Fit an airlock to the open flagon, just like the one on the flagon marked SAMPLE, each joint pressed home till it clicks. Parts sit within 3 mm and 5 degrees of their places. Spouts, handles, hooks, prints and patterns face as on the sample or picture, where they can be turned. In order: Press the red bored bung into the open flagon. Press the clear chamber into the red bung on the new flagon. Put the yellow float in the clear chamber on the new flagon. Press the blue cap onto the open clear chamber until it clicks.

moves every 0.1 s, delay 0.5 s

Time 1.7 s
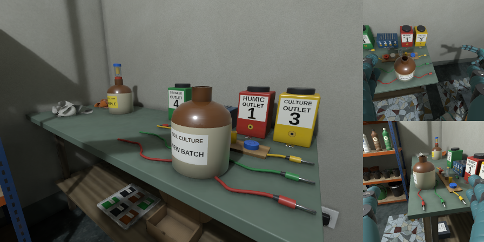C515 R593497279426506567567503574126t500425646i512574647m488574647e602536189 L473425297571549550562488423126t500575645i512426647m488426647e374443275 E520515

hold
B502499504
B508498515
B517496529
B525495543
B531494554
B536493563
B539492569
B541492572
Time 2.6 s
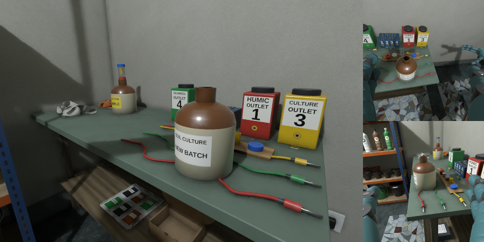C515 R593497279426506567567503574126t500425646i512574647m488574647e601536188 L473425297571549550562488423126t500575645i512426647m488426647e374443276 E520515

B540492571
B538493567
B534493560
B528494551
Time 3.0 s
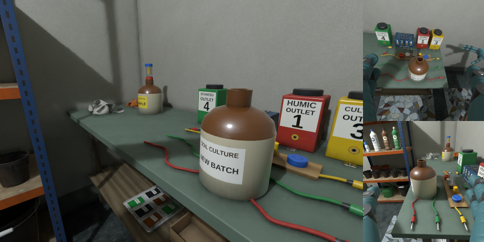C515 R593497279426506567567503574126t500425646i512574647m488574647e600536185 L473425297571549550562488423126t500575645i512426647m488426647e375443276 E520515

B521495539
B514497525
B506499511
hold
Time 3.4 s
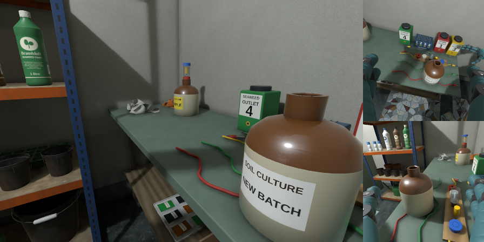C515 R593497279426506567567503574126t500425646i512574647m488574647e600536185 L473425297571549550562488423126t500575645i512426647m488426647e374443276 E520515

hold
hold
hold
hold
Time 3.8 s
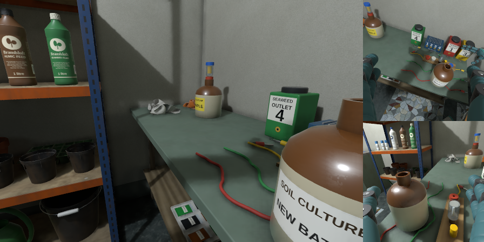C515 R593497279426506567567503574126t500425646i512574647m488574647e601536188 L473425297571549550562488423126t500575645i512426647m488426647e374443275 E520515

hold
hold
E494500
E473500
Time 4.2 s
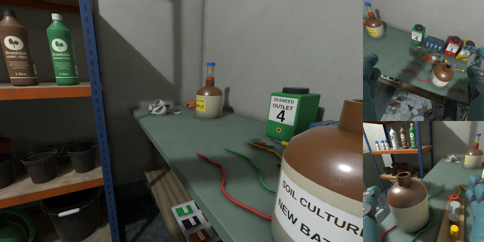C515 R593497279426506567567503574126t500425646i512574647m488574647e602536189 L473425297571549550562488423126t500575645i512426647m488426647e374443275 E520515

E440500
E407500
E381500
E369500
E372500
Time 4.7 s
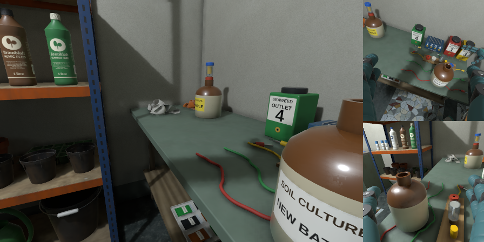C515 R592497281425506566566503575126t500425646i512574647m488574647e602536191 L472425296571549551564488424126t500575645i512426647m488426647e373443273 E519515

E390500
E422500
hold
hold
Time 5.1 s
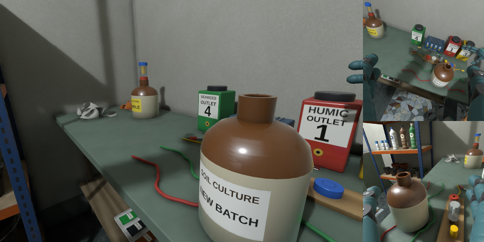C515 R563497312405506531531503595126t500425646i512574647m488574647e607536234 L446425280545549574588488455126t500575645i512426647m488426647e364443220 E496515

hold
hold
hold
hold
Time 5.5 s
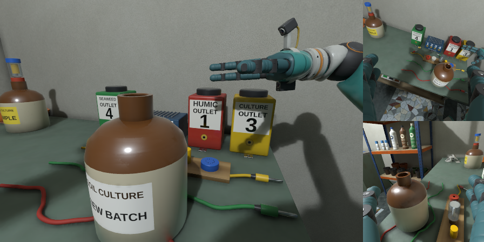C515 R518497331401506487487503599126t500425646i512574647m488574647e593536280 L427425251508549587599488498126t500575645i512426647m488426647e380443162 E470515

hold
R490505504500501496500t500507500i500493500m500493500
R479509507500502491500t500512500i500488500m500488500
R472511509500503487500t500511500i500489500m500489500
R471512510499504485500t500509499i500490499m500490499
R473511510499504484500t500507500i500489500m500489500
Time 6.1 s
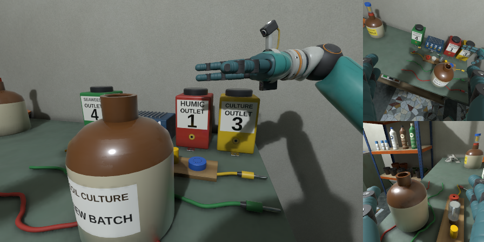C515 R514497332402506483483503599126t500425646i512574647m488574647e590536283 L426425249505549587599488501126t500575645i512426647m488426647e382443157 E468515

R475510509500504484500t500506500i500489500m500489500
R476510508500504484500t500506500i500488500m500488500
R477510507499504483500t500507500i500489500m500489500
R478509508499504483500t500507500i500489500m500489500
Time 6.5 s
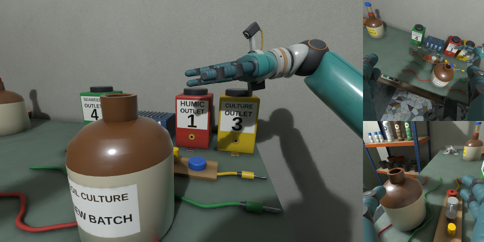C515 R506501335403518485486505599110t500436646i512563647m488563647e590534288 L426425249505549587599488501126t500575645i512426647m488426647e382443157 E468515

R479508508500504484500t500508500i500488500m500488500
R479508507500504484500t500508500i500490500m500490500
R479508507500504484500t500509500i500495500m500495500
R479508507500504484500t500509500i500496500m500496500
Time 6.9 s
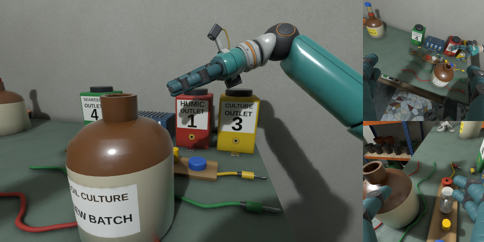C515 R495506339409541490494509599090t500444646i512550647m488550647e589526299 L426425249505549587599488501126t500575645i512426647m488426647e382443157 E468515

R480508507499504484500t500509500i500498500m500498500
R479508507499504484500t500501500i500497500m500497500
R478508507500504483500t500504499i500495499m500495499
R478509507500504483500t500501500i500499500m500499500
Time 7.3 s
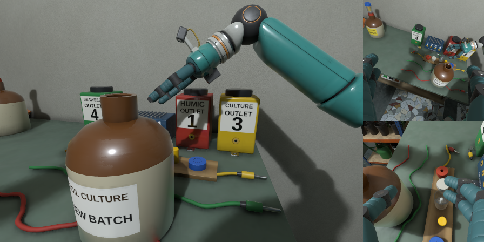C515 R485510342422562495502510599068t500452646i512537647m488537647e583517311 L426425249505549587599488502126t500575645i512426647m488426647e382443157 E468515

R478509508500504484500t500506499i500498499m500498499
R477509508500503484500t500503500i500502500m500502500
R476510508499504484500
R474511508499504484500
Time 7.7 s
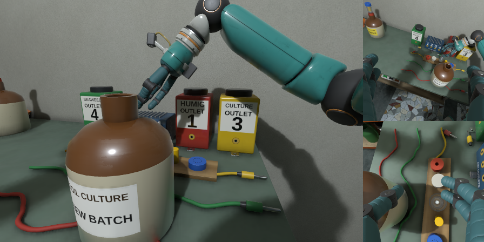C515 R478514345437577498509510599056t500462646i512534647m488534647e571508320 L426425249505549587599488502126t500575645i512426647m488426647e382443157 E468515

R473512509500504484500
R474517508500503485500
R478523507500503486500
R487526505501503490500
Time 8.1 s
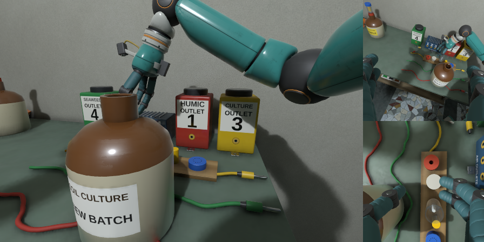C515 R467519349461592501518507598049t500465645i512531646m488531646e553500326 L426425249505549587599488502126t500575645i512426647m488426647e382443157 E468515

R495524502501502495500
R500515501500500498500
R500505500
hold
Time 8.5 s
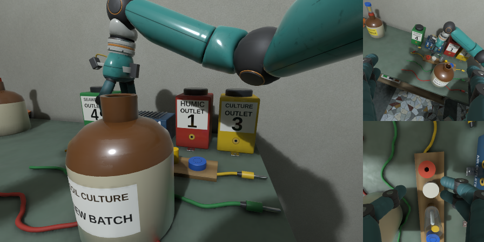C515 R456525353484599501525503597050t500466645i512533646m488533646e532492326 L426425249505549587599488502126t500575645i512426647m488426647e382443157 E468515

R500500500
R500501500
R499507501
R498514502
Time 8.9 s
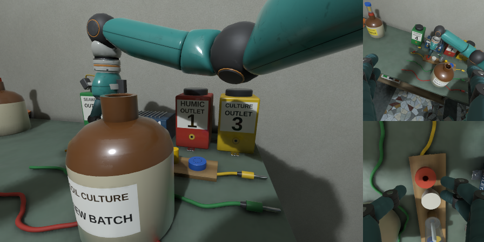C515 R453534354495600501527500596050t500466645i512533646m488533646e523491323 L426425249505549587599488502126t500575645i512426647m488426647e382443157 E468515

R498518502
R499518502
R500516501
R500511500
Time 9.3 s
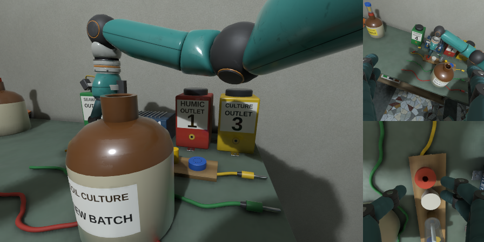C515 R453534354495600501527500596050t500466645i512533646m488533646e523492323 L426425249505549587599488501126t500575645i512426647m488426647e382443157 E468515

R500506500
hold
hold
hold
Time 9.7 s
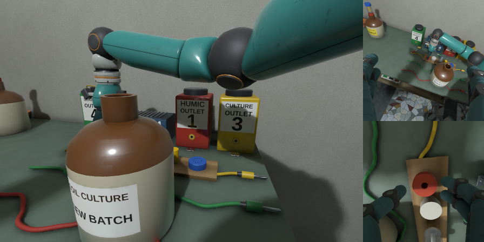C515 R452541355495600501527500596050t500466645i512533646m488533646e522494321 L426425249505549587599488501126t500575645i512426647m488426647e382443157 E468515

Rt500505500i500495500m500495500
hold
Rt500505500
Rt500505500i500495500m500495500
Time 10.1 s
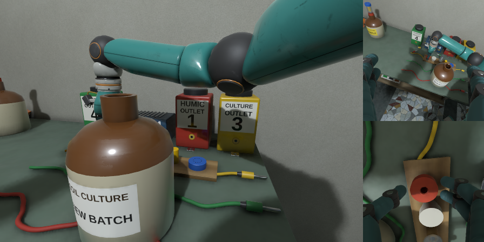C515 R452545355495600501527500596050t500466645i512533646m488533646e522496321 L426425249505549587599488501126t500575645i512426647m488426647e382443157 E468515

Rt500505500i500495500m500495500
Rt500505500
Rt500499500i500495500m500501500
Rt500503499i500498499m500498499
Rt500507498i500496499m500495499
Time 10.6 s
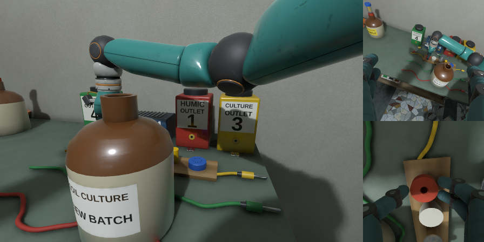C515 R452545355495600501527500596041t500470645i512529646m488529646e522496321 L426425249505549587599488501126t500575645i512426647m488426647e382443157 E468515

Rt500509498m500494499
Rt500507498m500496499
Ri500496499m500495499
hold
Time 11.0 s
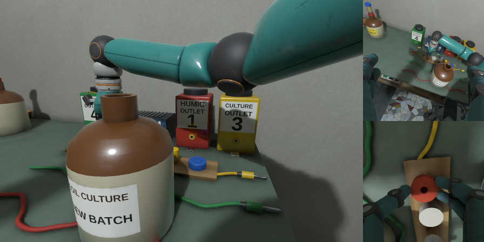C515 R452545355495600501527500596037t500472646i512525647m488527647e522496321 L426425249505549587599488501126t500575645i512426647m488426647e382443157 E468515

Ri500495499
hold
R500495500
R500485500t500506499m500494499
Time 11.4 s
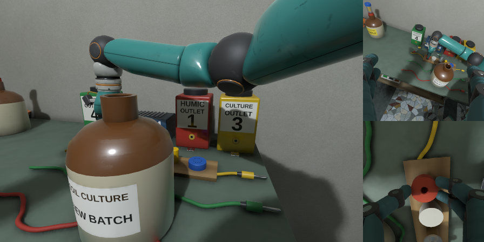C515 R452545355495600501527500596034t500474645i512525646m488526646e522496321 L426425249505549587599488501126t500575645i512426647m488426647e382443157 E468515

R500472500
R500461500
R500455498t500508498i500494499
R501454496m500494499e500477506
R504457493e505474508
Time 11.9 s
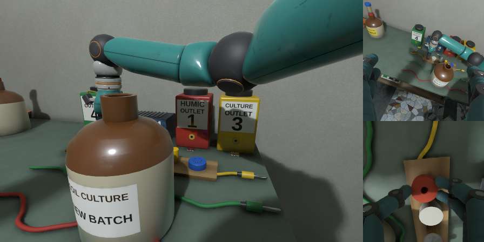C515 R452543355495600501527500596034t500474645i512525646m488526646e522495321 L426425249505549587599488501126t500575645i512426647m488426647e382443157 E468515

R507461490e510473509
R508464486i500494498m500493498e514475508
R511466481t500509498e516475509
R513469477e519475508
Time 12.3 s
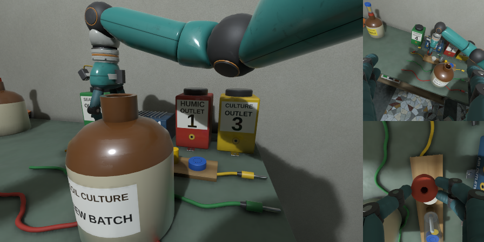C515 R452526354495600501527500596034t500474645i512525646m488525647e522489323 L426425249505549587599488501126t500575645i512426647m488426647e382443157 E468515

R515472474e521475507
R516474470e523474506
R519478466e525472504
R521480462e527467502
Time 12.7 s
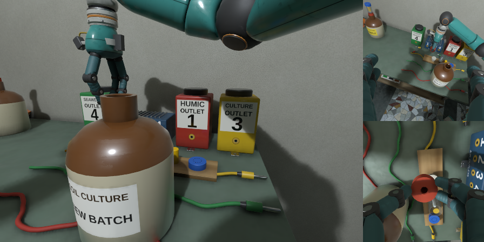C515 R456509349495600502527500596033t500474645i512524646m488525647e525477327 L426425249505549587599488501126t500575645i512426647m488426647e382443157 E468515

R522480460e527465500
R523483459e524473499
R523481459e519480498
R520486463e513487498
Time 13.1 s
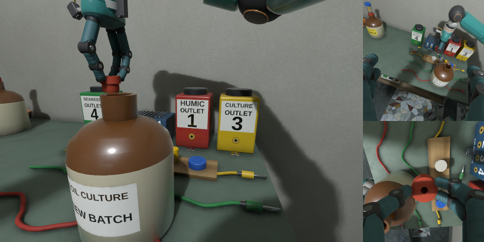C515 R463497337495600502527499596033t500475646i512524646m488525646e535466330 L426425249505549587599488501126t500575645i512426647m488426647e382443157 E468515

R516494470
R511506480
R505516490
R501517497
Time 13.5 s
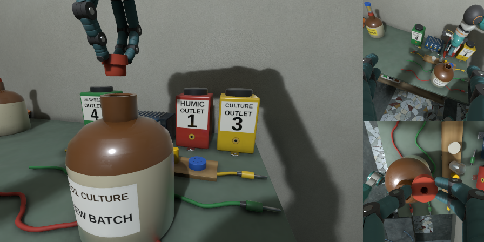C515 R473489319495600502527499596033t500475646i512524646m488525646e546453330 L426425249505549587599488501126t500575645i512426647m488426647e382443157 E468515

R500509499
hold
hold
hold
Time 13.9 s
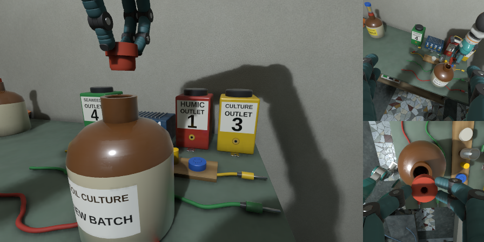C515 R479489308495600502527499596033t500475646i512524646m488525646e551450330 L426425249505549587599488501126t500575645i512426647m488426647e382444157 E468515

R499501500
R497502500
R496503500
R497504500
R497504500
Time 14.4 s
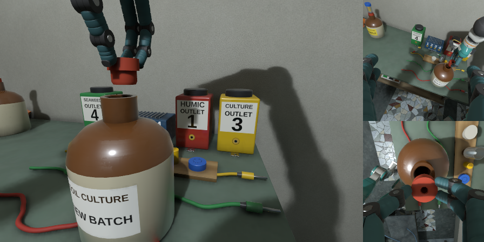C515 R479492307495600501527500596033t500475646i512524646m488525646e551452330 L426425248505549587599488501126t500575645i512426647m488426647e382444157 E468515

R497504500
R497504501
R498505501
R499505500
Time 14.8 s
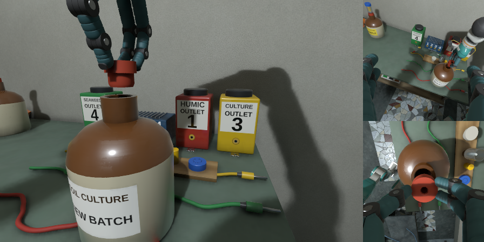C515 R478494307495600501527500596033t500475646i512524646m488525646e550452330 L426425249505549587599488501126t500575645i512426647m488426647e382444157 E468515

R500505499
R500505499
R500505500
R500505500
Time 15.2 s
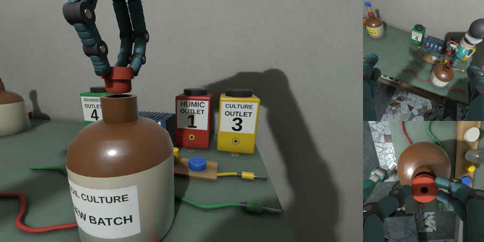C515 R477495307495600501527500596034t500474646i512525646m488526646e549453330 L426425249505549587599488501126t500575645i512426647m488426647e382444157 E468515

R500505500
R500507500
R500505500
R500505500
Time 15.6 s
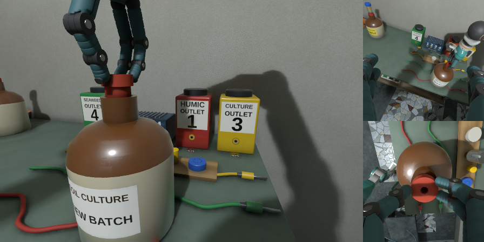C515 R477498307495600501527500596034t500474646i512525646m488526646e549455331 L426425249505549587599488501126t500575645i512426647m488426647e382444157 E468515

R500505500
R500504500
R500500500
hold
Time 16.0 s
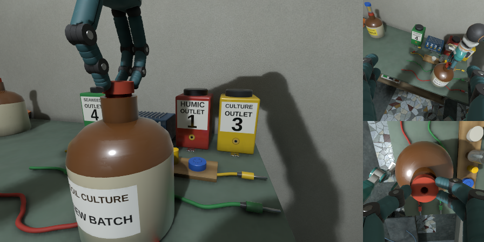C515 R477500307495600501527500596034t500474646i512525646m488526646e549456331 L426425249505549587599488501126t500575645i512426647m488426647e382444157 E468515

hold
hold
hold
hold
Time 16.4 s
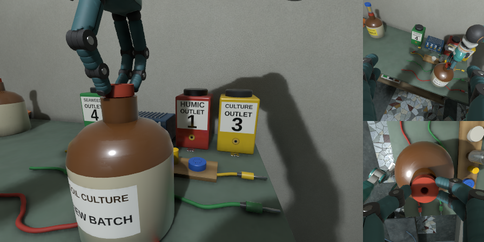C515 R477501307495600502527500596034t500474646i512525646m488526646e549457331 L426425248505549587599488501126t500575645i512426647m488426647e382444157 E468515

Rt500511496i500492498m500490498
R500503500t500523491i500483495m500481494
R500506500t500536482i500472490m500471489
R500508500t500539478i500468487m500467486
R500510500
R501513501
R501514501m500467487
R501515501
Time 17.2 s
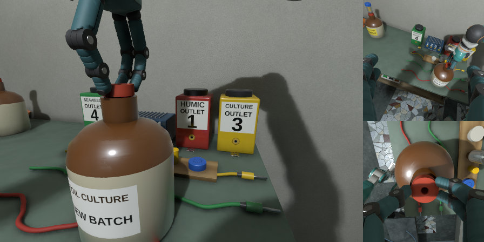C515 R477501307495600502527500596033t500475645i512525646m488526646e549457331 L426425248505549587599488501126t500575645i512426647m488426647e382444157 E468515

R501515501
R501516501
hold
R501516500
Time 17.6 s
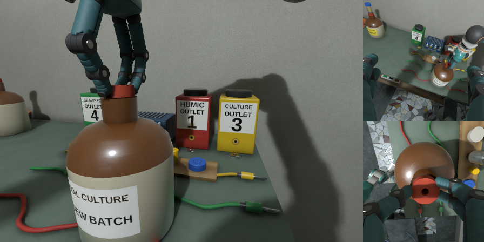C515 R477502307494600502527500596031t500477644i512524646m488526646e549457331 L426425248505549587599488501126t500575645i512426647m488426647e382444157 E468515

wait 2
R501507500498500499500
R501500500
R501498500
R501497500
R501497500
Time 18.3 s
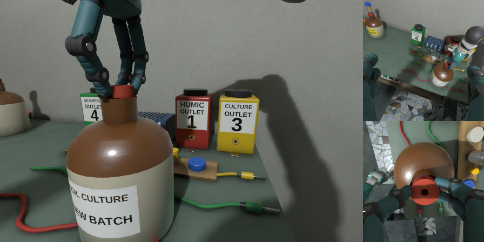C515 R476502307494600503527499596031t500476644i512524645m488525645e549457331 L426425248505549587599488501126t500575645i512426647m488426647e382444158 E468515

R501497500
hold
hold
R501498500t500521492i500484495m500483495
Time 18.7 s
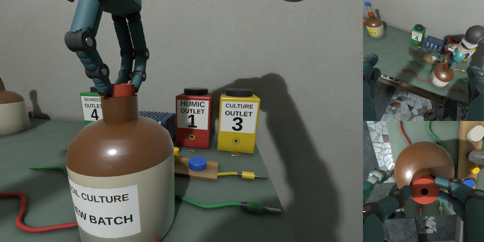C515 R477501307495600502527500596031t500476644i512524646m488525646e549457331 L426425249505549587599488501126t500575645i512426647m488426647e382443157 E468515

Rt500500499i500499500m500499500
Rt500499500i500501500m500501500
R501498500t500498500i500503500m500503500
Rt500498500i500503500m500504500
Rt500498500i500503500
R500499500t500498500
Ri500502500
R500498500t500495500i500505500m500503500
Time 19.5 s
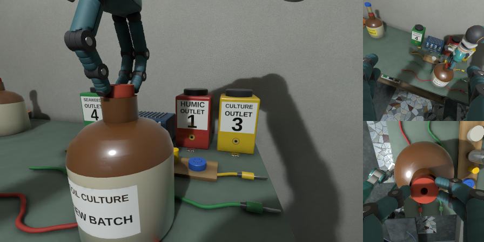C515 R477501307495600502527500596036t500473644i512525646m488527646e549457331 L426425248505549587599488501126t500575645i512426647m488426647e382444157 E468515

R500491500t500494500i500506500m500504500
R500482501501500501500t500495501
R501478506501500503500t500497501
R503480514501501504500
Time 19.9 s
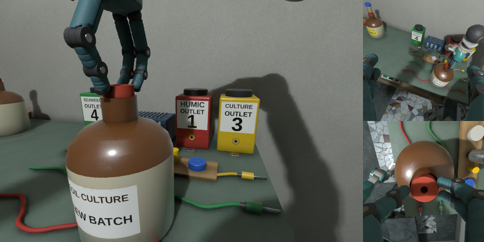C515 R477501307495600501527500596041t500471645i512528646m488530646e550457331 L426425248505549587599488501126t500575645i512426647m488426647e382444157 E468515

R505490528502501506500t500499500m500501500
R507501539503501508500
R508506545503502510500
R508507545503502511500
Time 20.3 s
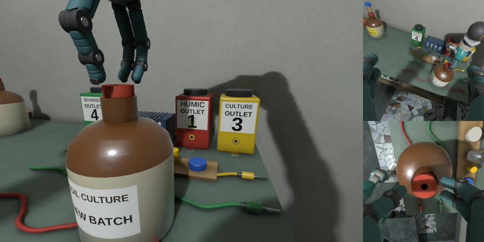C515 R477497307494600502527500596050t500466645i512533646m488533646e550455331 L426425249505549587599488501126t500575645i512426647m488426647e382444157 E468515

R508509540504502510500
R507512534504501509500
R506518531503501509500
R505524529503502509500
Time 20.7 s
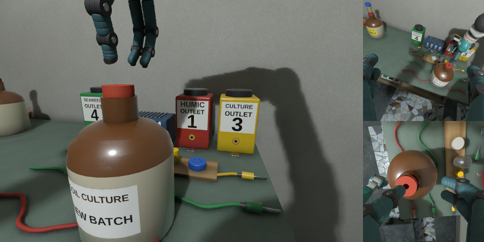C515 R479492318485599505528500596053t500464645i512534646m488534646e558454330 L426425248505549587599488501126t500575645i512426647m488426647e382444157 E468515

R504529523503502508500e522509494
R503532516503501508500e519510494
R502534510503501507500
R502537506502501506500
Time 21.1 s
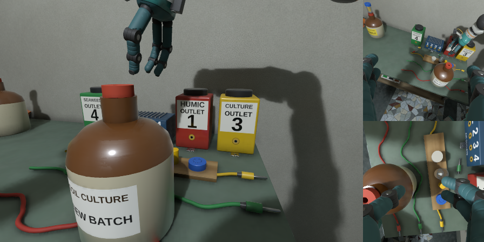C515 R482496336471595510531500595053t500464645i512534646m488534646e572459329 L426425248505549587599488501126t500575645i512426647m488426647e382444157 E468515

R501534503502501505500
R501529501
R501516500500500501500
R500505500
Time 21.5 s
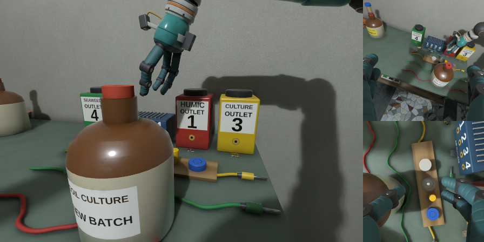C515 R483508347459590514533500594053t500464645i512534646m488534646e581464326 L426425248505549587599488501126t500575645i512426647m488426647e382444157 E468515

hold
hold
R499511501
R498522502t500504500i500498500m500497500
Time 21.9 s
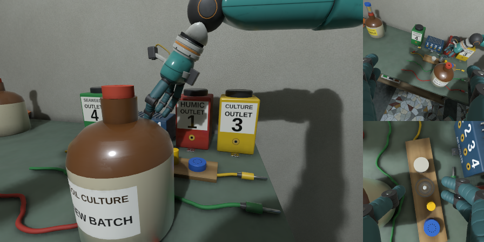C515 R483521349453587517534500594053t500464645i512534646m488534646e585470325 L426425248505549587599488501126t500575645i512426647m488426647e382444157 E468515

R498529502t500502500m500499500
R499529501t500504499i500497500m500497500
R500525499t500499500i500500501m500500501
R500516500t500499500
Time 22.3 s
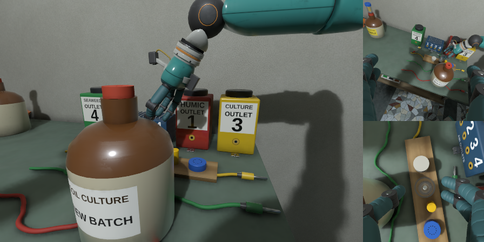C515 R483524349453586517534500594053t500464645i512534646m488534646e585471325 L426425248505549587599488501126t500575645i512426647m488426647e382444157 E468515

R500508500m500501500e499500501
hold
hold
hold
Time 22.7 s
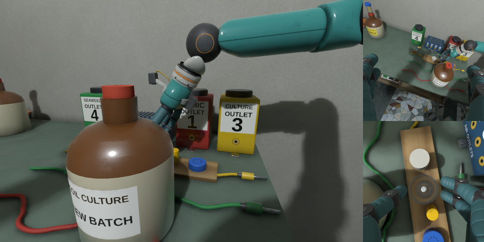C515 R483536349453587517534500594048t500467645i512532646m488533646e584477325 L426425248505549587599488501126t500575645i512426647m488426647e382444157 E468515

Rt500504500i500495499m500496500
Rm500495500
Rt500504500i500495500
Rt500504500i500496500m500495500
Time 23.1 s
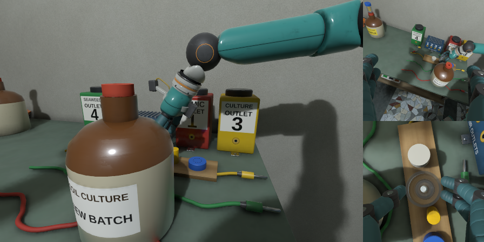C515 R482539349453587517534500594050t500466645i512534647m488533647e583477325 L426425249505549587599488501126t500575645i512426647m488426647e382443157 E468515

Rt500504500i500496500m500495500
Rt500504500i500495500m500495500
Rt500504500i500495500m500495500
Rt500504500i500495500m500495500
Rt500499500i500500501m500495500
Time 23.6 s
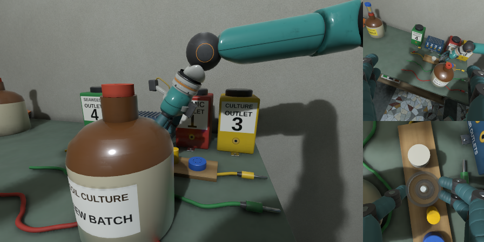C515 R483539349453587517534500594043t500469645i512529646m488529647e583477325 L426425249505549587599488501126t500575645i512426647m488426647e382443157 E468515

Rt500503499i500498499m500498499
Rt500508498i500495498m500495498
Rt500511497i500493498m500495498
Rm500494498
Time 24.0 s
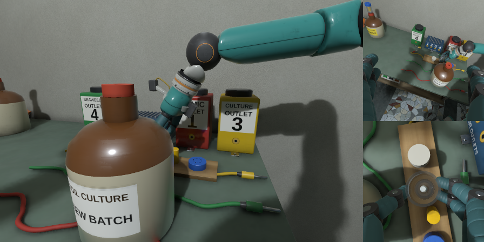C515 R483539349453587517534500594034t500473645i512525646m488524647e583477325 L426425249505549587599488501126t500575645i512426647m488426647e382443157 E468515

Ri500493498m500493498
Rm500492498
Ri500492498
Rt500510497
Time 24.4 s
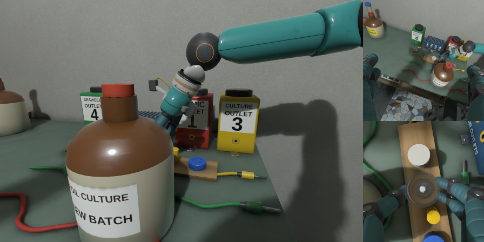C515 R483539349453587517534500594032t500474645i512523646m488523646e583477325 L426425249505549587599488501126t500575645i512426647m488426647e382443157 E468515

R500499500
R500492500m500492498
R500483500
R500475500
R500468500
R500460500
R500454499
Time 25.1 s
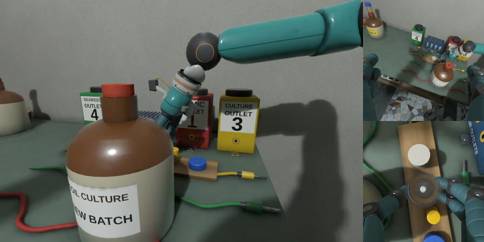C515 R483538349453587517534500594031t500475645i512523646m488523646e583477325 L426425249505549587599488501126t500575645i512426647m488426647e382443157 E468515

R499453495
R499455491
R499458487e499480499
R499461482
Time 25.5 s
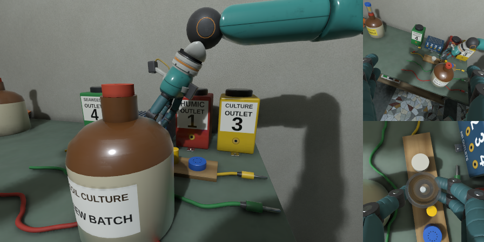C515 R483526349453587517534500594031t500475645i512523646m488523646e584473325 L426425249505549587599488501126t500575645i512426647m488426647e382443157 E468515

R499465477
R499470473
R498474468
R497477463
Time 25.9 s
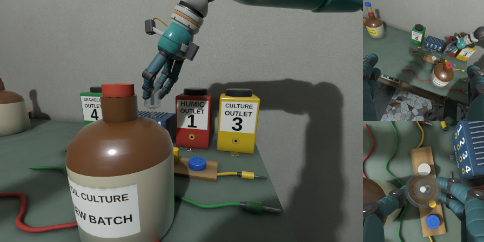C515 R483506346453587517534500594031t500475645i512523646m488523646e584465325 L426425249505549587599488501126t500575645i512426647m488426647e382443157 E468515

R497479457
R497480453
R498483454
R498487459e486487503
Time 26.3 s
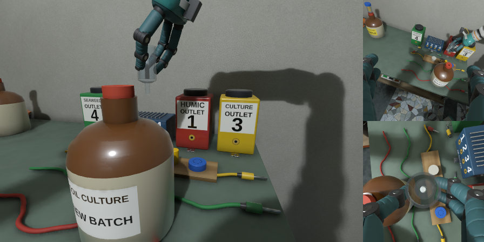C515 R482492335453587517534500594031t500475645i512523646m488523646e583458325 L426426249505549587599488501126t500575645i512426647m488426647e382444157 E468515

R498499472
R499511485
R500510494
R500504499
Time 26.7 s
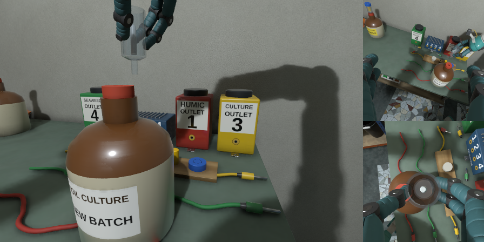C515 R481483316453586517534500594031t500475645i512523646m488523646e579454326 L426425248505549587599488501126t500575645i512426647m488426647e382444157 E468515

hold
hold
hold
R498501501
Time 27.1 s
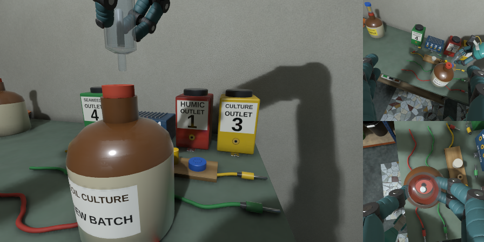C515 R481483306453587517534500594031t500475645i512523646m488523646e574451327 L426425249505549587599488501126t500575645i512426647m488426647e382444157 E468515

R496502502500500499500
R496503502500500498500
R496503502500500498500
R496504501
R496504501499500499500
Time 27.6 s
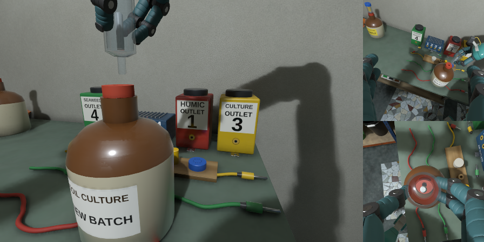C515 R481484306453587517534500594031t500475645i512523646m488523646e574451327 L426425248505549587599488501126t500575645i512426647m488426647e382444157 E468515

R498505501
R499505501
R500505500
R500506500
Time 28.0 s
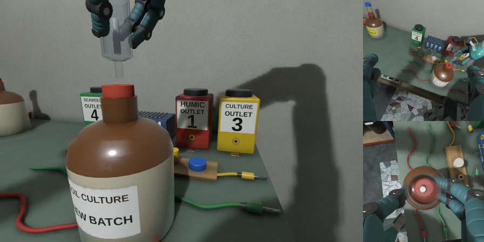C515 R479485306455588517534499594031t500475645i512523646m488523646e571452328 L426425249505549587599488501126t500575645i512426647m488426647e382444157 E468515

R500506500
R500506500
R500505500
R500505500
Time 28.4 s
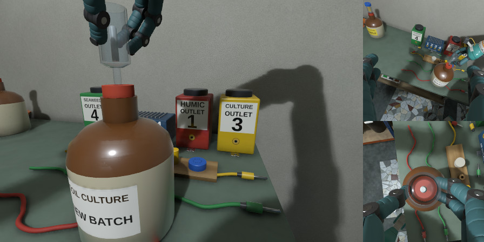C515 R478487307456588516534500594031t500475645i512523646m488523646e570453328 L426425249505549587599488501126t500575645i512426647m488426647e382444157 E468515

R500506500
R500506500
R500506500
R500505500
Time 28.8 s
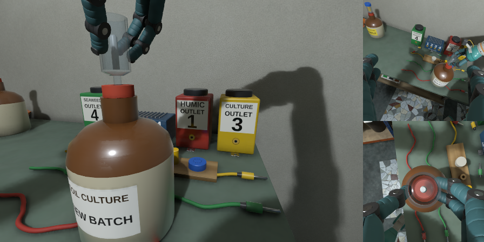C515 R478490307456588516534500594031t500475645i512523646m488523646e570454328 L426425249505549587599488501126t500575645i512426647m488426647e382444157 E468515

hold
R500503500
R500500500
hold
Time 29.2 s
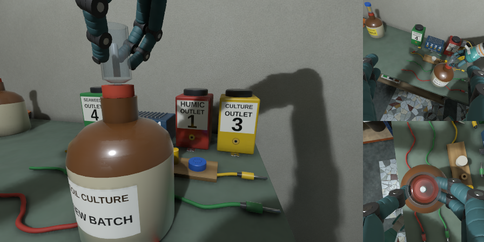C515 R478492307456588516534500594031t500475645i512523646m488523646e571455329 L426425249505549587599488501126t500575645i512426647m488426647e382444157 E468515

hold
hold
hold
hold
R500502500t500519493i500486496m500484495
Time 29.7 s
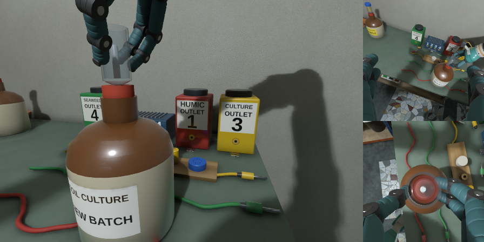C515 R478492307456588516534500594031t500475645i512523646m488523646e571456329 L426425249505549587599488501126t500575645i512426647m488426647e382444157 E468515

R500505500t500532485i500476491m500474489
R500507500t500538478i500470487m500468485
R500510500t500538479i500470487
R500512500
R500513501i500469487
R500515501m500469487
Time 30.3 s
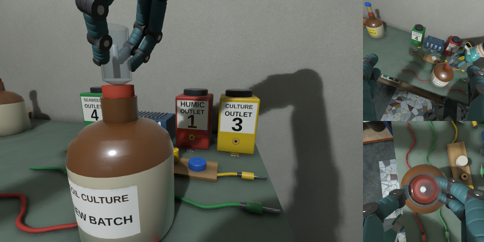C515 R478493307456588516534500594030t500476645i512523646m488522646e571456329 L426425248505549587599488501126t500575645i512426647m488426647e382444157 E468515

R501516501
R501517501
hold
R501517501
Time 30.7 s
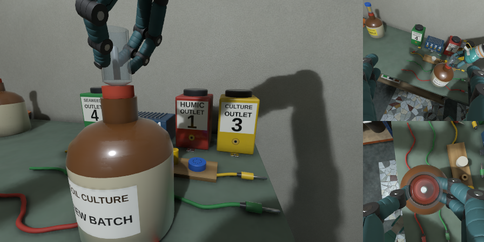C515 R478494307455587517534499594028t500477644i512523646m488522645e571456329 L426425248505549587599488501126t500575645i512426647m488426647e382444157 E468515

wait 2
R500508501
R500501501
R500498501
R500497501
hold
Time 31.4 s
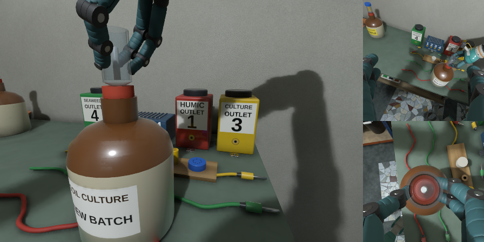C515 R478494307454587518534499594028t500477644i512523646m488522645e571457329 L426425248505549587599488501126t500575645i512426647m488426647e382444158 E468515

hold
hold
hold
Rt500520492i500483495m500483495
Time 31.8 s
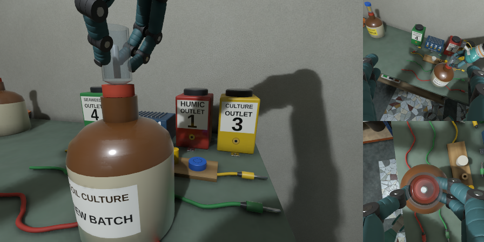C515 R478493307456588516534500594028t500477644i512523646m488522646e570456329 L426425249505549587599488501126t500575645i512426647m488426647e382444157 E468515

R501499501t500499500i500499500m500499500
Rt500499500i500501500m500501500
R500498501t500498500i500503500m500503500
R500499500t500498500i500504500m500504500
Rt500495500i500507500m500507500
Rt500494500
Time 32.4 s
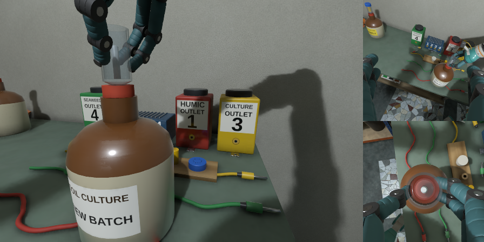C515 R478493307456588516534500594029t500477644i512523646m488523646e570456329 L426425248505549587599488501126t500575645i512426647m488426647e382444157 E468515

Rt500496501
R500499500m500502500
R500491500
R500481500
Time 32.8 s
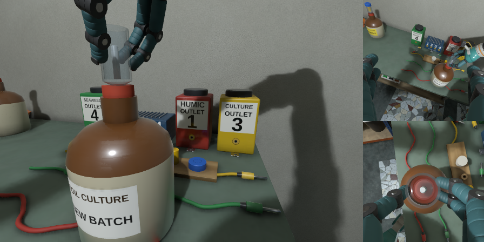C515 R478492307456588516534500594036t500472644i512526647m488526646e571456329 L426425248505549587599488501126t500575645i512426647m488426647e382444157 E468515

R499468500
R499460501500501499500
R501462503500502499500
R503471507499502499500
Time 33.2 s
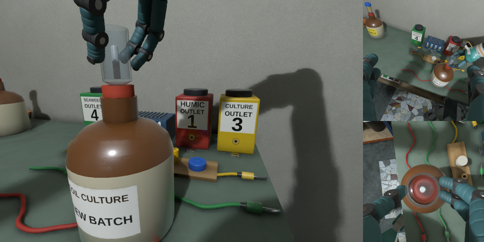C515 R478492307456588516534500594046t500468645i512531647m488531646e571456329 L426425248505549587599488501126t500575645i512426647m488426647e382444157 E468515

R507487519499503498500
R512502530499503497500
R516511539498504497500
R517515544498505497500
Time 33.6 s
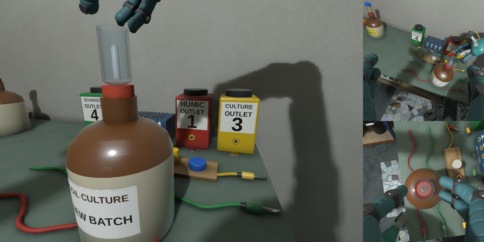C515 R478477307456588517535500594046t500468645i512531647m488531646e569450328 L426425248505549587599488501126t500575645i512426647m488426647e382444157 E468515

R517518544498506496500e519507496
R516520541498506496500e514505496
R514523536498506496500
R512526530499506496500
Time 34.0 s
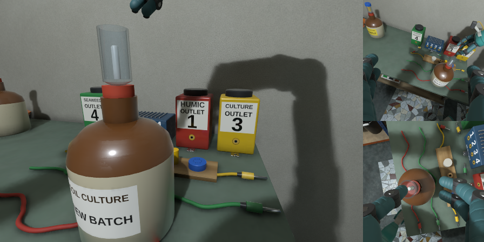C515 R482473317460590517539500592046t500468645i512531647m488531646e571448327 L426425248505549587599488501126t500575645i512426647m488426647e382444157 E468515

R510532524499506496500
R508537520498506496500
R506542515498505496500
R504545510498505496500
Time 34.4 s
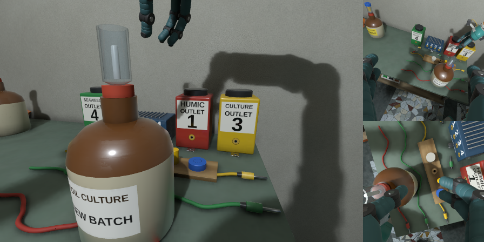C515 R489481336466593516547501588046t500468645i512531647m488531646e579451325 L426425248505549587599488501126t500575645i512426647m488426647e382444157 E468515

R502549506498506496500
R500550503499505497500
R500550500499504497500e497517502
R501548499499504497500e495516502
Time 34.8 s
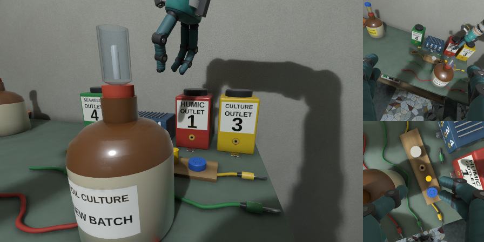C515 R493496346474595516554501584046t500468645i512531647m488531646e581456325 L426425248505549587599488501126t500575645i512426647m488426647e382444157 E468515

R500540500499503498500e496515502
R500530500
R500515500
hold
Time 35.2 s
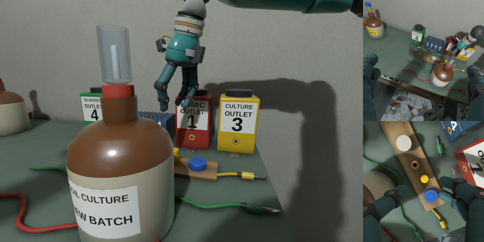C515 R494518348480597515560500580046t500468645i512531647m488531646e580465327 L426425248505549587599488501126t500575645i512426647m488426647e382444157 E468515

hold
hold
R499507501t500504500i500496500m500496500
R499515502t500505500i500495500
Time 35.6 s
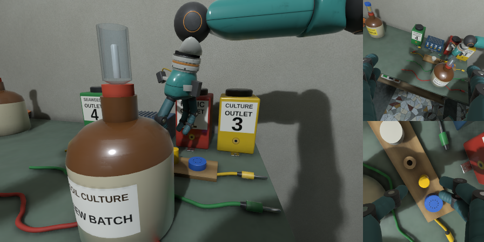C515 R494532348483598514563500578046t500468645i512531647m488531646e578471328 L426425249505549587599488501126t500575645i512426647m488426647e382444157 E468515

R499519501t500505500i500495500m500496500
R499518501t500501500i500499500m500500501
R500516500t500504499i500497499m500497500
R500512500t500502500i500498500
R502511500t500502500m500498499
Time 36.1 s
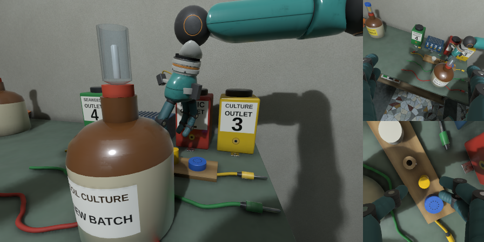C515 R494535348483597514563500578045t500468645i512531647m488530646e578472328 L426425248505549587599488501126t500575645i512426647m488426647e382444157 E468515

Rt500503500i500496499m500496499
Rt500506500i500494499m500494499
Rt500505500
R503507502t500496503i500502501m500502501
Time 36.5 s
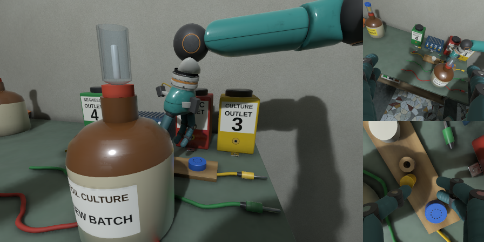C515 R493541349482597514563500578036t500474645i512526646m488527647e577475328 L426425248505549587599488501126t500575645i512426647m488426647e382444157 E468515

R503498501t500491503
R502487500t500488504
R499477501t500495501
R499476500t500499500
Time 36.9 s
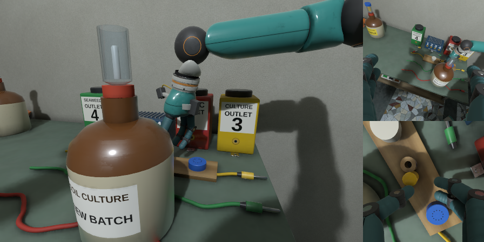C515 R493542348481597514563501578027t500478643i512522646m488523646e578476328 L426425248505549587599488501126t500575645i512426647m488426647e382444157 E468515

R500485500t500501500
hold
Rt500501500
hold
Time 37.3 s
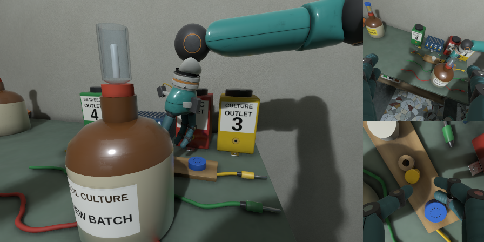C515 R494540348482597514563500578032t500474646i512523647m488524647e578475327 L426425249505549587599488501126t500575645i512426647m488426647e382443157 E468515

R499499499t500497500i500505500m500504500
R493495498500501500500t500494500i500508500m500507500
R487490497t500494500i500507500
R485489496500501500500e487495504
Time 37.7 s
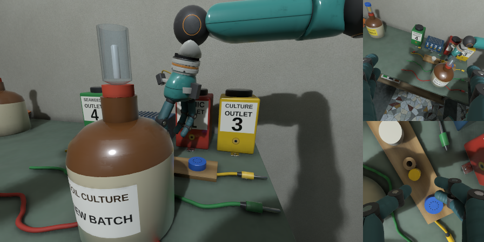C515 R494534349483597514563500578034t500474646i512524647m488525647e578472328 L426425248505549587599488501126t500575645i512426647m488426647e382443157 E468515

R487491496500501500500
R491498497
R494505498
R497511499
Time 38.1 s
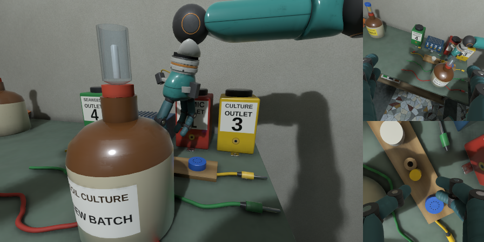C515 R493533348483597515563500577039t500471646i512528647m488528647e577472328 L426425249505549587599488501126t500575645i512426647m488426647e382444157 E468515

R499513500
R500509500
hold
hold
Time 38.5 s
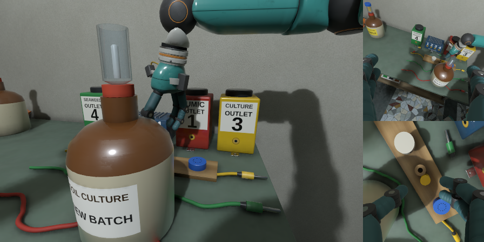C515 R487529347483597515564500576047t500468646i512532647m488531647e572471329 L426425249505549587599488501126t500575645i512426647m488426647e382443157 E468515

R502508502t500505500i500496500m500496500
R503515504t500506500i500495500m500495500
R502519504i500495500m500495500
R501518502t500501500i500499500m500499500
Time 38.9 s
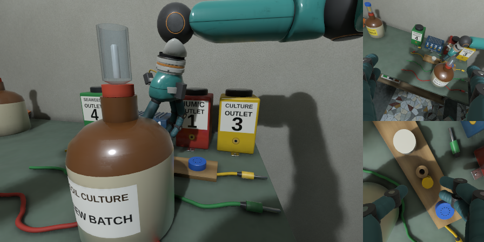C515 R486533346483597515564500576047t500468646i512532647m488531647e571473330 L426425249505549587599488501126t500575645i512426647m488426647e382443157 E468515

R501516501t500505498i500497499m500497499
R501512500t500501500i500497500m500498500
R500507500t500504499m500497499
Rt500505499i500496499m500496499
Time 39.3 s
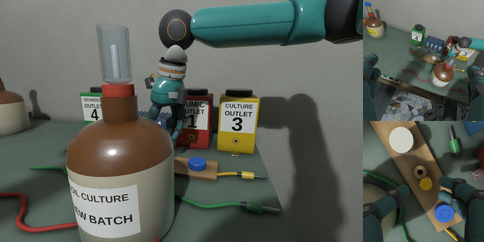C515 R487537347483597515565500576041t500471646i512529647m488529647e572475329 L426425249505549587599488501126t500575645i512426647m488426647e382443157 E468515

R500500500t500499500i500499500m500499500
hold
Rt500502501i500497501m500498501
Rm500496501
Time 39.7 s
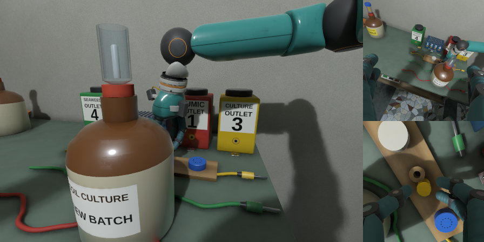C515 R488543348483597515564500576034t500475645i512526646m488526646e571478329 L426425249505549587599488501126t500575645i512426647m488426647e382443157 E468515

Ri500495500
Rt500505500i500495500m500495500
Rt500505500i500495500m500494500
Rt500505500i500495500m500494500
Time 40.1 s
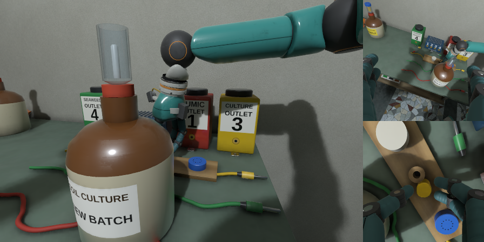C515 R488544348483597515564500576031t500476645i512524646m488524646e571478329 L426425249505549587599488501126t500575645i512426647m488426647e382443157 E468515

Rt500505500i500495500m500494500
Rt500501500i500499500m500499500
Rt500504498i500497498m500497498
Rt500506497i500496498m500496498
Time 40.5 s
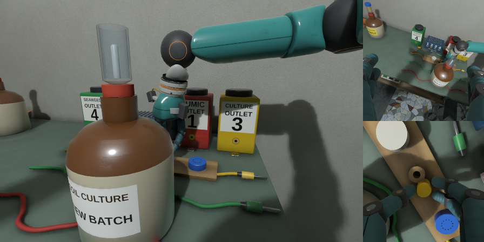C515 R488544348483597515564500576022t500480645i512519647m488520647e571478329 L426425249505549587599488501126t500575645i512426647m488426647e382443157 E468515

hold
Rt500506498i500495499m500494498
hold
hold
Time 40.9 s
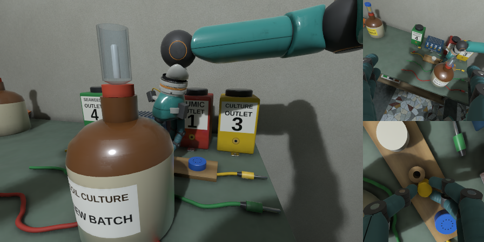C515 R487544348483597515564500576016t500483646i512516647m488516647e571478329 L426425249505549587599488501126t500575645i512426647m488426647e382443157 E468515

R500489500
R500477500
R499463500
R500454500e500476501
R500448500e501473500
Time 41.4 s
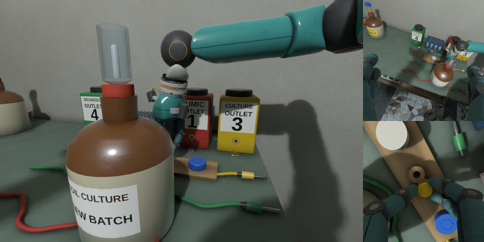C515 R488544348483597515564500576015t500484645i512515647m488516647e571478329 L426425249505549587599488501126t500575645i512426647m488426647e382443157 E468515

R500447500
R499447500
R499447500
R499448498
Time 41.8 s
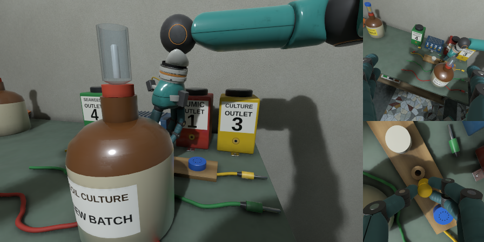C515 R487535348483597515564500576014t500484645i512515647m488516647e572474329 L426425249505549587599488501126t500575645i512426647m488426647e382443157 E468515

R499450495
R497452489
R496455484500501500500e489479499
R495462479e491479498
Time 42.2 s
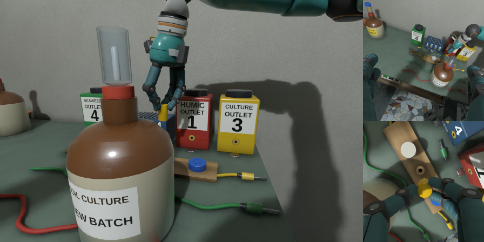C515 R487512348483597515564500577014t500484645i512515647m488516647e571464329 L426426248505549587599488501126t500575645i512426647m488426647e382444157 E468515

R494468474
R492473468
R491479463e488483498
R491482457e489477495 Le499501500
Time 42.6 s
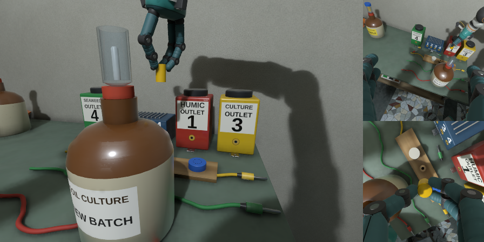C515 R487490345483597515564500577014t500484645i512515647m488516647e568456329 L426426248505549587599488501126t500575645i512426647m488426647e382444157 E468515

R490484453e490471492
R490488453499500500500e487476493
R491492458e485480493
R494504472e493487495
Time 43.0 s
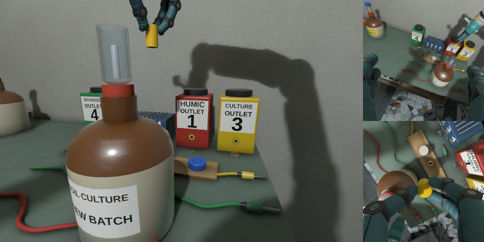C515 R484475334483597515565499576014t500484645i512515647m488516647e563447328 L426425248505549587599488501126t500575645i512426647m488426647e382443157 E468515

R497511485e499495498
R499509494
hold
hold
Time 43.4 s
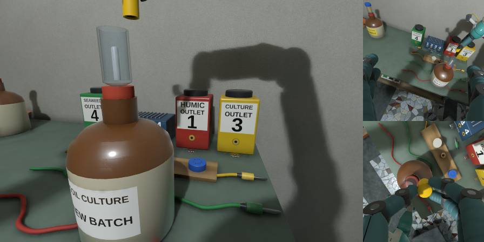C515 R480468314483597516565499576014t500484645i512515647m488516647e558437326 L426426248505549587599488501126t500575645i512426647m488426647e382444157 E468515

hold
R498505502500500499500
R496510504500500498500
R496512504
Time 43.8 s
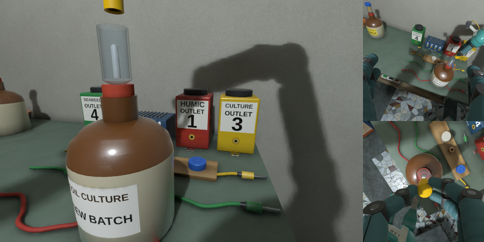C515 R479470306483597515565499576014t500484645i512515647m488516647e556433324 L426425249505549587599488501126t500575645i512426647m488426647e382443157 E468515

R497512502500500499500
R499512500
R500511500
R500509500
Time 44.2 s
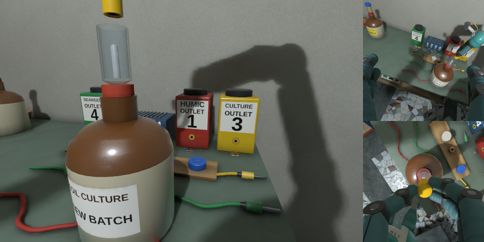C515 R478472306484598515565499576014t500484645i512515647m488516647e555433325 L426425249505549587599488501126t500575645i512426647m488426647e382443157 E468515

R500506500
R500503500
hold
hold
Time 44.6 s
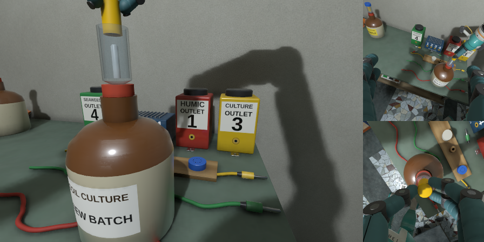C515 R477477307486598515565498576014t500484645i512515647m488516647e554436325 L426425249505549587599488501126t500575645i512426647m488426647e382443157 E468515

Rt500504499i500497499m500496499
Rt500501500i500499500m500499500
Rt500499500i500501500m500501500
Rt500498500i500502500m500502500
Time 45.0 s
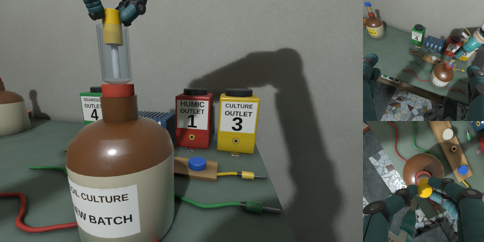C515 R477479307486598515565498576014t500484645i512515647m488516647e554437326 L426425249505549587599488501126t500575645i512426647m488426647e382443157 E468515

Rt500497500i500504500m500504500
Rt500496500i500505500m500505500
Rt500496500i500505500
hold
hold
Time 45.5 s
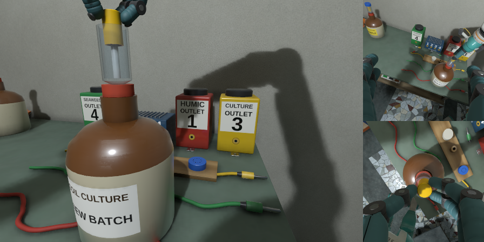C515 R477479307486598515565498576017t500482646i512516647m488517647e554437326 L426425249505549587599488501126t500575645i512426647m488426647e382443157 E468515

hold
hold
hold
hold
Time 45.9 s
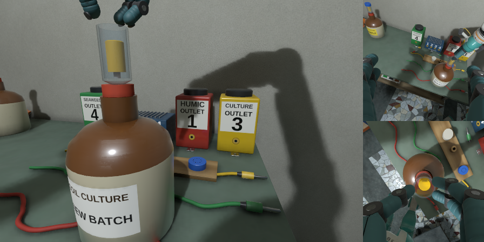C515 R477479307486598515565498576026t500478646i512521647m488521647e554437326 L426425249505549587599488501126t500575645i512426647m488426647e382443157 E468515

hold
R501491500t500492500i500507500m500507500
R502483502t500487500i500513500m500513500
R508484510499501500500
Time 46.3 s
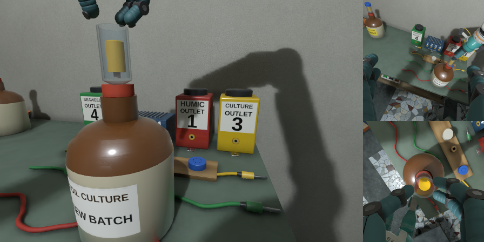C515 R477479307486598515565498576027t500477646i512522647m488522647e554437326 L426425249505549587599488501126t500575645i512426647m488426647e382443157 E468515

R516492519499502499500
R525501529499503499500
R530507536499504499500
R532510538499505499500e537507496
R531512536499505499500
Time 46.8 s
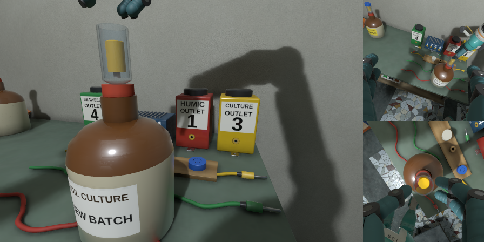C515 R477475307485598515565498576039t500471646i512527647m488527647e554436325 L426425249505549587599488501126t500575645i512426647m488426647e382443157 E468515

R529515533499505499500
R527521531498506499500
R523524527499506499500
R519529522499505499500
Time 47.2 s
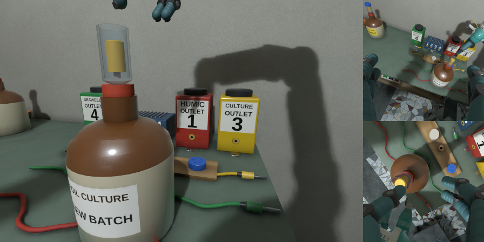C515 R487475319487598514568499573053t500465646i512535647m488534647e566438325 L426425249505549587599488501126t500575645i512426647m488426647e382444157 E468515

R515536517499505498500
R511542514499506498500
R507546509499506499500
R505549505498506499500
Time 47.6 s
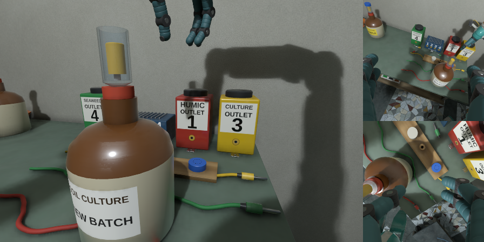C515 R500482334489599512574500567053t500464646i512535647m488535647e579443323 L426426248505549587599488501126t500575645i512426647m488426647e382444157 E468515

R502551502498506499500e499514504
R500552500499505499500e498514504
R500551500499504500500
R500549500499504500500
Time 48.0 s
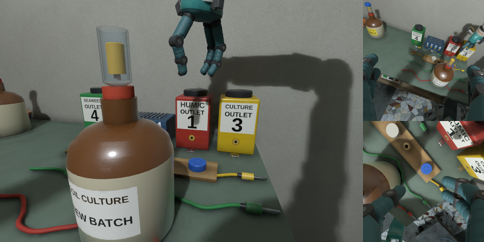C515 R507498342493599511579499561053t500464646i512535647m488535647e585448322 L426426248505549587599488501126t500575645i512426647m488426647e382444157 E468515

R501542499
R500530500500501500500
R500516500
hold
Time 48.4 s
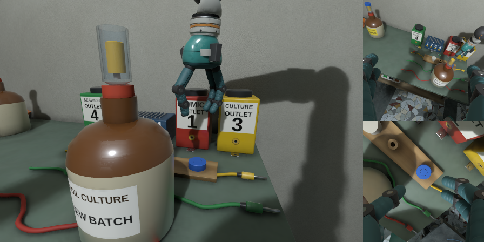C515 R508520343495600509584500554053t500464646i512535647m488535647e584455324 L426425249505549587599488501126t500575645i512426647m488426647e382444157 E468515

hold
hold
hold
hold
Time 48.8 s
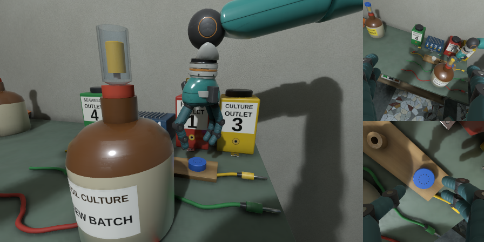C515 R508537343496600507586500551053t500464646i512535647m488535647e583462326 L426425248505549587599488501126t500575645i512426647m488426647e382444157 E468515

R500507501
R500515501
R500519500
R500518500
R500515500
R500512500
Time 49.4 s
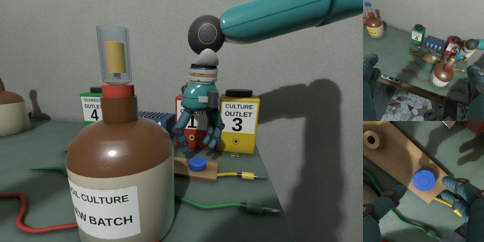C515 R508539343495600508586500550053t500464646i512535647m488535647e583463326 L426425249505549587599488501126t500575645i512426647m488426647e382444157 E468515

R500507500e498499501
hold
R500499500
hold
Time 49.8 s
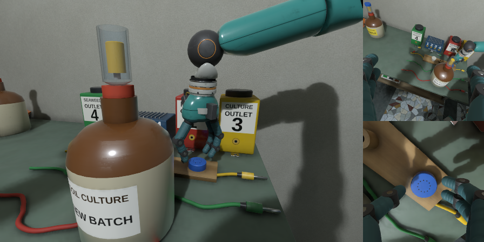C515 R508546344496600507586500550053t500464646i512535647m488535647e582466326 L426425249505549587599488501126t500575645i512426647m488426647e382444157 E468515

Rt500505500i500495500m500495500
hold
Rt500506500i500494500m500494500
Rt500506500i500494500m500494500
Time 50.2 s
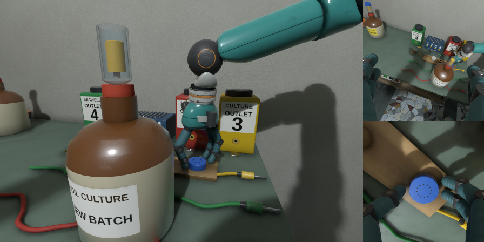C515 R508549344495600508586500550053t500464646i512535647m488535647e581467327 L426425249505549587599488501126t500575645i512426647m488426647e382443157 E468515

Rt500506500i500494500m500494500
Rt500506500i500494500m500494500
Rt500503499i500498499m500498499
Rt500506498i500496498m500496498
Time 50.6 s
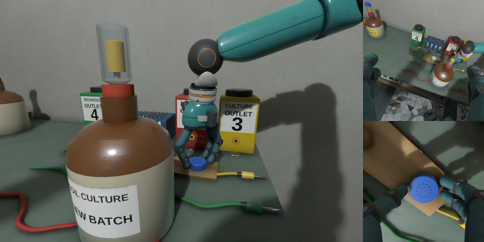C515 R508549344495600508586500550046t500468646i512531647m488531647e581466327 L426425249505549587599488501126t500575645i512426647m488426647e382443157 E468515

Rt500509497i500494498m500493498
Rt500510497i500493498m500492498
hold
hold
R500490500m500492498
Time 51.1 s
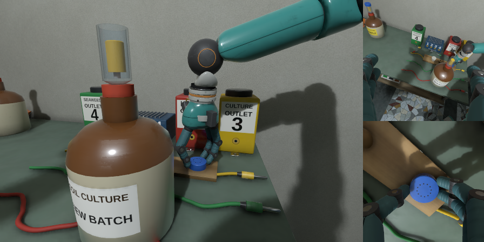C515 R508549344495600508586500550039t500472646i512527647m488527648e581466327 L426425249505549587599488501126t500575645i512426647m488426647e382443157 E468515

R500479500
R499467500500499500500
R500458500500497500500
R500451500500496500500
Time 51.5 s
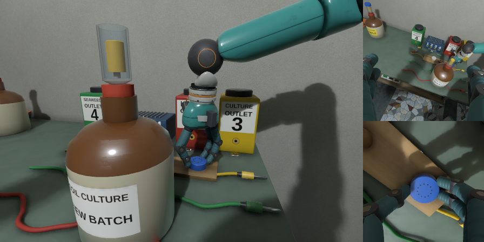C515 R508549344495600508586500550037t500473646i512527647m488527647e581466327 L426425249505549587599488501126t500575645i512426647m488426647e382443157 E468515

R500450501500495499500
R499450500500495499500
R499450500499495500500e502480497
R499450499499494500500
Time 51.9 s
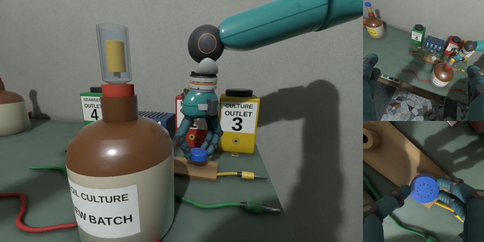C515 R508541344495600508586500551037t500473646i512527647m488527647e582463326 L426425249505549587599488501126t500575645i512426647m488426647e382443157 E468515

R498451498500494500500
R495454494500494500500
R492456490500494500500
R488461485500494500500
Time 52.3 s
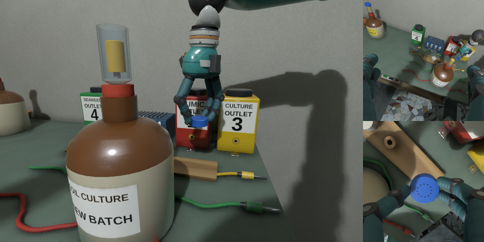C515 R508519344495600508582499557037t500473646i512527647m488527647e584455324 L426425249505549587599488501126t500575645i512426647m488426647e382443157 E468515

R485467482500494500500
R482472478500495499500e482488503
R480476474499495499500e479487503
R477480470499495500500e476488503
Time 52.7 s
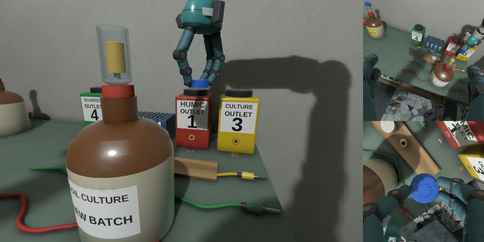C515 R507498342494600507577500564037t500473646i512527647m488527647e584448323 L426425249505549587599488501126t500575645i512426647m488426647e382444157 E468515

R473484467500495500500
R471487464500495500500
R471487462500495501500
R473490464499496500500
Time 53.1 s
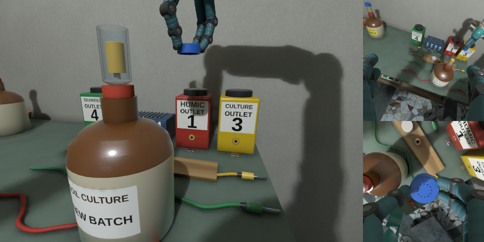C515 R501482334494600507571500571037t500473646i512527647m488527647e577443324 L426425249505549587599488501126t500575645i512426647m488426647e382444157 E468515

R476495469499497500500
R484505479500498500500
R492513489500498500500
R497511496
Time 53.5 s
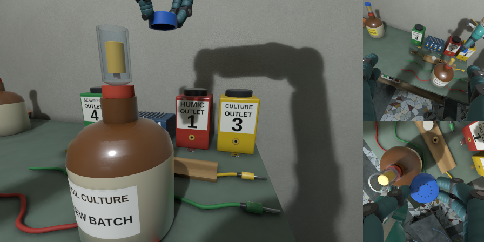C515 R490475320494600506565499576037t500473646i512527647m488527647e565438325 L426425249505549587599488502126t500575645i512426647m488426647e382444157 E468515

hold
R500500500500500501500
hold
hold
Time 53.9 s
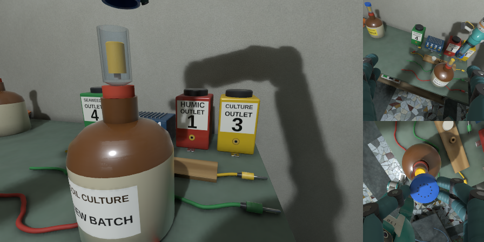C515 R480473307494600506561499579037t500473646i512527646m488527647e553435325 L426425248505549587599488502126t500575645i512426647m488426647e382444157 E468515

R499502502
R497503503
R496504502
R497504502
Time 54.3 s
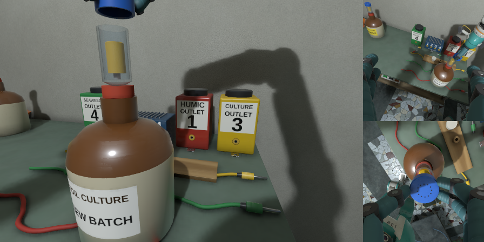C515 R479476305493600505560500580037t500473646i512527646m488527647e552437326 L426425248505549587599488501126t500575645i512426647m488426647e382444157 E468515

R497504502
R498505502
R499505501
R499505501
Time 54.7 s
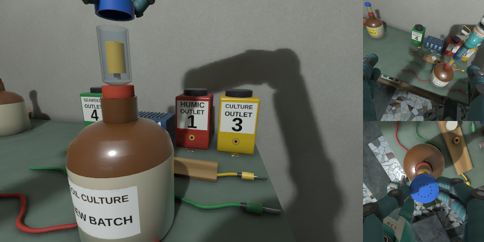C515 R479477306493600505561500580037t500473646i512527646m488527647e552437326 L426425248505549587599488501126t500575645i512426647m488426647e382444157 E468515

R499505500e500500500
R500506500e501498499
R500505500e501500500
R500506500
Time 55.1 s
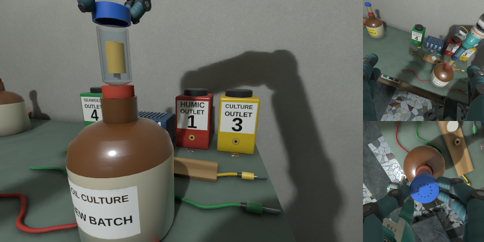C515 R477479307493600505560500580037t500473646i512527646m488527647e551438326 L426425248505549587599488501126t500575645i512426647m488426647e382444157 E468515

R500505500
R500506500
R500504500
hold
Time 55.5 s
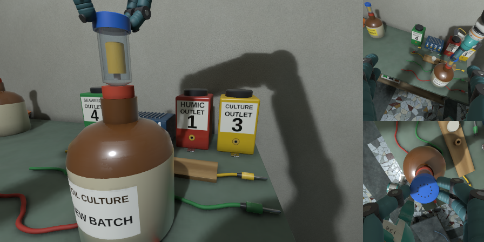C515 R477481307493600505560500580037t500473646i512527647m488527647e551438326 L426425248505549587599488501126t500575645i512426647m488426647e382444157 E468515

R500500500
hold
hold
hold
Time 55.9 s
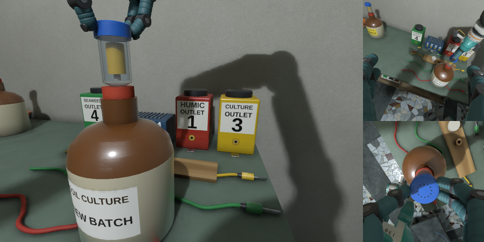C515 R477483307493600506560500580037t500473645i512527646m488527646e551439327 L426426248505549587599488501126t500575645i512426647m488426647e382444157 E468515

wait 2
R500502500t500519493i500485496m500485496
R500505500t500532485i500475491m500474491
R500507500t500540478i500468487m500467487
R501509500t500539479i500468487
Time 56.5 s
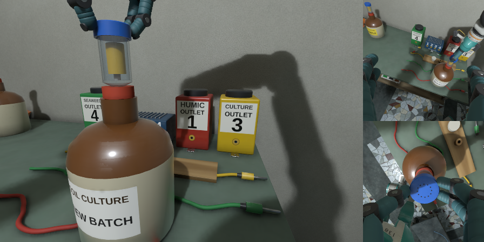C515 R477483307493600506560500580037t500473645i512527646m488527646e551439327 L426426248505549587599488501126t500575645i512426647m488426647e382444157 E468515

R501512501
R501514501
R501515501
R501515501
R501516501
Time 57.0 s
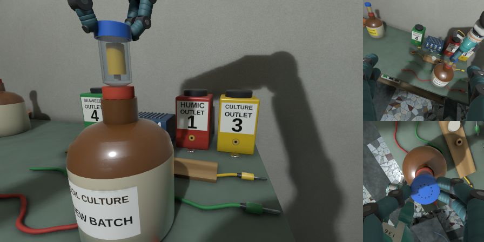C515 R477484307493600506560500580035t500475644i512526646m488527646e551440327 L426426248505549587599488501126t500575645i512426647m488426647e382444157 E468515

R501517501
hold
hold
hold
R500506501
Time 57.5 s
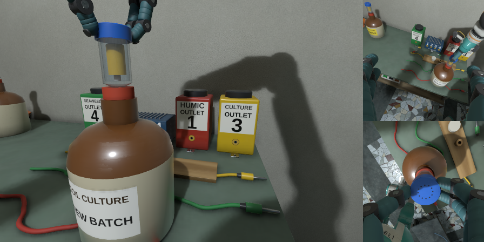C515 R477484307492599506561500580034t500475644i512527646m488527646e551440327 L426426248505549587599488501126t500575645i512426647m488426647e382444157 E468515

R500498501
R500496501
R500495500
R500495500
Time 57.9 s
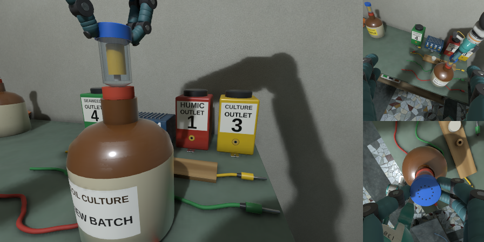C515 R477485307492599506561500580034t500476644i512527646m488527646e551441327 L426426248505549587599488501126t500575645i512426647m488426647e382444158 E468515

hold
R500496501
R500497501
hold
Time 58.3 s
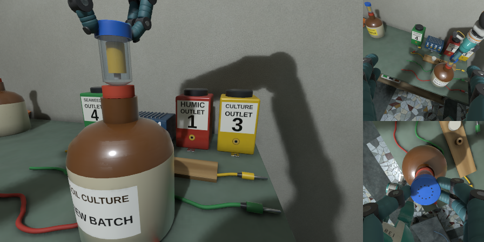C515 R477484307493600505560500580035t500475644i512527646m488527646e551440327 L426425249505549587599488501126t500575645i512426647m488426647e382444157 E468515

hold
Rt500521492i500483495m500482495
R500498500t500501500i500499500m500499500
Rt500499500i500501500m500501500
R500496500t500498500i500503500m500503500
R500492500t500497500i500503500m500503500
R500487500t500492500i500508500m500507500
R502483499501500501500t500488501i500510500m500510500
R505481496502500503500m500508500
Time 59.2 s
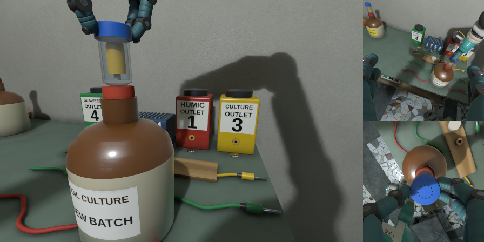C515 R477484307493600505561500580038t500473644i512528647m488528647e551440327 L426425248505549587599488501126t500575645i512426647m488426647e382444157 E468515

R510483493503500504500
R515487489504500505500t500497500
R522490483507500508500
R529492478508500510500
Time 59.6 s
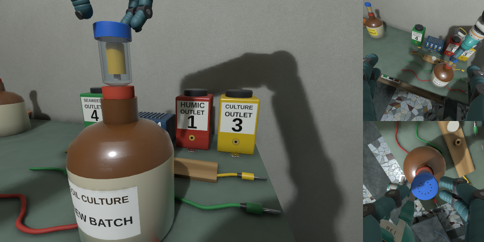C515 R477479307493600506561500580048t500468645i512533647m488533647e551439326 L426426248505549587599488501126t500575645i512426647m488426647e382444157 E468515

R529493478506500509500
R523494482504500507500
R512497491502500503500
hold
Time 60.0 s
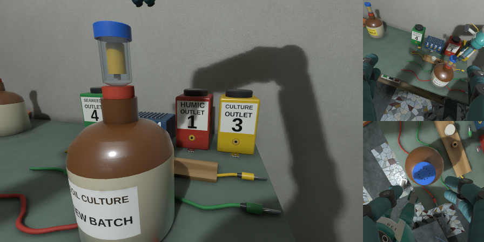C515 R482472303485598512561500580063t500460645i512539647m488540647e556435325 L426426248505549587599488501126t500575645i512426647m488426647e382444157 E468515

hold
R500500500
R500500500500500500500
R500500500
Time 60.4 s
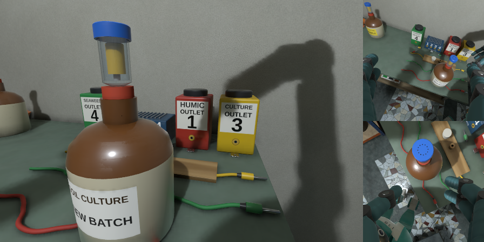C515 R493469295473594521561500580063t500459645i512539647m488540647e570432322 L426426248505549587599488501126t500575645i512426647m488426647e382444157 E468515

hold
hold
hold
hold
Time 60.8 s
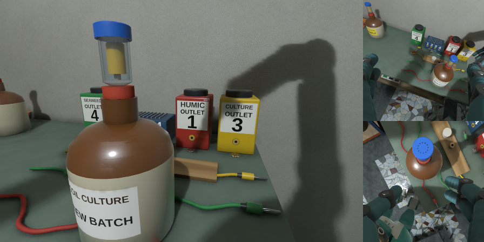C515 R493469295473594520561500580063t500459645i512539647m488540647e571432321 L426426248505549587599488501126t500575645i512426647m488426647e382444157 E468515

hold
hold
hold
hold
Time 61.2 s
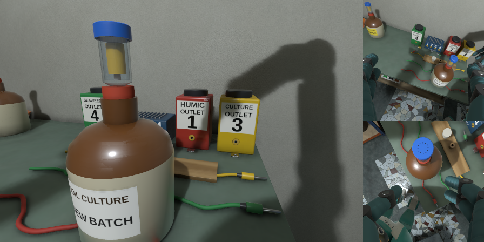C515 R493470295473594521561500580063t500459645i512539647m488540647e571432321 L426426248505549587599488501126t500575645i512426647m488426647e382444157 E468515

hold
hold
hold
hold
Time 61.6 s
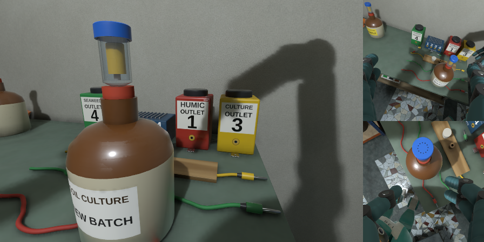C515 R493470295473594521561500580063t500459645i512539647m488540647e571432321 L426426248505549587599488501126t500575645i512426647m488426647e382444157 E468515

done
